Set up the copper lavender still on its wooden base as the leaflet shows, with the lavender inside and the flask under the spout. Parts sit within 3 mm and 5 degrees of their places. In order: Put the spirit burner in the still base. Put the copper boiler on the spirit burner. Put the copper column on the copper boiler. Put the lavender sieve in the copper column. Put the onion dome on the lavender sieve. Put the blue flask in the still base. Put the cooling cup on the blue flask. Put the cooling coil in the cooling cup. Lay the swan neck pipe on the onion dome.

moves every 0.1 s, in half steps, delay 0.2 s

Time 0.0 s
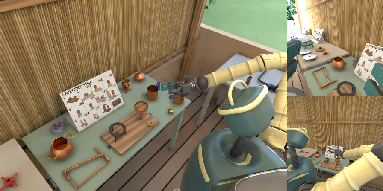C542 R533681457404507474477533592112e691619455

hold
R500498500
R500492500e500492500
R500484500e500482500
R498476498e500474500
R498470498e500468500
R500462500e500462500
R500454500e502458498
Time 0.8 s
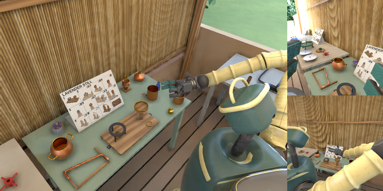C542 R533678457404507474477533592112e691615455

R500448498e503454494
R500452498e502456496
R498454500e500456498
R498458500e500458500
R500462500e500462502
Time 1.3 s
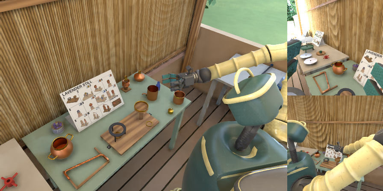C542 R533665457404507474477533592112e692604454

R500462500e500462502
R500460500e500460500
R498460498e500458500
R498462498e500460502
R500458500e500460500
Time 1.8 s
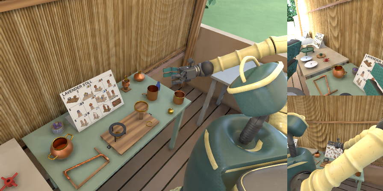C542 R533654457404507474477533592112e692593454

R500458500e500460500
R500460500e500460500
R498462498e498460502
R498458500e500458500
R500458500e500458500
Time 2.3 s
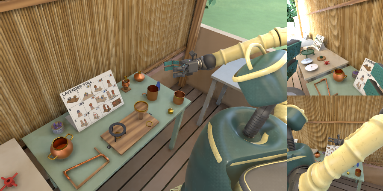C542 R533643457404507474477533592112e692582454

R500458500e500458500
R500460498e500458502
R498458498e500458500
R498460500e500460500
R500460500e500460500
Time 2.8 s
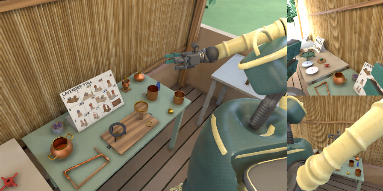C542 R533632457404507474477533592112e692570455

R500458500e500458500
R500456500e502458500
R500458498e500460500
R500458498e500458500
R498458500e500458500
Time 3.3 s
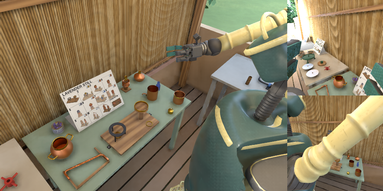C542 R533621457404507474477533592112e692559454

R498460500e498460500
R498464500e500462500
R500464500e500462500
R500462500e500462502
R500468498e499464506
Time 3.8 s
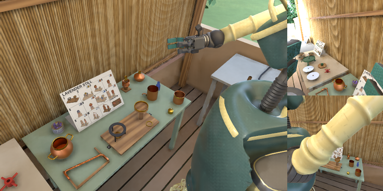C542 R533610457404507474477533592112e691548454

R500478498e499472508
R498486500e498482504
R498492500
hold
hold
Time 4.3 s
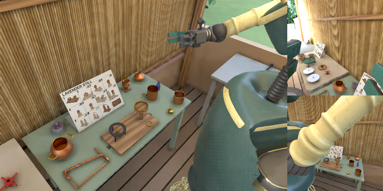C542 R533603457404507474477533592112e691540456

hold
hold
hold
R500500500 B500500504
B500500514
B500500526
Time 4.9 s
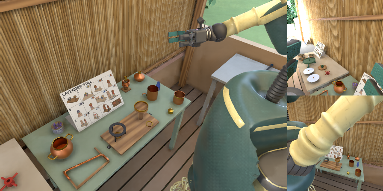C542 R533602457404507474477533592112e691540455

R494500499 B501500537
R494500499 B501500547
B501500556
B501500563
B501500569
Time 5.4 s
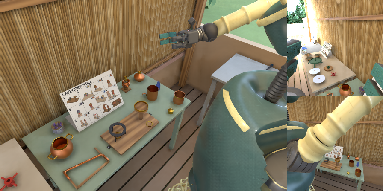C542 R520602450407507463468533589112e678540465

R498500498 B501500575
B502500578
B502500579
B501500578
R500498498 B501500576
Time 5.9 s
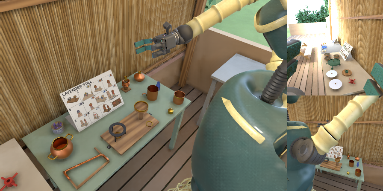C542 R495602426420507440445533577112e643540483

B502500571
B501500565
B501500558
B501500549
R504498500 B501500538
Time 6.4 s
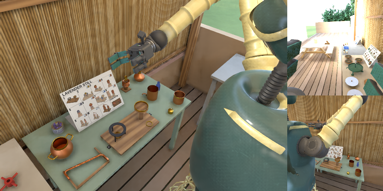C542 R475602396439507421427533559112e603540491

B501500528
R502500502 B500500516
R500500504
hold
R502498500
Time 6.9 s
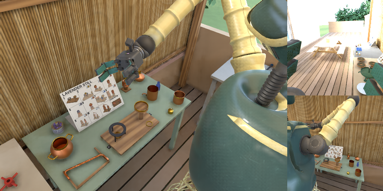C542 R469602381450507414420533549112e584540491

R500500498
hold
hold
hold
R500500500
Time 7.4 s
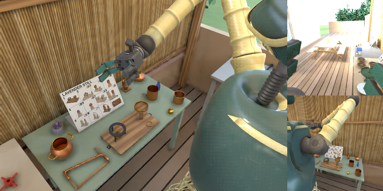C542 R470602381450507414419533549112e584540491

R495508511500504498500
R485520530501508494500
R476538557503516488500e512514519
R469556584504522481500e519524528
R468576612505530475500e528532535
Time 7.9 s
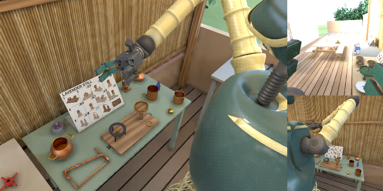C542 R469604384448508415422535552112e584541492

R469596636507536469500e535536538
R478616659506542463500e539542542
R490638678505546459500e543548545
R512658694505550453500e550554547
R537676703504554447500e556560548
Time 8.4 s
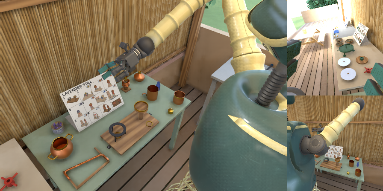C542 R461627416430527434450548572112e592550502

R567688706504558443500e560564548
R597696698503558441500e561568545
R627700683501556439500e567572543
R654698668501556439500e571576538
R675686643501552439500e566570531
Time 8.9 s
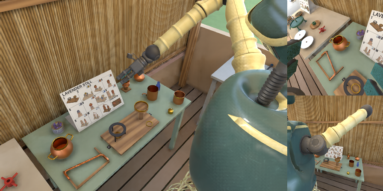C542 R473674469428562470514556582112e606566514

R691676619501550439500e563566525
R693658591499546442500e557560520
R687634566500540448500e548552513
R674612547501534452500e541544509
R658592530501530458500e531538507
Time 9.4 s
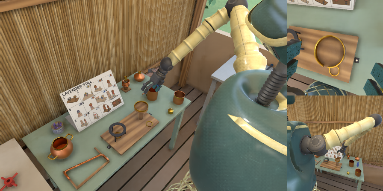C542 R520724505462593495573533560112e624585523

R631570517500524464500e525530505
R602550509501518472500e517522504
R569530504502512480500e510514503
R534514500e502504502
Re494500501
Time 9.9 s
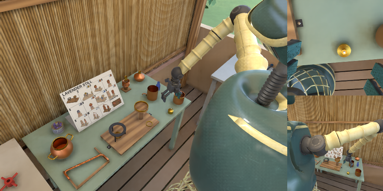C542 R558747513495600499592505538112e635596524

R500498498500500498500
hold
hold
hold
hold
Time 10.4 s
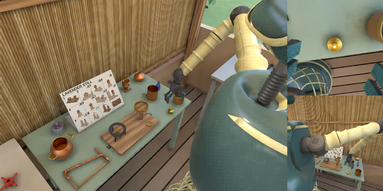C542 R563749513500600500593500536112e635596524

R498498498
hold
hold
R498524500500500500460
R496550500500500500460
R496570502500500500460
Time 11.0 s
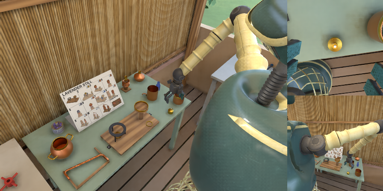C542 R562749513500600500593500536112e635596524

R496574502502500500460
R498568500502500500468
R500558498
R500546498500500502500
R500534498
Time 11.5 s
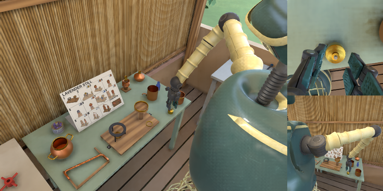C542 R561768514501600500593499536041e623607528

R500518500
hold
hold
hold
R500498498500500500460
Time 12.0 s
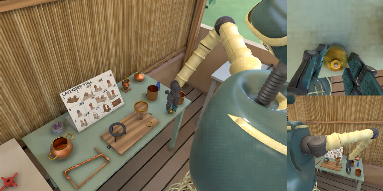C542 R562774514500600500593500536041e619613529

hold
R500500500
hold
hold
hold
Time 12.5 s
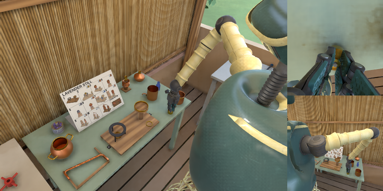C542 R561773514500600501593500536012e620612529

R500504498
R497482492
R492458483500498500500
R475450457500494500500
R458456428500488500500
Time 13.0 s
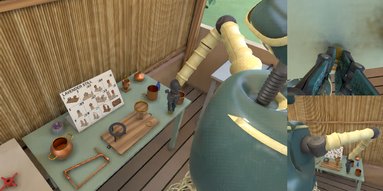C542 R561770513500600500593500536011e621611529

R446468415500482498500
R444478412500480498500
R446482410498478500500
R446480410498476502500
R442480412498478502500
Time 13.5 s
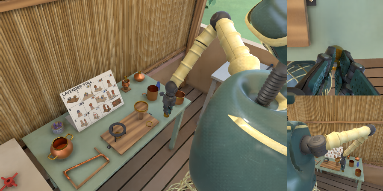C542 R549761493501600501587499549011e611606529

R436480415500478500500
R429480419500476500500
R423480426498476500500
R418480435498478500500
R413478441498478500500
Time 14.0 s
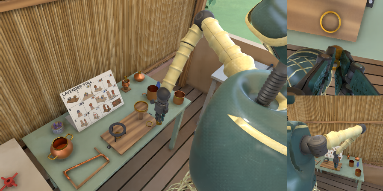C542 R532756470500600501574499567011e586605526

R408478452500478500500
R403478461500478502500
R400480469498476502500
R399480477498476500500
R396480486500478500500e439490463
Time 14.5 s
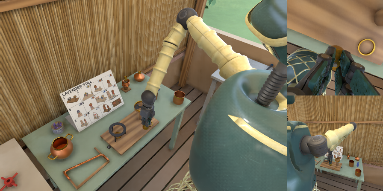C542 R508750457500600501559499581011e558600515

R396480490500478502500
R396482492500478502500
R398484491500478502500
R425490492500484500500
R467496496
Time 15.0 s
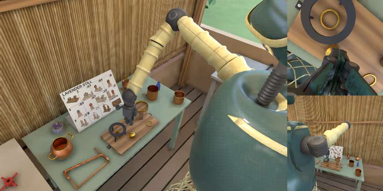C542 R480745454500600500540500592000e541598505

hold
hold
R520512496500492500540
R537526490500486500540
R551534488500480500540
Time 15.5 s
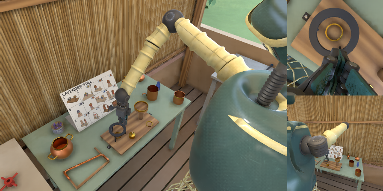C542 R473745453500600500534500594000e537599502

R555534488498478502539
R549530490498480502500
R539524492500486500500
R523514493500492498500
hold
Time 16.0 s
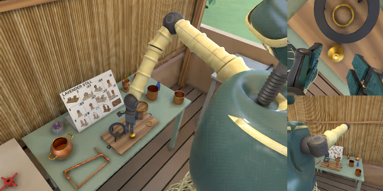C542 R486753450499600500517500598056e538602504

R500500500500500500500
hold
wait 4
R502500500
hold
R500500500
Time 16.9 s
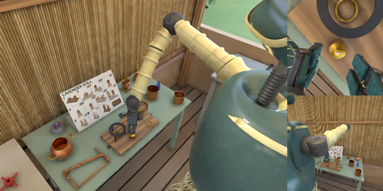C542 R488754450500600500515500599056e538603504

hold
hold
R501520506500500500484
R503542510
R503554508
R502550502
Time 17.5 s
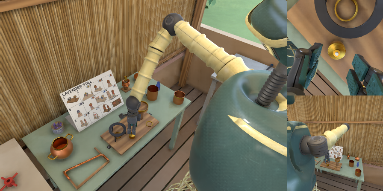C542 R488757451500600500515500599051e538604505

R500542500
R500532498
R500518500
hold
hold
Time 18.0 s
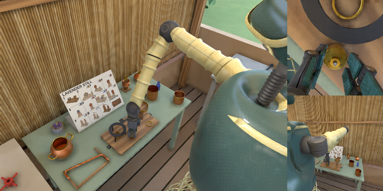C542 R488769451500600500515500599040e535614504

hold
R500496498
R498496498
R498496500
R500498500
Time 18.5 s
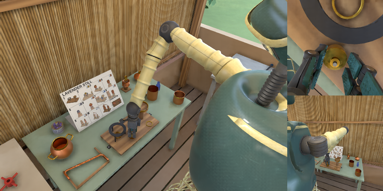C542 R488769451500600500515500599040e535614504

hold
hold
R500500500500500500460
hold
hold
hold
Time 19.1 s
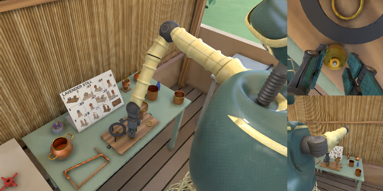C542 R488768452500600500515500599037e535614504

hold
hold
R500498498
R500476498
R498450500
R496424500500506500500
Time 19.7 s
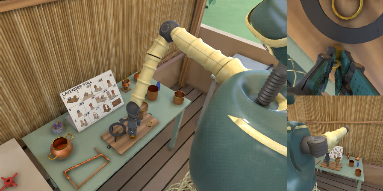C542 R488768451500600500515500599011e535614504

R490410499500510500500
R478404500500512500500
R464412500500512498500
R440440501500512498500
R420472501500512500500
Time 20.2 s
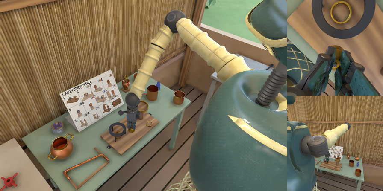C542 R486748452499600500521500598011e541599505

R418502501500510500500
R428520502500508500500
R452530501500506502500
R474532501
R490522499
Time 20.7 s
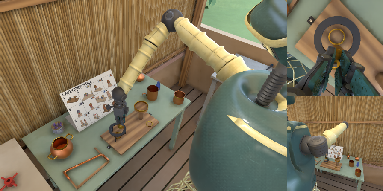C542 R467742452501600499531500595011e535599501

hold
hold
hold
R498522502
R498546502
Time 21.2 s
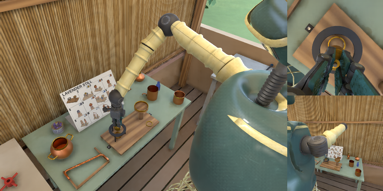C542 R464747452500600500532501595011e532603499

R498562502
R498564502
R498556502
R500544502
R500530502
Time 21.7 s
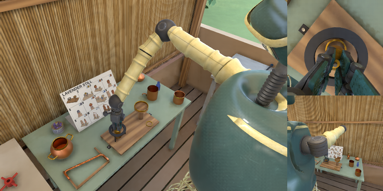C542 R463759453500600499532501595011e528612498

R502520500
R502516500
R500514500
R500508500
hold
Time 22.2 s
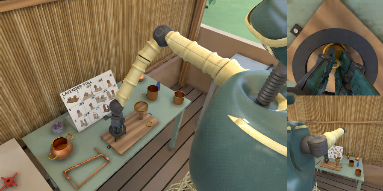C542 R463767453499600500532501595011e526618498

hold
R500504498500500498510
hold
hold
hold
R500486500
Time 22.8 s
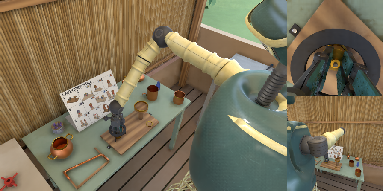C542 R463768453500600500532500595022e525619497

R500462500
R498440500
R500434500
R500450500
R500478500500500500500
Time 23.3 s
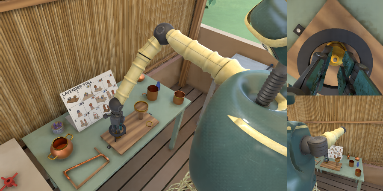C542 R463761453500600500532500595022e527614498

R500496498
hold
hold
R470494487500496502540
R441490476498488504540
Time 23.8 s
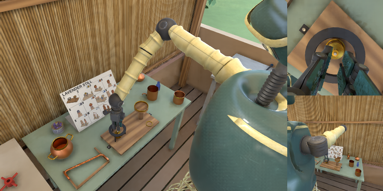C542 R463755453500600500532500595022e529609499

R426490470499478506540
R424490470497472510540
R424488470496468515540
R426490472496468515537
R426490472498466514500
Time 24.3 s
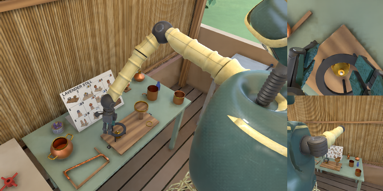C542 R449753447495600498518503598076e524612495

R426490470498466514500
R426490468495466513500
R426488472495468513500
R428488472496468515500
R428490472496468515500
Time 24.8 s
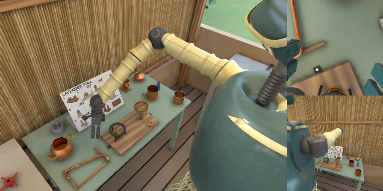C542 R429750439485599491485507599112e519619491

R426490470496466515500
R426490470498466514500
R426490470498468514500
R426490470496468515500
R426490470496466515500
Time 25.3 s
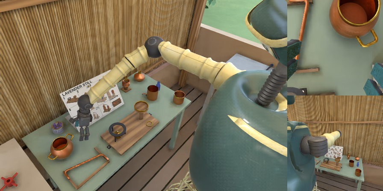C542 R409747432478596482455506589112e514630486

R428490470496466515500
R428490470495470513500
R428490472497472512500
R433492473499480510500
R443492476499490506500
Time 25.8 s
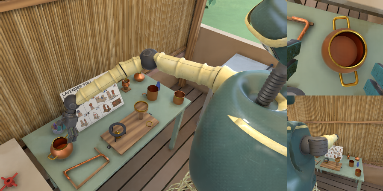C542 R389744423475592470429503570112e508645477

R468496485
R489498495500500502500
hold
hold
R500524502
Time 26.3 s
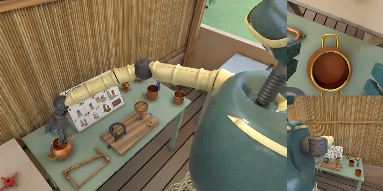C542 R377742419474591467422501563112e502651466

R500548504
R502558504
R500552502
R502546498
R502536498
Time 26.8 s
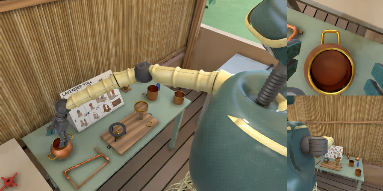C542 R377751420474591467422500563112e502656464

R500518500
hold
R500498500
hold
R500500500500500500460
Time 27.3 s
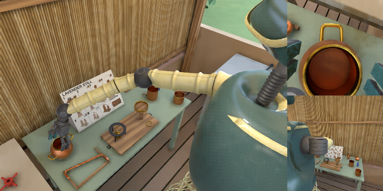C542 R377758420474591467422500563112e502662461

R500500500500500500460
R500500500500500500460
R500498500500500500460
R502498498500500498490
R504472500500502498490
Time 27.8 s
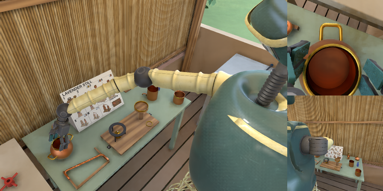C542 R377758420473591467422499563092e502661462

R511444505498508500490
R526430513498520500500
R542432519500530500500e524412568
R551446520500536500500e527404563
R551458520500538500500e526404549
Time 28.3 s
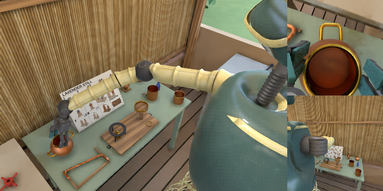C542 R380749421471591469427500569092e504653469

R553468520500538498500
R553472522500536498500
R555476522500536498500
R557478524500538498500
R557480524500538498500
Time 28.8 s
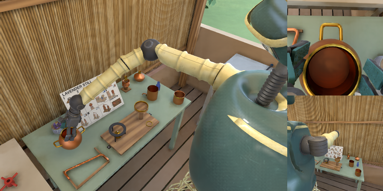C542 R394740427462590481456500590092e510628482

R557482522500538500500
R555484522500538500500
R557484524500538498500
R557486524500538498500
R557488524502538498500
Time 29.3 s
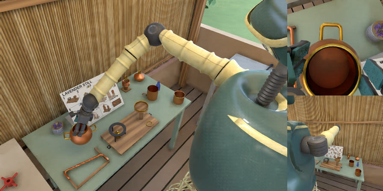C542 R409735433457590495490500600092e514608483

R557488524502538498500
R557488524500540500500
R557488522500540500500
R557488522500538498500
R557488522500538498500
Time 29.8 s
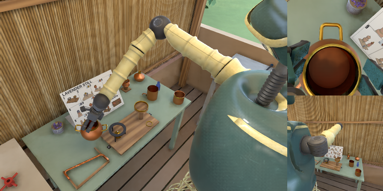C542 R425732440459590511526500596092e520602489

R559488524500538500500
R559488524500538500500
R559488526500540498500
R557488524500538498500
R559490524500538498500e517490510
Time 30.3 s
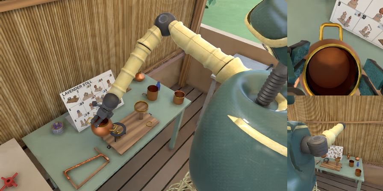C542 R441730446465590525559501581092e527600495

R563494525500538498500
R565498525502534500500
R555512520502522500500
R538522514500510498500
R519516508500504498500
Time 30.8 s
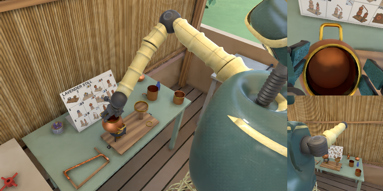C542 R457728453476590535583501556092e533598500

R504504502
hold
hold
R500508498500502500500
R500520496
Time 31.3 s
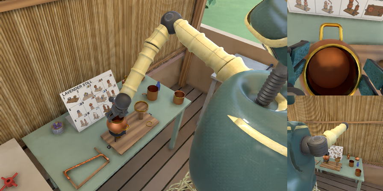C542 R462732455478590536585500552092e535601501

R500522496500502500500
R500516498
R502514500
R504512498
R502508498
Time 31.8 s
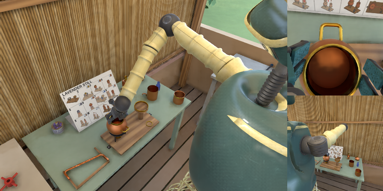C542 R462736455478590537586500551092e533604501

hold
hold
R500504500500500500520
hold
hold
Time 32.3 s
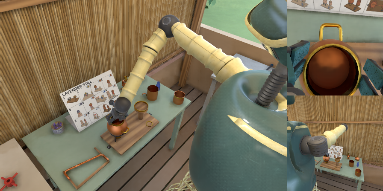C542 R462738455479591537586500551092e532605501

hold
R500492500
R504464502
R513438509500502500500
R540436530500506500500
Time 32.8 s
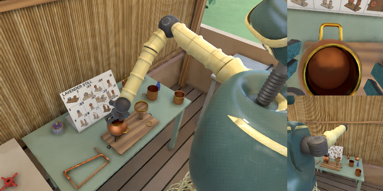C542 R462738455479591537586500551112e532605501

R566452551500510500500
R582474565500516500500
R586494569502520500500
R588506569502520500500
R590514566502520498500
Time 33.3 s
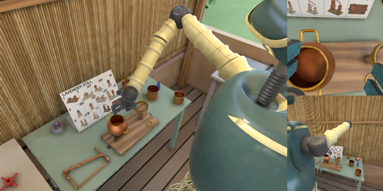C542 R475725465481590538590501545112e548595509

R590518568502520498500
R590520568502520500500
R588520569502520500500
R588522567502522498500
R588522565502522498500
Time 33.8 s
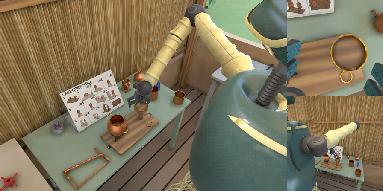C542 R499728483488590542596500527112e571597520

R590520566504520500500
R588518567504520500500
R588520567502520500500
R588522567502520498500
R590520566502520498500
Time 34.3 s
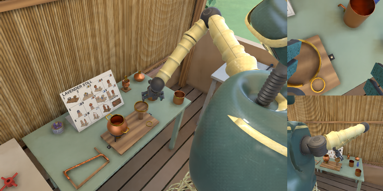C542 R523734501496589545600500508112e596601527

R590518566504520500500
R590520566504520500500
R588520567502520500500
R588520565502522500500
R588518567502522500500
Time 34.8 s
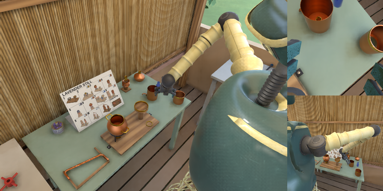C542 R547740520505589545599500490112e625607528

R588518565502520498500
R586518563504516498500
R581518559504512500500
R570514552502508500500e585540470
R555510540e567538472
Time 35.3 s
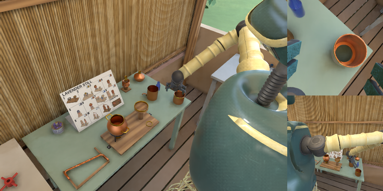C542 R570746538513589544596500472112e653616523

R527504521502502498500e540528483
R507500505e513514494
R496496498e496498502
Re496494502
hold
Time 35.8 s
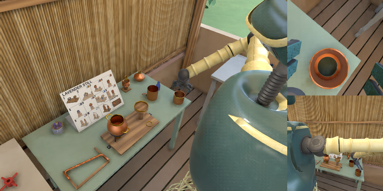C542 R582749547515589544595500468112e669625517

hold
hold
hold
R500500500
hold
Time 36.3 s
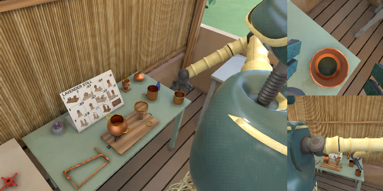C542 R582749546515588545595500468112e668624518

hold
hold
hold
R498526498e446466522
R498556502e394442540
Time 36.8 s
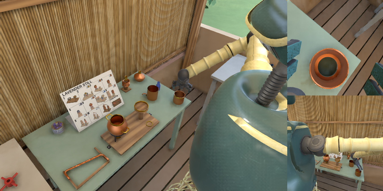C542 R582749547515588544595500468112e668624518

R496570502e393468536
R496572498e424504525
R502566496e442520519
R502554498e451516516
R500542498e463514510
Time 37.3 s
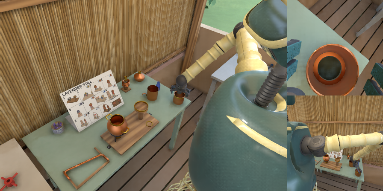C542 R581763547516588545595499468112e647618525

R498524496500498502500e482512504
hold
hold
hold
hold
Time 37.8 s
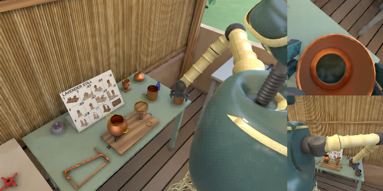C542 R582773547515588545595500468112e639622528

hold
R500498502
hold
hold
hold
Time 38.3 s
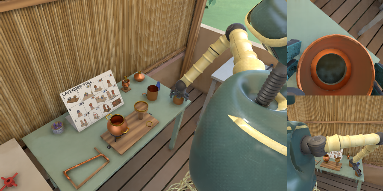C542 R582773547515588545595500468112e639621528

R500500500500500500460
R500500500500500500460
R500498498500500500460
R500498498500500500460
R502500498500500500490
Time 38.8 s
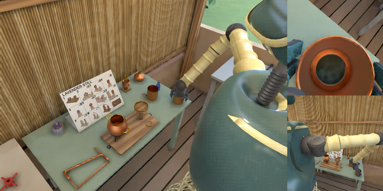C542 R582773547515588545595500468101e639622528

R498478498500500500490
R498448498500500500490
R491426493500496500500e570484480
R482418484500490498500e574490478
R471416479502484498500e560490479
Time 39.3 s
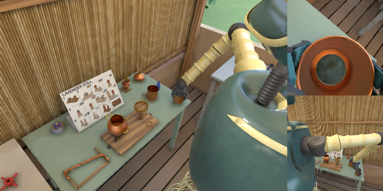C542 R582768547514588544595500468090e644620526

R456418469502478500500
R443422456500472500500
R432430447500470498500
R423440442500468498500
R417452439500468500500
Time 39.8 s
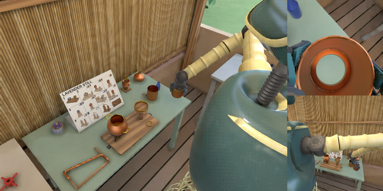C542 R572746540506588546599501485090e659617521

R414460435500468500500
R414468431500466500500
R414474433498468500500
R412474433498468502500
R410474432498466502500
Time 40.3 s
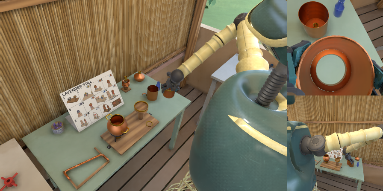C542 R551734523493588547599499516090e641605525

R412474431498468500500
R412472431498468500500
R412474431500468502500
R412474431500466502500
R414474431498466500500e410466484
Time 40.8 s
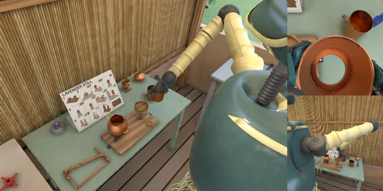C542 R528727505480588542590499544090e616595526

R414474431498468500500e409464480
R412472431498468502500
R410472432500466502500
R414474431500468500500
R414474431498468500500
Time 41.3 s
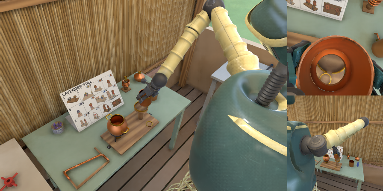C542 R505720487468588534572500569090e591587522

R412476431498466500500
R412478431498468502500
R414484431500470502500
R416494433500472500500
R421508439500478500500e417500459
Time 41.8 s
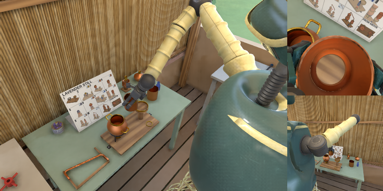C542 R481714469459588523548500588090e568579513

R436522451498486502500e430516470
R460536470498492502500e452532487
R483536488
R496522496
hold
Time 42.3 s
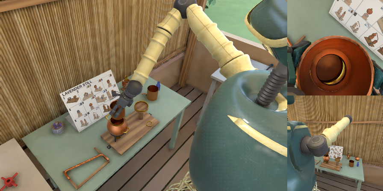C542 R463718454456588515532500595090e548581503

hold
hold
hold
R500514500
R498526498
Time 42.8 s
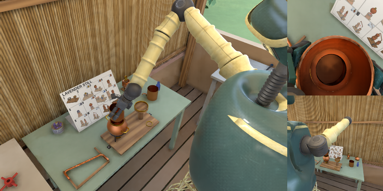C542 R462721454455588515532500595090e547584504

R498528496
R498522498
R502520500
R502516500
R500510500
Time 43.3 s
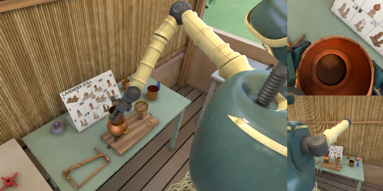C542 R462727454455588515532500595090e545589505

hold
hold
R500506500500500500522
hold
hold
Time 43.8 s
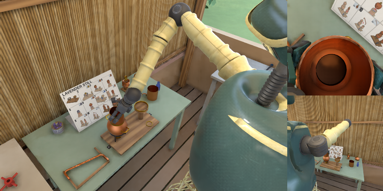C542 R462728454455588515532500595090e544591505

hold
hold
hold
R500482500
R500448500
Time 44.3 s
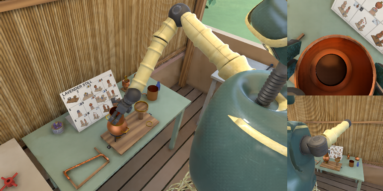C542 R462729454455588515532500595112e544592505

R488424499
R466418500
R436440501
R406474505500504500500
R388498507502506502500
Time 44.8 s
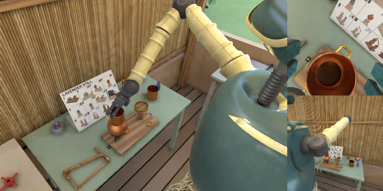C542 R457713454455588515532500595112e547580502

R386508505502504502500
R388508505500504502500e430520452
R388510505500506504500
R388510507502506504500
R388512507502506504500
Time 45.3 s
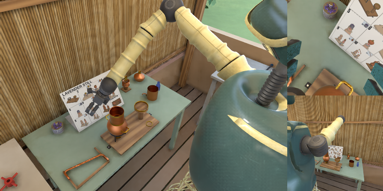C542 R428713456455588517536500593112e530580489

R386510507
R388512507500504504500
R388512507502506504500
R390516506502506504500
R390520506503506506500
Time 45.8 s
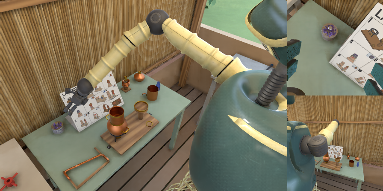C542 R397716458454587520541500591112e514592478

R392528508503506506500
R396540508
R402554507502504504500
R416568505503506506500
R434582503503506506500
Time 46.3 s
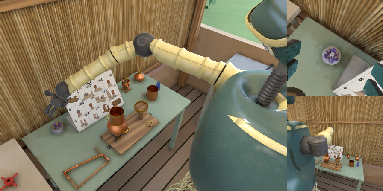C542 R367724459454586523545500589112e500615465

R456584503
R478578502502502504500
R492554503
R498528500
hold
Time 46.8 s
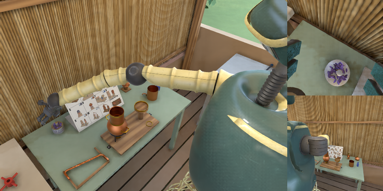C542 R354744460453584525548500588112e492646447

hold
hold
hold
R514520521500500500460
R526544537500500500460
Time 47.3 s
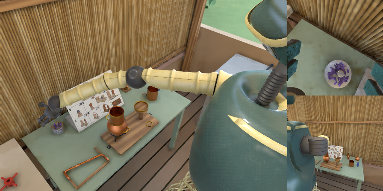C542 R354745460452584526548500588112e491649445

R524566534500500500460
R514574517500500500460
R506564503500500500473
R502546500
R502524500
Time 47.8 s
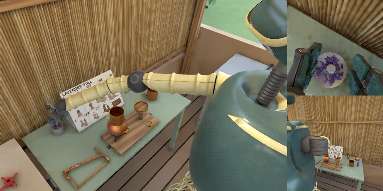C542 R358760467452584526548500588052e494658447

hold
hold
R500500498
R500500498500500500460
R500500500500500500460
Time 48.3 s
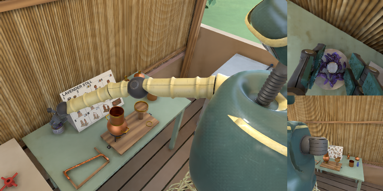C542 R358764467452584526548500588046e494665443

R500500500500500500460
R500500500500500500478
R500494498
R502472496
R506442495
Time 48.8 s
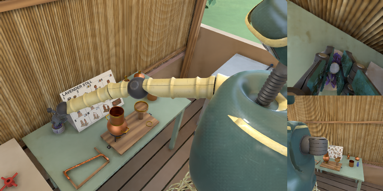C542 R358764467452584526548500588017e494665443

R519422488
R533414474500498500500e505366560
R548416462500496500500
R561422455500496498500
R569432450498496496500
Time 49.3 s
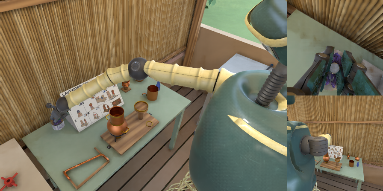C542 R363748462451583526547500588017e494643454

R571436448498496498500
R573442448500496498500
R576444445500496498500
R579446449500496498500
R581446455500496498500
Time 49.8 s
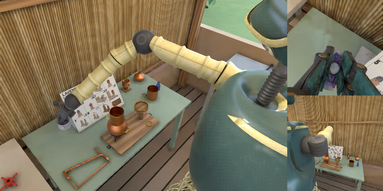C542 R382731449450583524544500590017e499610463

R582446463500496498500
R585444472500496498500
R588442480500496498500
R589442488498496498500e553426528
R590444498498496498500e558428530
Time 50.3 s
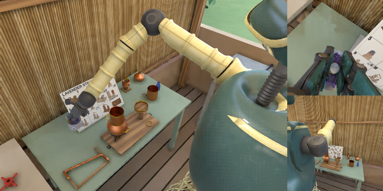C542 R405716439449583522540500592017e508588467

R591444508500494498500
R591444518
R589446526500496498500
R588448532500496500500
R588450534500496500500
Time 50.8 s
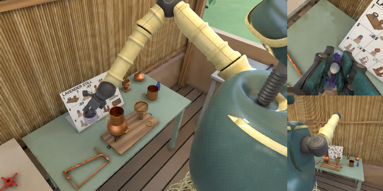C542 R429701440449584520537500593017e525570477

R591456536500496498500
R591462538500496498500
R585478537
R576496534e566488533
R553518524502498498500e537508528
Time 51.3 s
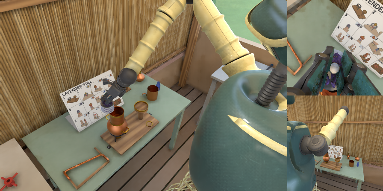C542 R454690449448583517533501595017e549558489

R527532511e509524523
R508528503e495522513
Re496508504
hold
hold
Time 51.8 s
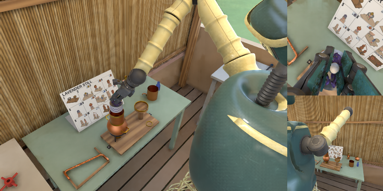C542 R463695454449584517532500595017e557560496

hold
R500500500
R500506500
R500520496
R500530496
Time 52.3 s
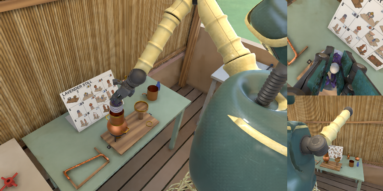C542 R463695454449584517532500595017e557560496

R500528498
R500524500
R502524498
R502532498
R500548498
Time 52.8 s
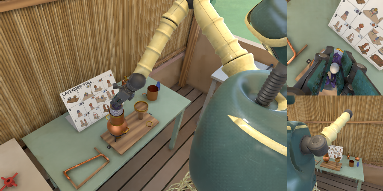C542 R463702453449584517532500595017e554566499

R500558500e477552515
R500556500e479552514
R502546500e485546514
R502532498e489532509
R502518498e492518503
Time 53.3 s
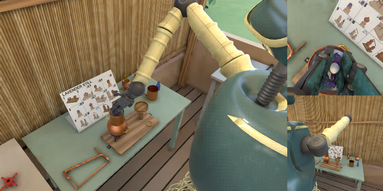C542 R463715453449584517532500595017e549578502

R500508498e496506500
Re498502500
hold
hold
R500506500500500500517
hold
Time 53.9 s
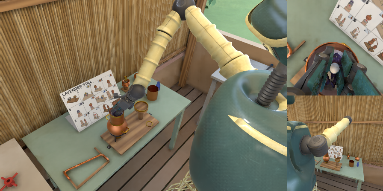C542 R463718453448584518532500595017e547582503

R500504500
hold
R500492498
R500476498
R500458498
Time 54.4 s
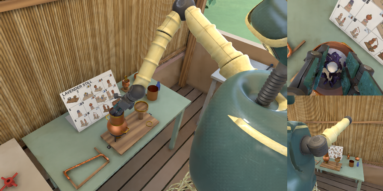C542 R463718453448584517532500595034e548583504

R500452500
R500460500
R498480500
hold
hold
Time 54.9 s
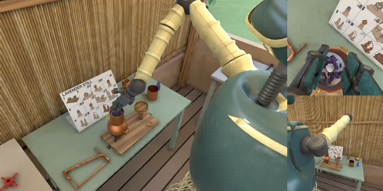C542 R464709453448584518532500595034e551575502

hold
hold
hold
R502500498e498496496
hold
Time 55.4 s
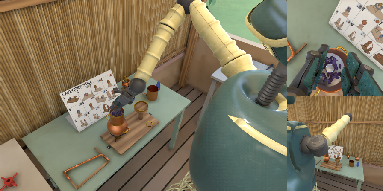C542 R463709453448584518532500595034e551574501

hold
hold
R502472514500502500540
R506450536500504500540
R516454567498506500540
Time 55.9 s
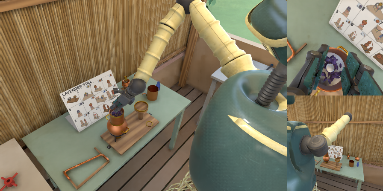C542 R464708453448584518532500595034e551573501

R522478592498510498540
R524500606500514498536e555490520
R522514608500516498500
R522520604500518498500
R524524604500518498500
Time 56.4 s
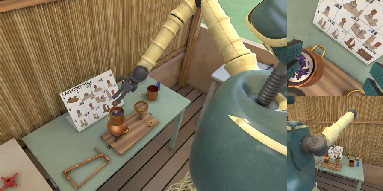C542 R468702475450584521540501592112e566566504

R524528604500518498500
R524532602500518498500
R522532604500518498500e522520518
R524530602500518498500e520520516
R524530602500518498500e516520514
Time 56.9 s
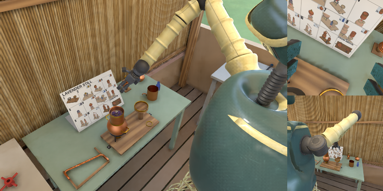C542 R474709504456585527555501584112e576571511

R523530600500516500500e514522515
R523530600500516500500e510522513
R524530602502518498500e505522511
R523528600500518498500e499522510
R524530602500518498500
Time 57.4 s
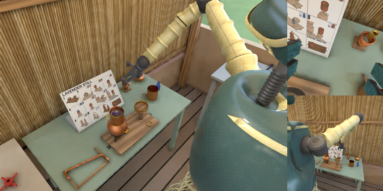C542 R481718532461586533567502574112e580576515

R521530600500518498500
R523532600500518498500
R521528600500516498500
R523528600502516498500
R523528600502518500500
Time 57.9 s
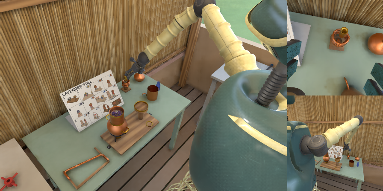C542 R487726560469587538579501562112e578583517

R523530600500518500500
R524530602500518498500
R524530602500518498500
R523530600500516500500
R523528600500516500500
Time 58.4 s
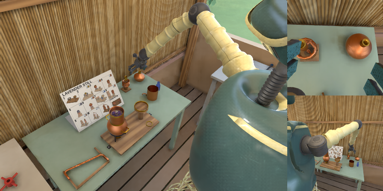C542 R493735588477588542588501548112e574594520

R523528598500514500500
R520528590502510500500
R519524576502506500500
R515516559
R510508533
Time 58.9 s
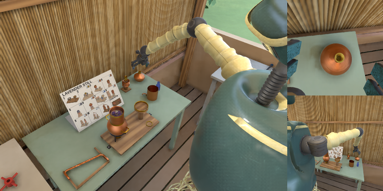C542 R498743614482589543593500537112e578615525

R501500510502500500500
hold
hold
hold
hold
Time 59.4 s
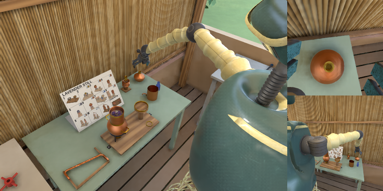C542 R500745621483588544593500536112e578624526

R498524500500500500460
R494546503500500500460
R496560502500500500460
R500556502500500500476
R502544498
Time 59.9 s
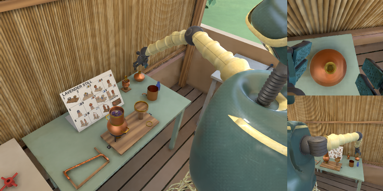C542 R499751621483588543593500536076e576628526

R500532496
R498516498
hold
hold
hold
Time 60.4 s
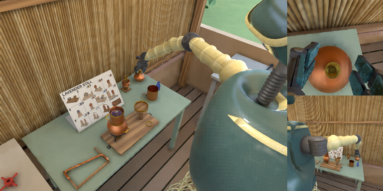C542 R499761621483589543593500536066e574638525

hold
hold
R500496498
hold
hold
hold
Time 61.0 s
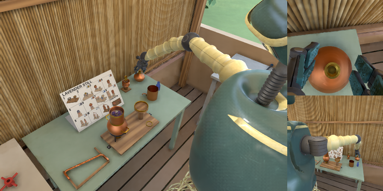C542 R499761621483588543593500536066e574638525

R500498498500500500460
R500498498500500500460
R500498498502500500460
R500498498502500500463
hold
hold
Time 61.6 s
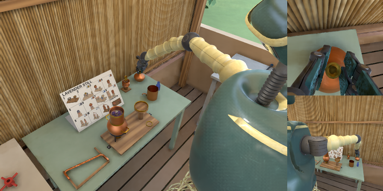C542 R499760621483588544593500536026e574638525

R500482498
R498454496
R495422489500498500500
R493400475500494500500e525410509
R491396459498492500500e529400505
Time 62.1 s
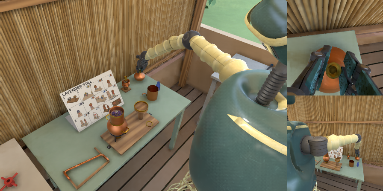C542 R499757621483588544593500536026e575634525

R488402443498488500500
R484416429500486498500
R478424416500486498500
R476436408498484498500
R475444402498484500500
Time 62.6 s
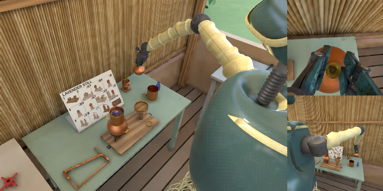C542 R497732609479588543589500545026e582607525

R476452398498484500500e506430481
R476458396498484498500
R474462394500484498500
R474464394500484500500
R476466394498484500500
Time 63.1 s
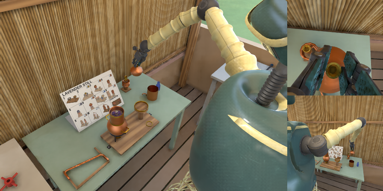C542 R491718583473588539582500557026e585586520

R476466392498484500500
R474464394500484498500
R474464392500484498500
R474464392498484500500
R476466394498482500500
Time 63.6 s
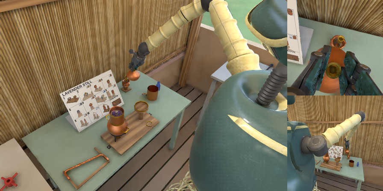C542 R485709555468588535573500568026e585573515

R476466394498482500500
R474466394500484500500e485464476
R474466392500484500500e481464472
R474464394500484500500
R476464394498484500500
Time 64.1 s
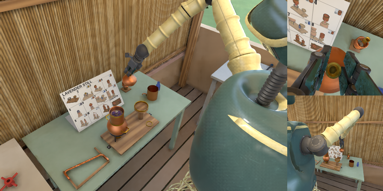C542 R479700527463588529562500579026e583563509

R476464396498484500500
R476466396500484500500
R476466394500484498500
R476466394498484498500
R476466394498484500500
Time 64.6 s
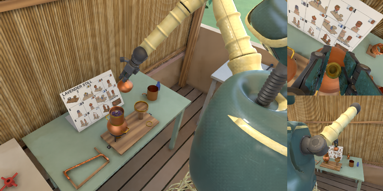C542 R472690499459588524549500587026e578555501

R476472394500484502500
R476478394500486500500
R476490398498488500500
R477504404498490500500
R484522427
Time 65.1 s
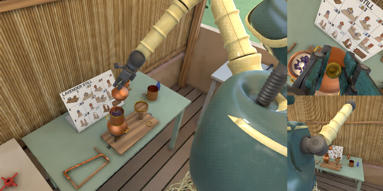C542 R466683470456588518537500593026e569547492

R491536459500498500500
R496534482
R499516494
hold
hold
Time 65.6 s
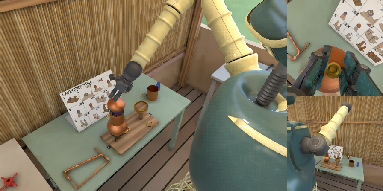C542 R462689454456588515532500595026e557551489

hold
R500516498
R500530496
R500528498
R500520498
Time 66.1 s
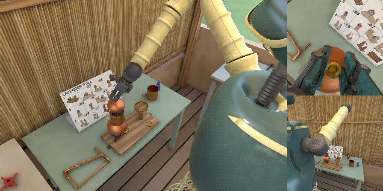C542 R462690454456588515532500595026e556552490

R502514498
R502514498
R500516500
R500516500
hold
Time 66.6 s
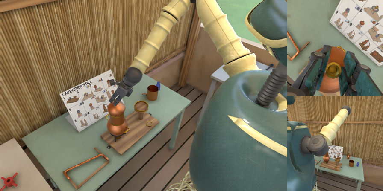C542 R462696453456588515532500595026e553558492

hold
R500504500500500500540
R500504500500500500540
R500502500500500500540
R500498498500500500533
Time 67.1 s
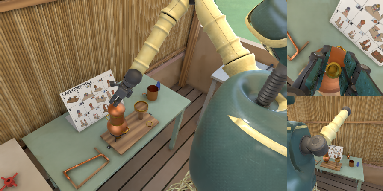C542 R462698453455588515532500595031e553559493

hold
hold
R500494500
R502466504e516466484
R507438511
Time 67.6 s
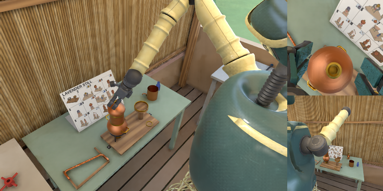C542 R462698453455588515532500595085e552560493

R524440538500504500500
R544464568500510498500
R552496591498516498500
R555518596498520498500
R557534594498524498500
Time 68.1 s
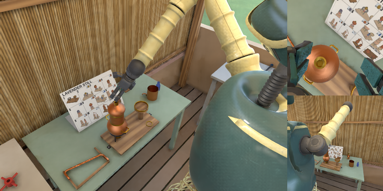C542 R468687461456588517536500593085e564550492

R554538588500524498500
R554544586500524498500
R554546588500522498500e540532536
R554546588500522498500e540532532
R554544588500524498500
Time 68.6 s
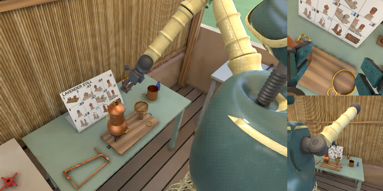C542 R482696486461589523554502584085e580557504

R554544585500524498500
R554546586500524498500
R554546586500522498500
R554546588500522498500
R554544586500524498500
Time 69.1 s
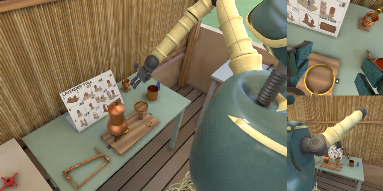C542 R497708510468590529571502571085e592567513

R554544586500524498500
R554544586498522496500
R554544586498522498500e520528514
R554544585500524498500e520530514
R554544585500524498500e516532514
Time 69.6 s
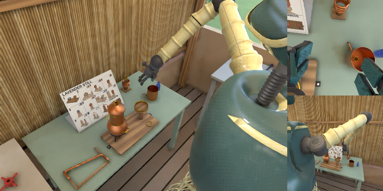C542 R511721534477591533584502554085e602577519

R554544585500522498500e516534514
R554544586500522498500
R556546584500522498500
R554542585500522498500
R552542583500520498500
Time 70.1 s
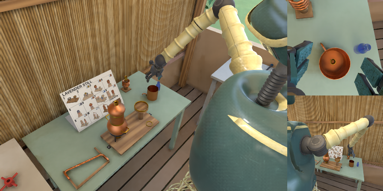C542 R526734558486592536594501535085e606586523

R549538577500514498500
R542534566500508500500
R532526551502504500500
R519512528502502500500
R505500508
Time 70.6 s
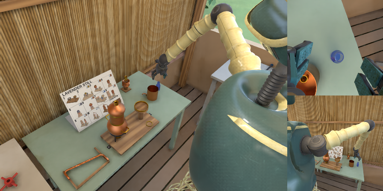C542 R539745580492593536598500520085e608596526

hold
hold
hold
hold
R500526500500500500477
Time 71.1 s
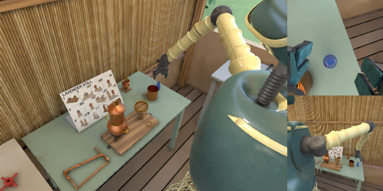C542 R542747584493593537598500520085e608598527

R500554500
R500576500
R498582500
R500578498
R502566496
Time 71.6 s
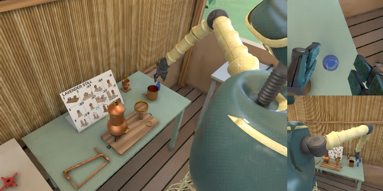C542 R542757584493593537598500519062e604605528

R500550496
R500536498
R500520498
hold
hold
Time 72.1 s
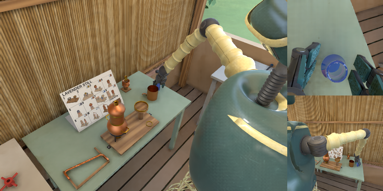C542 R542774584493593537598500519062e597617529

hold
R500498498500500500460
R500498500500500500460
R500498500500500500460
R500498498500500500460
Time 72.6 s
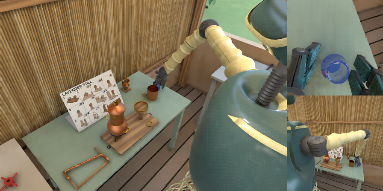C542 R542775584493593537598500519062e597618529

R500498498500500500490
R500498498500500500490
R498494500500500500490
R498470500e504474498
R500440498500498500500e518450496
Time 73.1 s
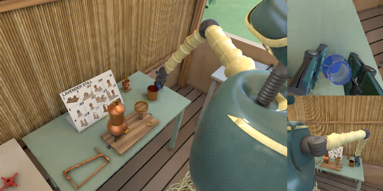C542 R542775584493593537598500519039e597618529

R499412492500492500500e534432494
R498398484500488500500
R495396474500484498500
R494400460500478498500
R492410443500478498500
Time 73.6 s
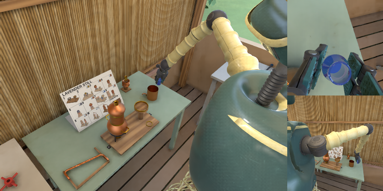C542 R541755582489593536597501526039e604605528

R488420427500478500500
R486436413500478500500
R485454403498478498500
R484472397498476498500
R484486393498476498500
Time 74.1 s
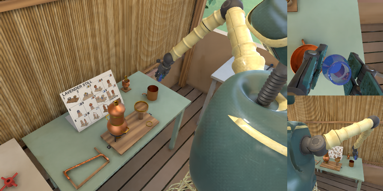C542 R539734564482592534589500546039e618587523

R483496389498478500500
R483500389500478500500e506504501
R484502391500476500500
R483504389498476500500
R483504389498478500500
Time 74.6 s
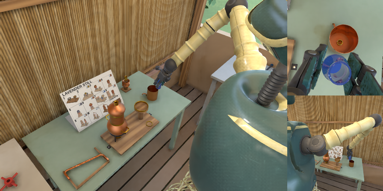C542 R535731535476593530577499564039e623584522

R484504391498478500500
R484504391498476500500
R484504391500476500500
R483504389500478500500
R484504391498478500500
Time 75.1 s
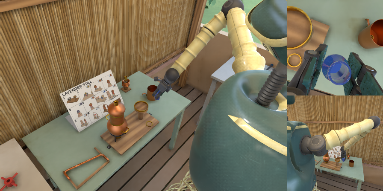C542 R530732505471593523562500579039e620588524

R485510399498482502500
R486516413498488502500
R491524437498492500500
R494530462
R498520482
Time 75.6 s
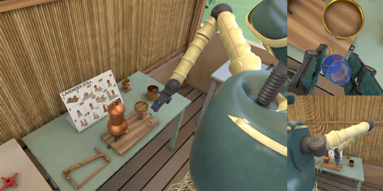C542 R527735479467593519549500587039e607595526

hold
hold
hold
hold
hold
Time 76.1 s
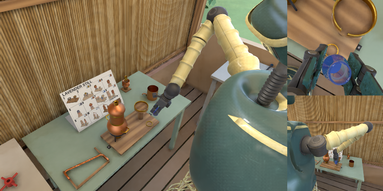C542 R526739476467593518548500588039e603600527

R500502500
R500502500
R498500500
hold
hold
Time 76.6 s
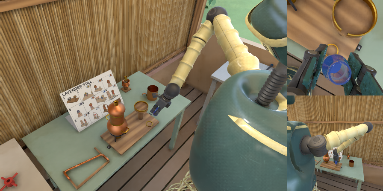C542 R526739476467593518548500588039e603600527

hold
R494522501
R486548504e466538504
R481570506e456554505
R477580507e458564507
R479580506e458568503
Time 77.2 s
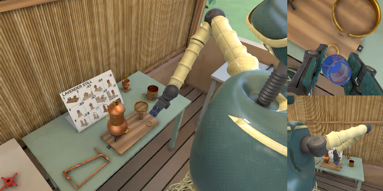C542 R525744477467593518548500588039e599604527

R483572506e464562500
R484558504e472548499
R488544501e482536500
R494530501e490528499
R498520500e492518499
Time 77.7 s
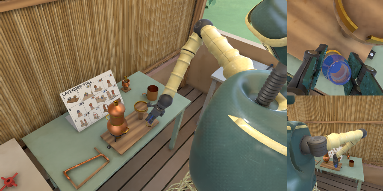C542 R519764479468593518548500588039e588619528

R502516498
R502514498
hold
R500502498
hold
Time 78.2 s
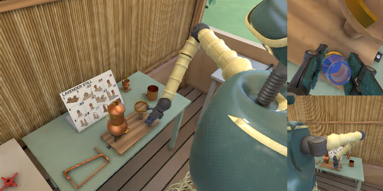C542 R518770479467593518548500588039e585624528

hold
R500504498500500500540
R500504498500500500540
R500502498498500500540
R500498500498500500540
R500498500500500500534
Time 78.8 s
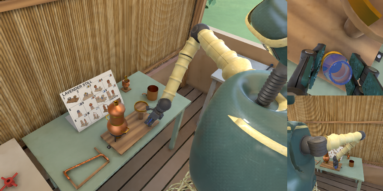C542 R518771479467593519548500588055e585625528

hold
hold
hold
R500482500
R500450500
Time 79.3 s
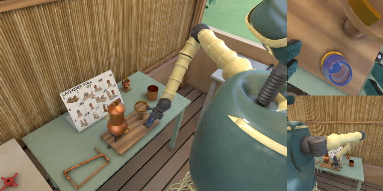C542 R518771479467593518548500588112e585625528

R500418500
R500400500500502500500
R499404512500510500500
R501424530500524498500e532434494
R505448542500534498500e526456495
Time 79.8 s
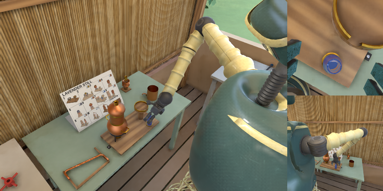C542 R518755480467593518548500588112e591613528

R505464546500538500500
R505474548502540500500
R507482547502538498500
R505484548500538498500
R506486550500538500500
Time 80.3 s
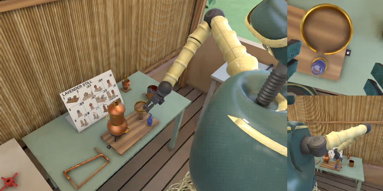C542 R520741490473593527572501569112e600602527

R506488552502538500500
R508492549502536500500
R506492550500538500500
R506494550500538500500
R508494549502536500500
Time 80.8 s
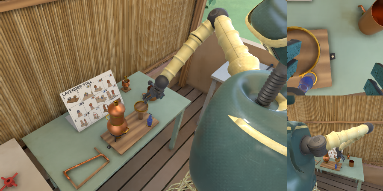C542 R521738504485593534592500540112e605602528

R508496549502538500500
R506496550500538498500
R506496550500536498500
R508496549502536500500
R508496549502538500500
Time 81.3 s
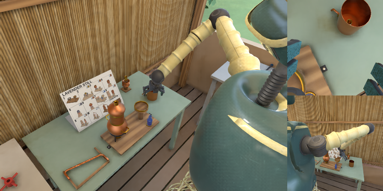C542 R523737518498593537600500505112e607603528

R508496549500538500500
R506498550500538500500
R506498550502536500500
R506496550502536500500
R508496549500538500500
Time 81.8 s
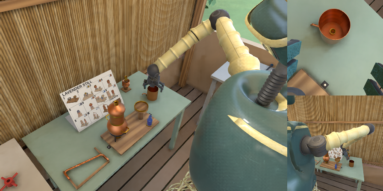C542 R525736531511593535595500470112e607604528

R508496549500538500500
R508498551502538500500
R506498552502536500500
R506496556500532500500
R506494558500522500500
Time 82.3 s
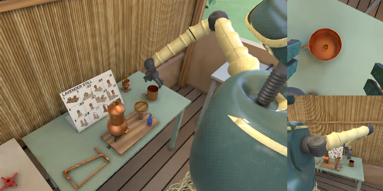C542 R527736545523593529579500438112e606606528

R507496545502512500500
R502498522502506500500
hold
hold
hold
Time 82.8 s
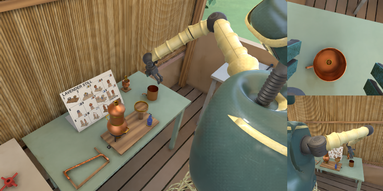C542 R529735558528593524566500425112e605608529

hold
R500532500
R500566500
R502590500
R502596500
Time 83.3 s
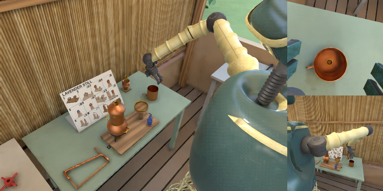C542 R528737558528593525566500425112e604609529

R502594498
R500582498
R500564498
R500546498
R502526498
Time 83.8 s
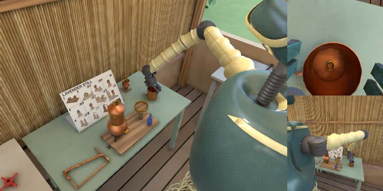C542 R529762558529593525565500424112e593621529

hold
hold
hold
hold
hold
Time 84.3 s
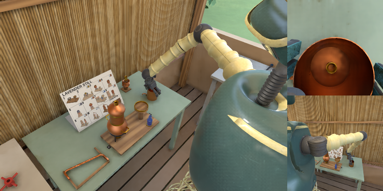C542 R529769558528593525566500425112e590625529

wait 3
R500498498500500500460
R500498498500500500460
R500498498500500500460
R500498500500500500460
R502500500500500500490
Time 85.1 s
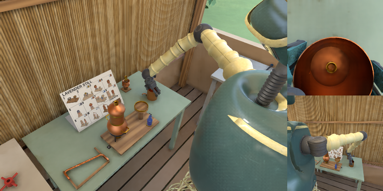C542 R529768558528593525566500425092e590625529

R500500500500500500490
R500482498500496500490
R500454498500492500500
R498434498500484500500
R498430496500474500500
R496438496500466500500
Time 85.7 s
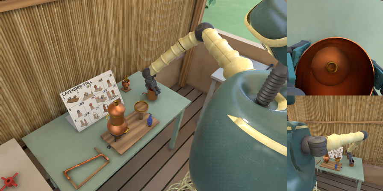C542 R529764558527593526568500427092e593622529

R495448494500462498500
R495454492500462498500
R495456491500462500500
R495456491500462500500
R492456487500462500500
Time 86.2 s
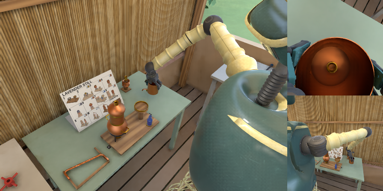C542 R528749557518593533587500452092e602612529

R492458485500462500500e540482498
R492460483500462500500
R490460479500462500500
R489460477500462500500
R487464473500462500500
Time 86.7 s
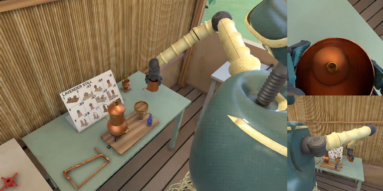C542 R526738553505593537599500486092e613606528

R487468471500462500500
R486470469500464500500
R486472467500462500500
R486474463500462498500
R484478464498462500500
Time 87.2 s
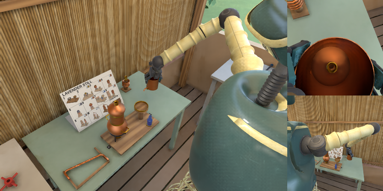C542 R523729547491593537598500522092e621601527

R482482462498462500500
R482484462500462500500
R483486460500462500500
R483490460500462500500
R483492456500462500500
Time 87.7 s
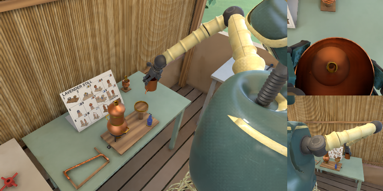C542 R519724537479593531583500556092e625598526

R483494458498462500500
R483494458498462500500
R481496458500462500500
R481496458500462500500e484490498
R483496458500462500500e484488498
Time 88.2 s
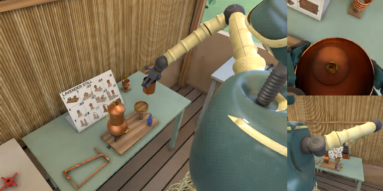C542 R514723526469593522558500581092e625595525

R483498458498462500500e479484496
R483498458498462500500e473480495
R483496458500462500500e469476493
R483496458500460500500e467476494
R483498458500462500500e465480494
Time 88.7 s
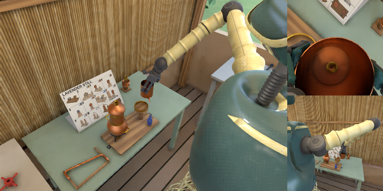C542 R509723515463593509525500597092e619590524

R483498458500462500500e461478492
R483502454500462498500e457482493
R480504450500462498500
R480512450498468500500
R483524460498480500500
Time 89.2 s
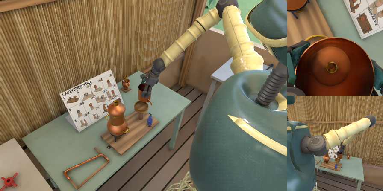C542 R505723503463593496489500599092e609585523

R489524473
R497512488500498500500
hold
hold
hold
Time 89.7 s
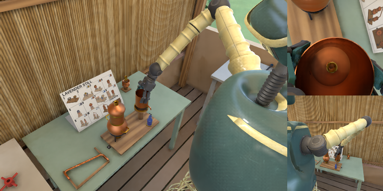C542 R501728495464593490473500596092e600586523

R500510496
R499522492
R499524494
R500520498
R502520498
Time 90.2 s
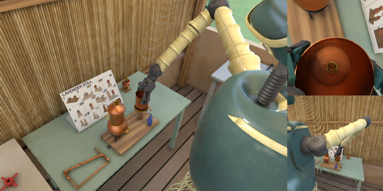C542 R501730494464593490473500596092e598588523

R502520498
R506518497
hold
hold
R508500499
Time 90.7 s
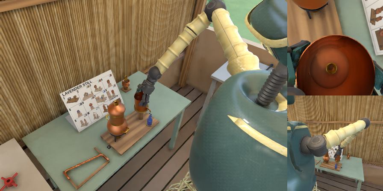C542 R500733494463592490472499596092e596590524

R506490499
R504480500
R500474498
R498480498
hold
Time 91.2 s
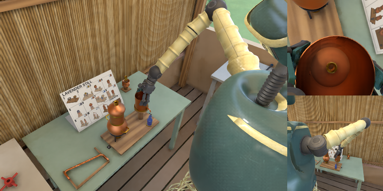C542 R501732494464593489473500596091e597589523

hold
hold
R502500498501500506500
R506504495501500512500
R506512495499500510500
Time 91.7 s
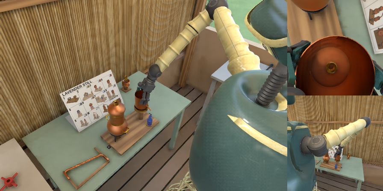C542 R501730494464593490473500596091e598587523

R504518498
R498520500
R500520496
R501514494
hold
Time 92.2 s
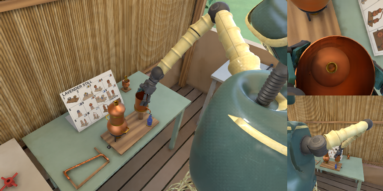C542 R501733494458590489473499596091e602593525

hold
R502504496500498500521
hold
hold
hold
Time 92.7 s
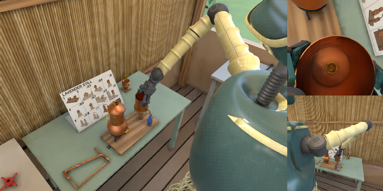C542 R501735494458590490473498596091e602595526

hold
hold
R498482498
R498450498
R495426509500502500500
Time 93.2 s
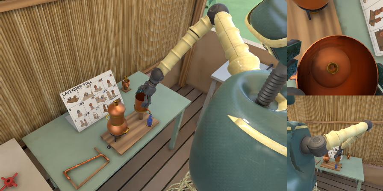C542 R501735493458590490472498596112e602595526

R491416523500504500500
R481434548500512500500
R472466576500524500500
R466492592500532500500
R465502597500536500500
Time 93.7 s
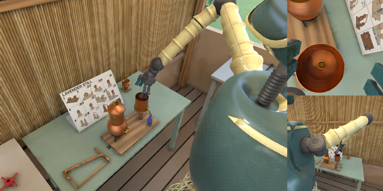C542 R498718501457590492479498598112e605580521

R464502595500536502500
R466502592502536502500
R468504594502538502500
R467504596502538502500
R466506594502538502500
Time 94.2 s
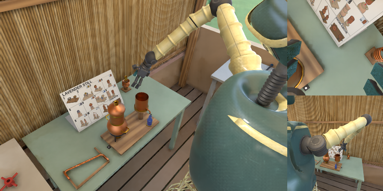C542 R489718527456590506512499599112e600582521

R464504595502538502500
R466504592502536502500
R466504594502536504500
R468510594502538504500
R468518592502538502500e435524493
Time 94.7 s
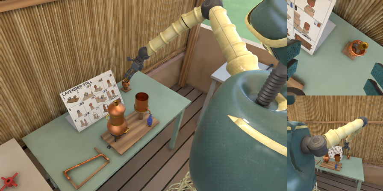C542 R480720552460589521545500589112e590586521

R468526588502536502500
R469534584502534502500
R477544567502528502500
R485550542502516502500
R492542521
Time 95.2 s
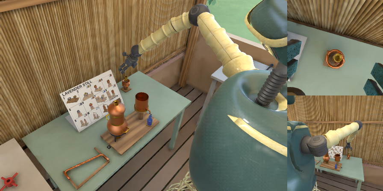C542 R472726576467589532572501570112e575596521

R497518506504502500500
hold
hold
R502500500
hold
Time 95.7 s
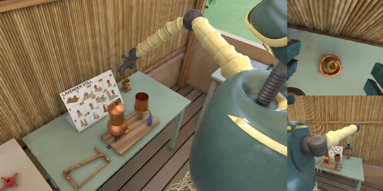C542 R470733580469588535575500566112e568603520

hold
R500500500
R502500500
hold
R500500500
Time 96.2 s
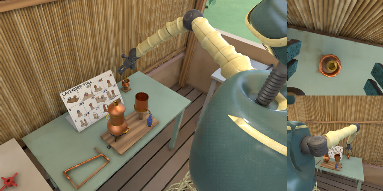C542 R470734581469588535575500566112e568603520

hold
R500504498500500500460
R504524500500500500460
R508550503500500500460
R508564501500500500478
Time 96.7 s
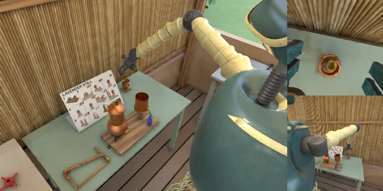C542 R470735581469588535575500566099e568604520

R502564500
R500552498
R500538496
R500518498
hold
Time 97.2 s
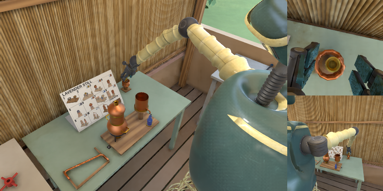C542 R472750581469588535575500566065e564614521

hold
hold
R500500498
hold
R498498496
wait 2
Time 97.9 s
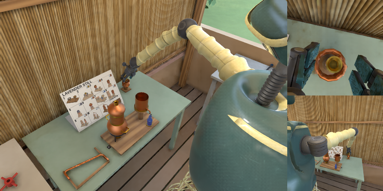C542 R472752581469588535575500566065e563616520

hold
R500498498500500500460
R500498498500500500460
R500498498500500500460
R500498498500500500460
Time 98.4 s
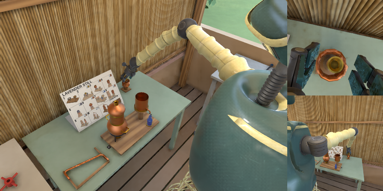C542 R471752581469588535575500566057e563616520

R500498498500500500476
hold
R502482500
R500454500
R505424489e518438498
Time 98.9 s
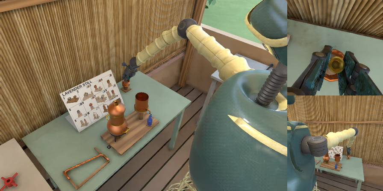C542 R471752581469588535575500566023e563616520

R511408469
R516406444
R524416425
R529428414
R530434410
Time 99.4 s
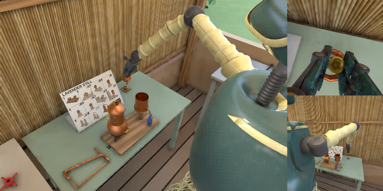C542 R475732573469588536575500566023e568598519

R532436408
R532436408
R532436408
R530436410
R530436410
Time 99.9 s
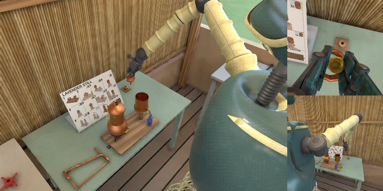C542 R483714549469588536575500566023e578576514

R532436410
R532436408
R532436408
R532438406
R532440406
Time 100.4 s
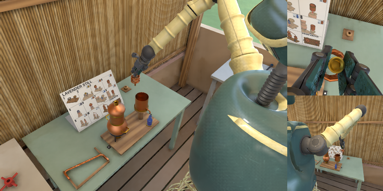C542 R492698525469588535575500566023e591561510

R531448404
R533458400
R530494412500500500500
R521546437
R511586469
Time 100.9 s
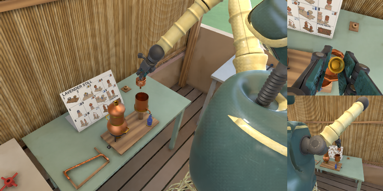C542 R501685500469588536575500566023e600550503

R503598490
R500586496
R502564496
R502540496
R502516498
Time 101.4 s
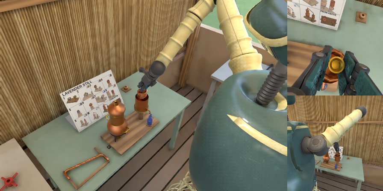C542 R503706494469588536575499566023e590563511

hold
hold
R500498498
R500504496
R500516496
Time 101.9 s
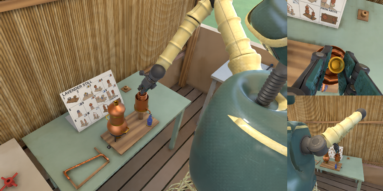C542 R504710494469588535575500566023e589568513

R500522498e487516506
R500520500e489516505
R500520498e491516507
R500522498e491520507
R500522498e491520507
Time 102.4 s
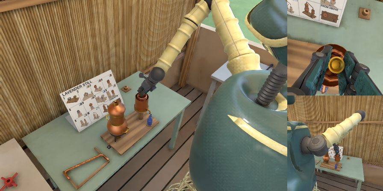C542 R503714494469588535575500566023e586571514

R500522498e493520509
R500514498e492514505
Re498506502
R502504498
R502504498498500500500
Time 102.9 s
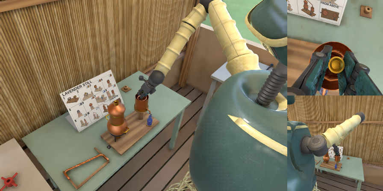C542 R503719494469588536575500566023e584576516

hold
hold
R500506498498500498540
R500506498498500498540
R500504500498500498540
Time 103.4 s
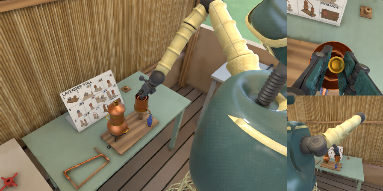C542 R503719494468588536575500566023e585577516

R500500500498500500536
hold
R500498498
R498480500
R498450500
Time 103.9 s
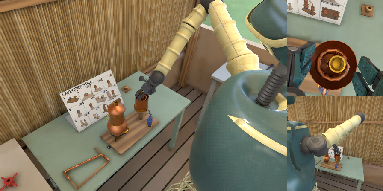C542 R504720493469588535575500566076e584577516

R493422489500498500500e517430468
R481408472500496500500
R462416452500490498500
R448436433500484496500
R437452423498478496500
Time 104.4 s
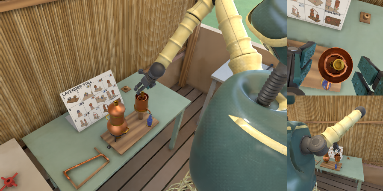C542 R501703490468588534573501568076e588564511

R434466417498476496500
R434472415498474496500
R434478411496472496500
R432480411496472496500
R432484411496472496500
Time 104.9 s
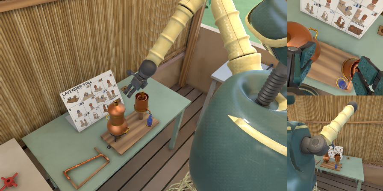C542 R484692468465590526557499582076e573551497

R432484411496472496500
R432484411496472498500
R434486413496472498500
R434486413496474496500
R432484413496474496500
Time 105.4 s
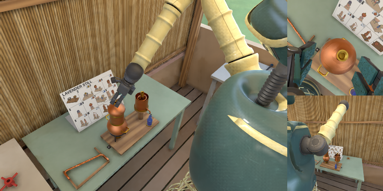C542 R466688445463592513534500594076e555546483

R432484411496472498500
R434486413496472498500
R434486415496474496500
R434488415498474496500
R434496413498472498500
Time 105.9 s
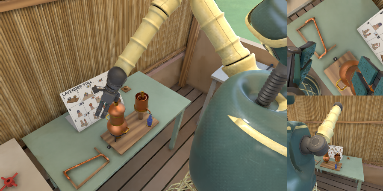C542 R448684421464593502510502599076e540548473

R434506411496472498500
R434520415496472496500
R439540422496474496500
R446560432496474498500
R457578442496474498500
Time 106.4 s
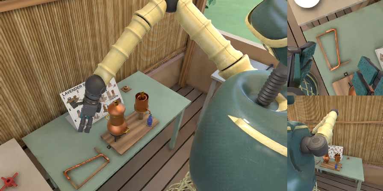C542 R430685397469595491484505599076e524561468

R469594457496474498500
R481604472496474498500e454596499
R490608485496474498500e464596506
R497608494498476498500
R500606500498482500500
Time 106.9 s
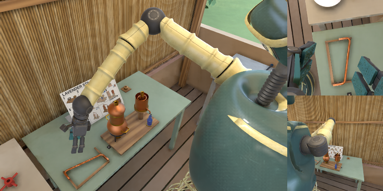C542 R421709385476595481461509592076e508586465

R500594502498488500500
R502580500
R502552502
R502522500
hold
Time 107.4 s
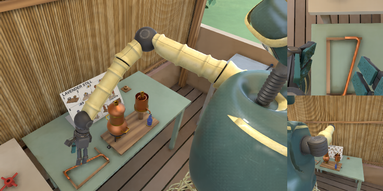C542 R420734384480595476450511586076e501608466

R502500500
hold
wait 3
R500500502
hold
hold
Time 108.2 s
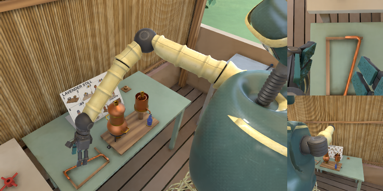C542 R421735384480595476450511586076e501610466

hold
R496526521500498500461
R493556541
R490580555500500500500
R489588560e504566516
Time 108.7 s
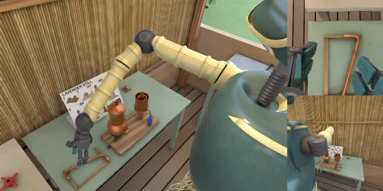C542 R420739388480595476449511586064e501612467

R490596555
R491598545
R495594531
R498586518
R499570506
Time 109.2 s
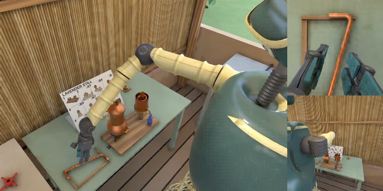C542 R417764401480595476449511586037e503632471

R500552500
R500526498
hold
hold
hold
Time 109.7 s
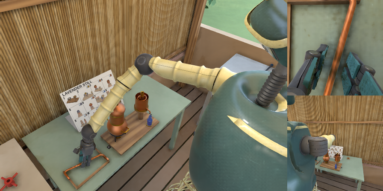C542 R417778403480595476449511586037e502645469

R500500500500500500464
hold
hold
R500498500
hold
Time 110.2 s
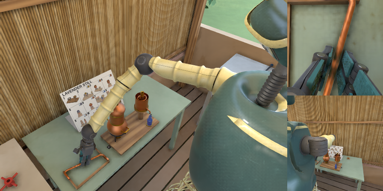C542 R417778403480595476449511586012e502645469

hold
R500494500
R500468500
R500438500502500500500e499440506
R500408500505500506500
R498394498509500509500
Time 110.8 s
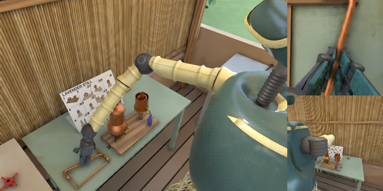C542 R417775403480595476449511586011e502643470

R498386498516500516500
R500386500520500520500
R506384501523500524500
R514386502525500525500e513374468
R525390505525500523500e528404497
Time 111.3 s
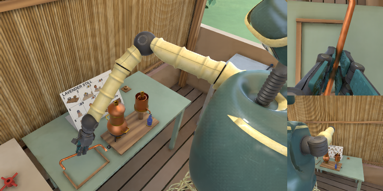C542 R417748403468594487449495586011e501610465

R536394512525500523500
R550402514525500525500
R562412515525500525500
R578426517525500525500
R589442522525500525500
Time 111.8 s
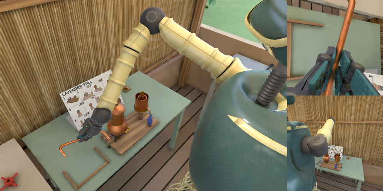C542 R425719406447585507454464581011e508583464

R597456525525500525500
R600468529525502525500
R599472539525502525500
R596472550525502525500
R590472562525502525500
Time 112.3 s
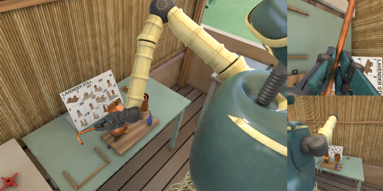C542 R450704412429566524466437570011e517574471

R581472573525502527500e512502517
R568472585527502525500e514502519
R559472592527502525500e517504524
R547474599527502525500e519506526
R538474608527502527500e521508528
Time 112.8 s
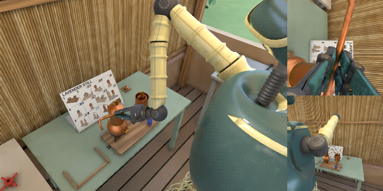C542 R472695429416540535483418554011e522573476

R533474611525502525500e525508529
R530476609525502525500e524508532
R528482602520504520500e525506529
R524490590513504513500e527504527
R518506568509502507500
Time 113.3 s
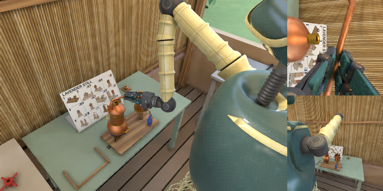C542 R483688457409511541504406534011e529573484

R513520543
R506518521
R501508506
hold
hold
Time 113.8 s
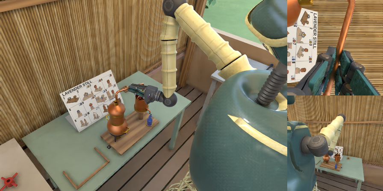C542 R487689473409502542511405528011e533576489

R500510498500502502500
R498520498
R498522498
R498516498
R502512498
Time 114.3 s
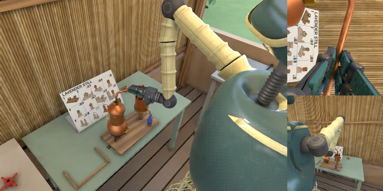C542 R487692473410502543512405528011e532579490

R502512500
hold
hold
hold
hold
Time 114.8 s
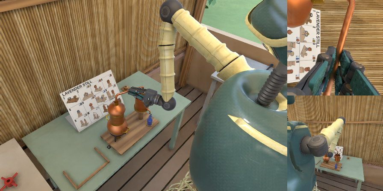C542 R487695473410501544512405528011e531584491

hold
hold
R500508498
R500516498e487518495
R500512498
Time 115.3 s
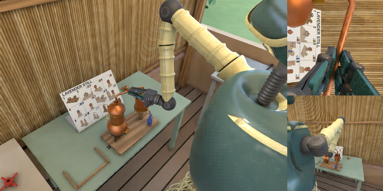C542 R487695473410502543512405528011e530583491

hold
hold
R502504498500500500540
R500504498500498500540
R500502498498498498540
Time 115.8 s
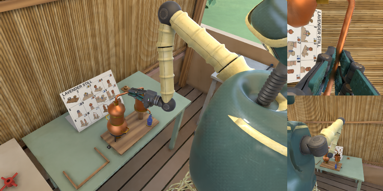C542 R487697473410501544512405527011e529586491

R500498500498500498540
R502498500500500500536
hold
hold
hold
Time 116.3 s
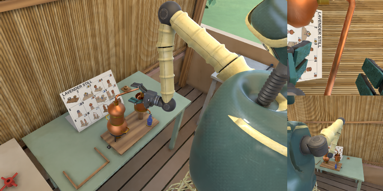C542 R487697473410501543512405527090e529586491

R515498488
R541496471
R544494465500502500500
R522492467500506500500
R503490472500508500500
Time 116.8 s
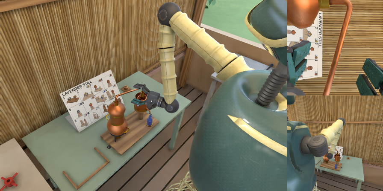C542 R492697469410502543512405528090e529587491

R495488474500508500500
R497488474500508500500
R499490476500508500500e503518508
R499492472500508500500e533542545
R497492474500508500500e576574586
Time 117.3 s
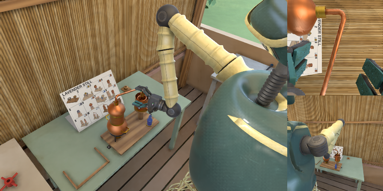C542 R493694462413502550513405527090e527590491

R500490478500508502500e594594598
R500490480500506502500e594606586
R498490480500506502500e586606571
R495492476500506502500e577612556
R498490478502506502500
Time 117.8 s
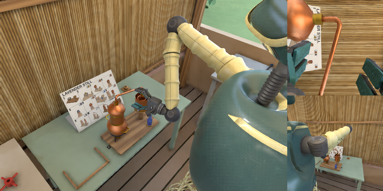C542 R493692455418502557515405526090e545609510

R498492480502506502500e570622534
R498492478502504502500e580636529
R500492482502506502500e572636516
R498490480500506502500e556626500
R498492480500506502500e551622490
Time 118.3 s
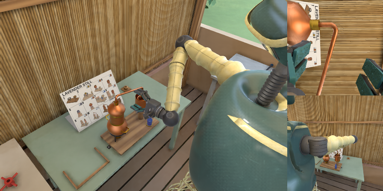C542 R492689450422502563517405525090e564641521

R497492476502506502500e542620481
R497492476502506502500e535620470
R497490474502506502500e528616463
R497490472502506502500e523612457
R497490470502506502500e519606452
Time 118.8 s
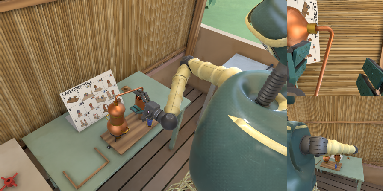C542 R491687444427502569519405523090e576674517

R500494478502504502500e514578460
Re508536479
hold
R498500500500500502500
hold
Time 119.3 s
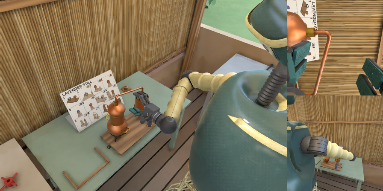C542 R491685439430502571520405522090e580696507

R500498498
hold
hold
hold
hold
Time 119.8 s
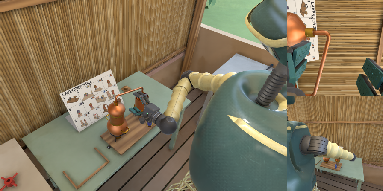C542 R491685439430501571521405522090e580696507

hold
hold
hold
hold
hold
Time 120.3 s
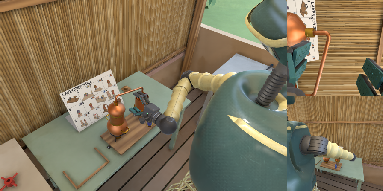C542 R491685439430501571521405522090e580696507

done
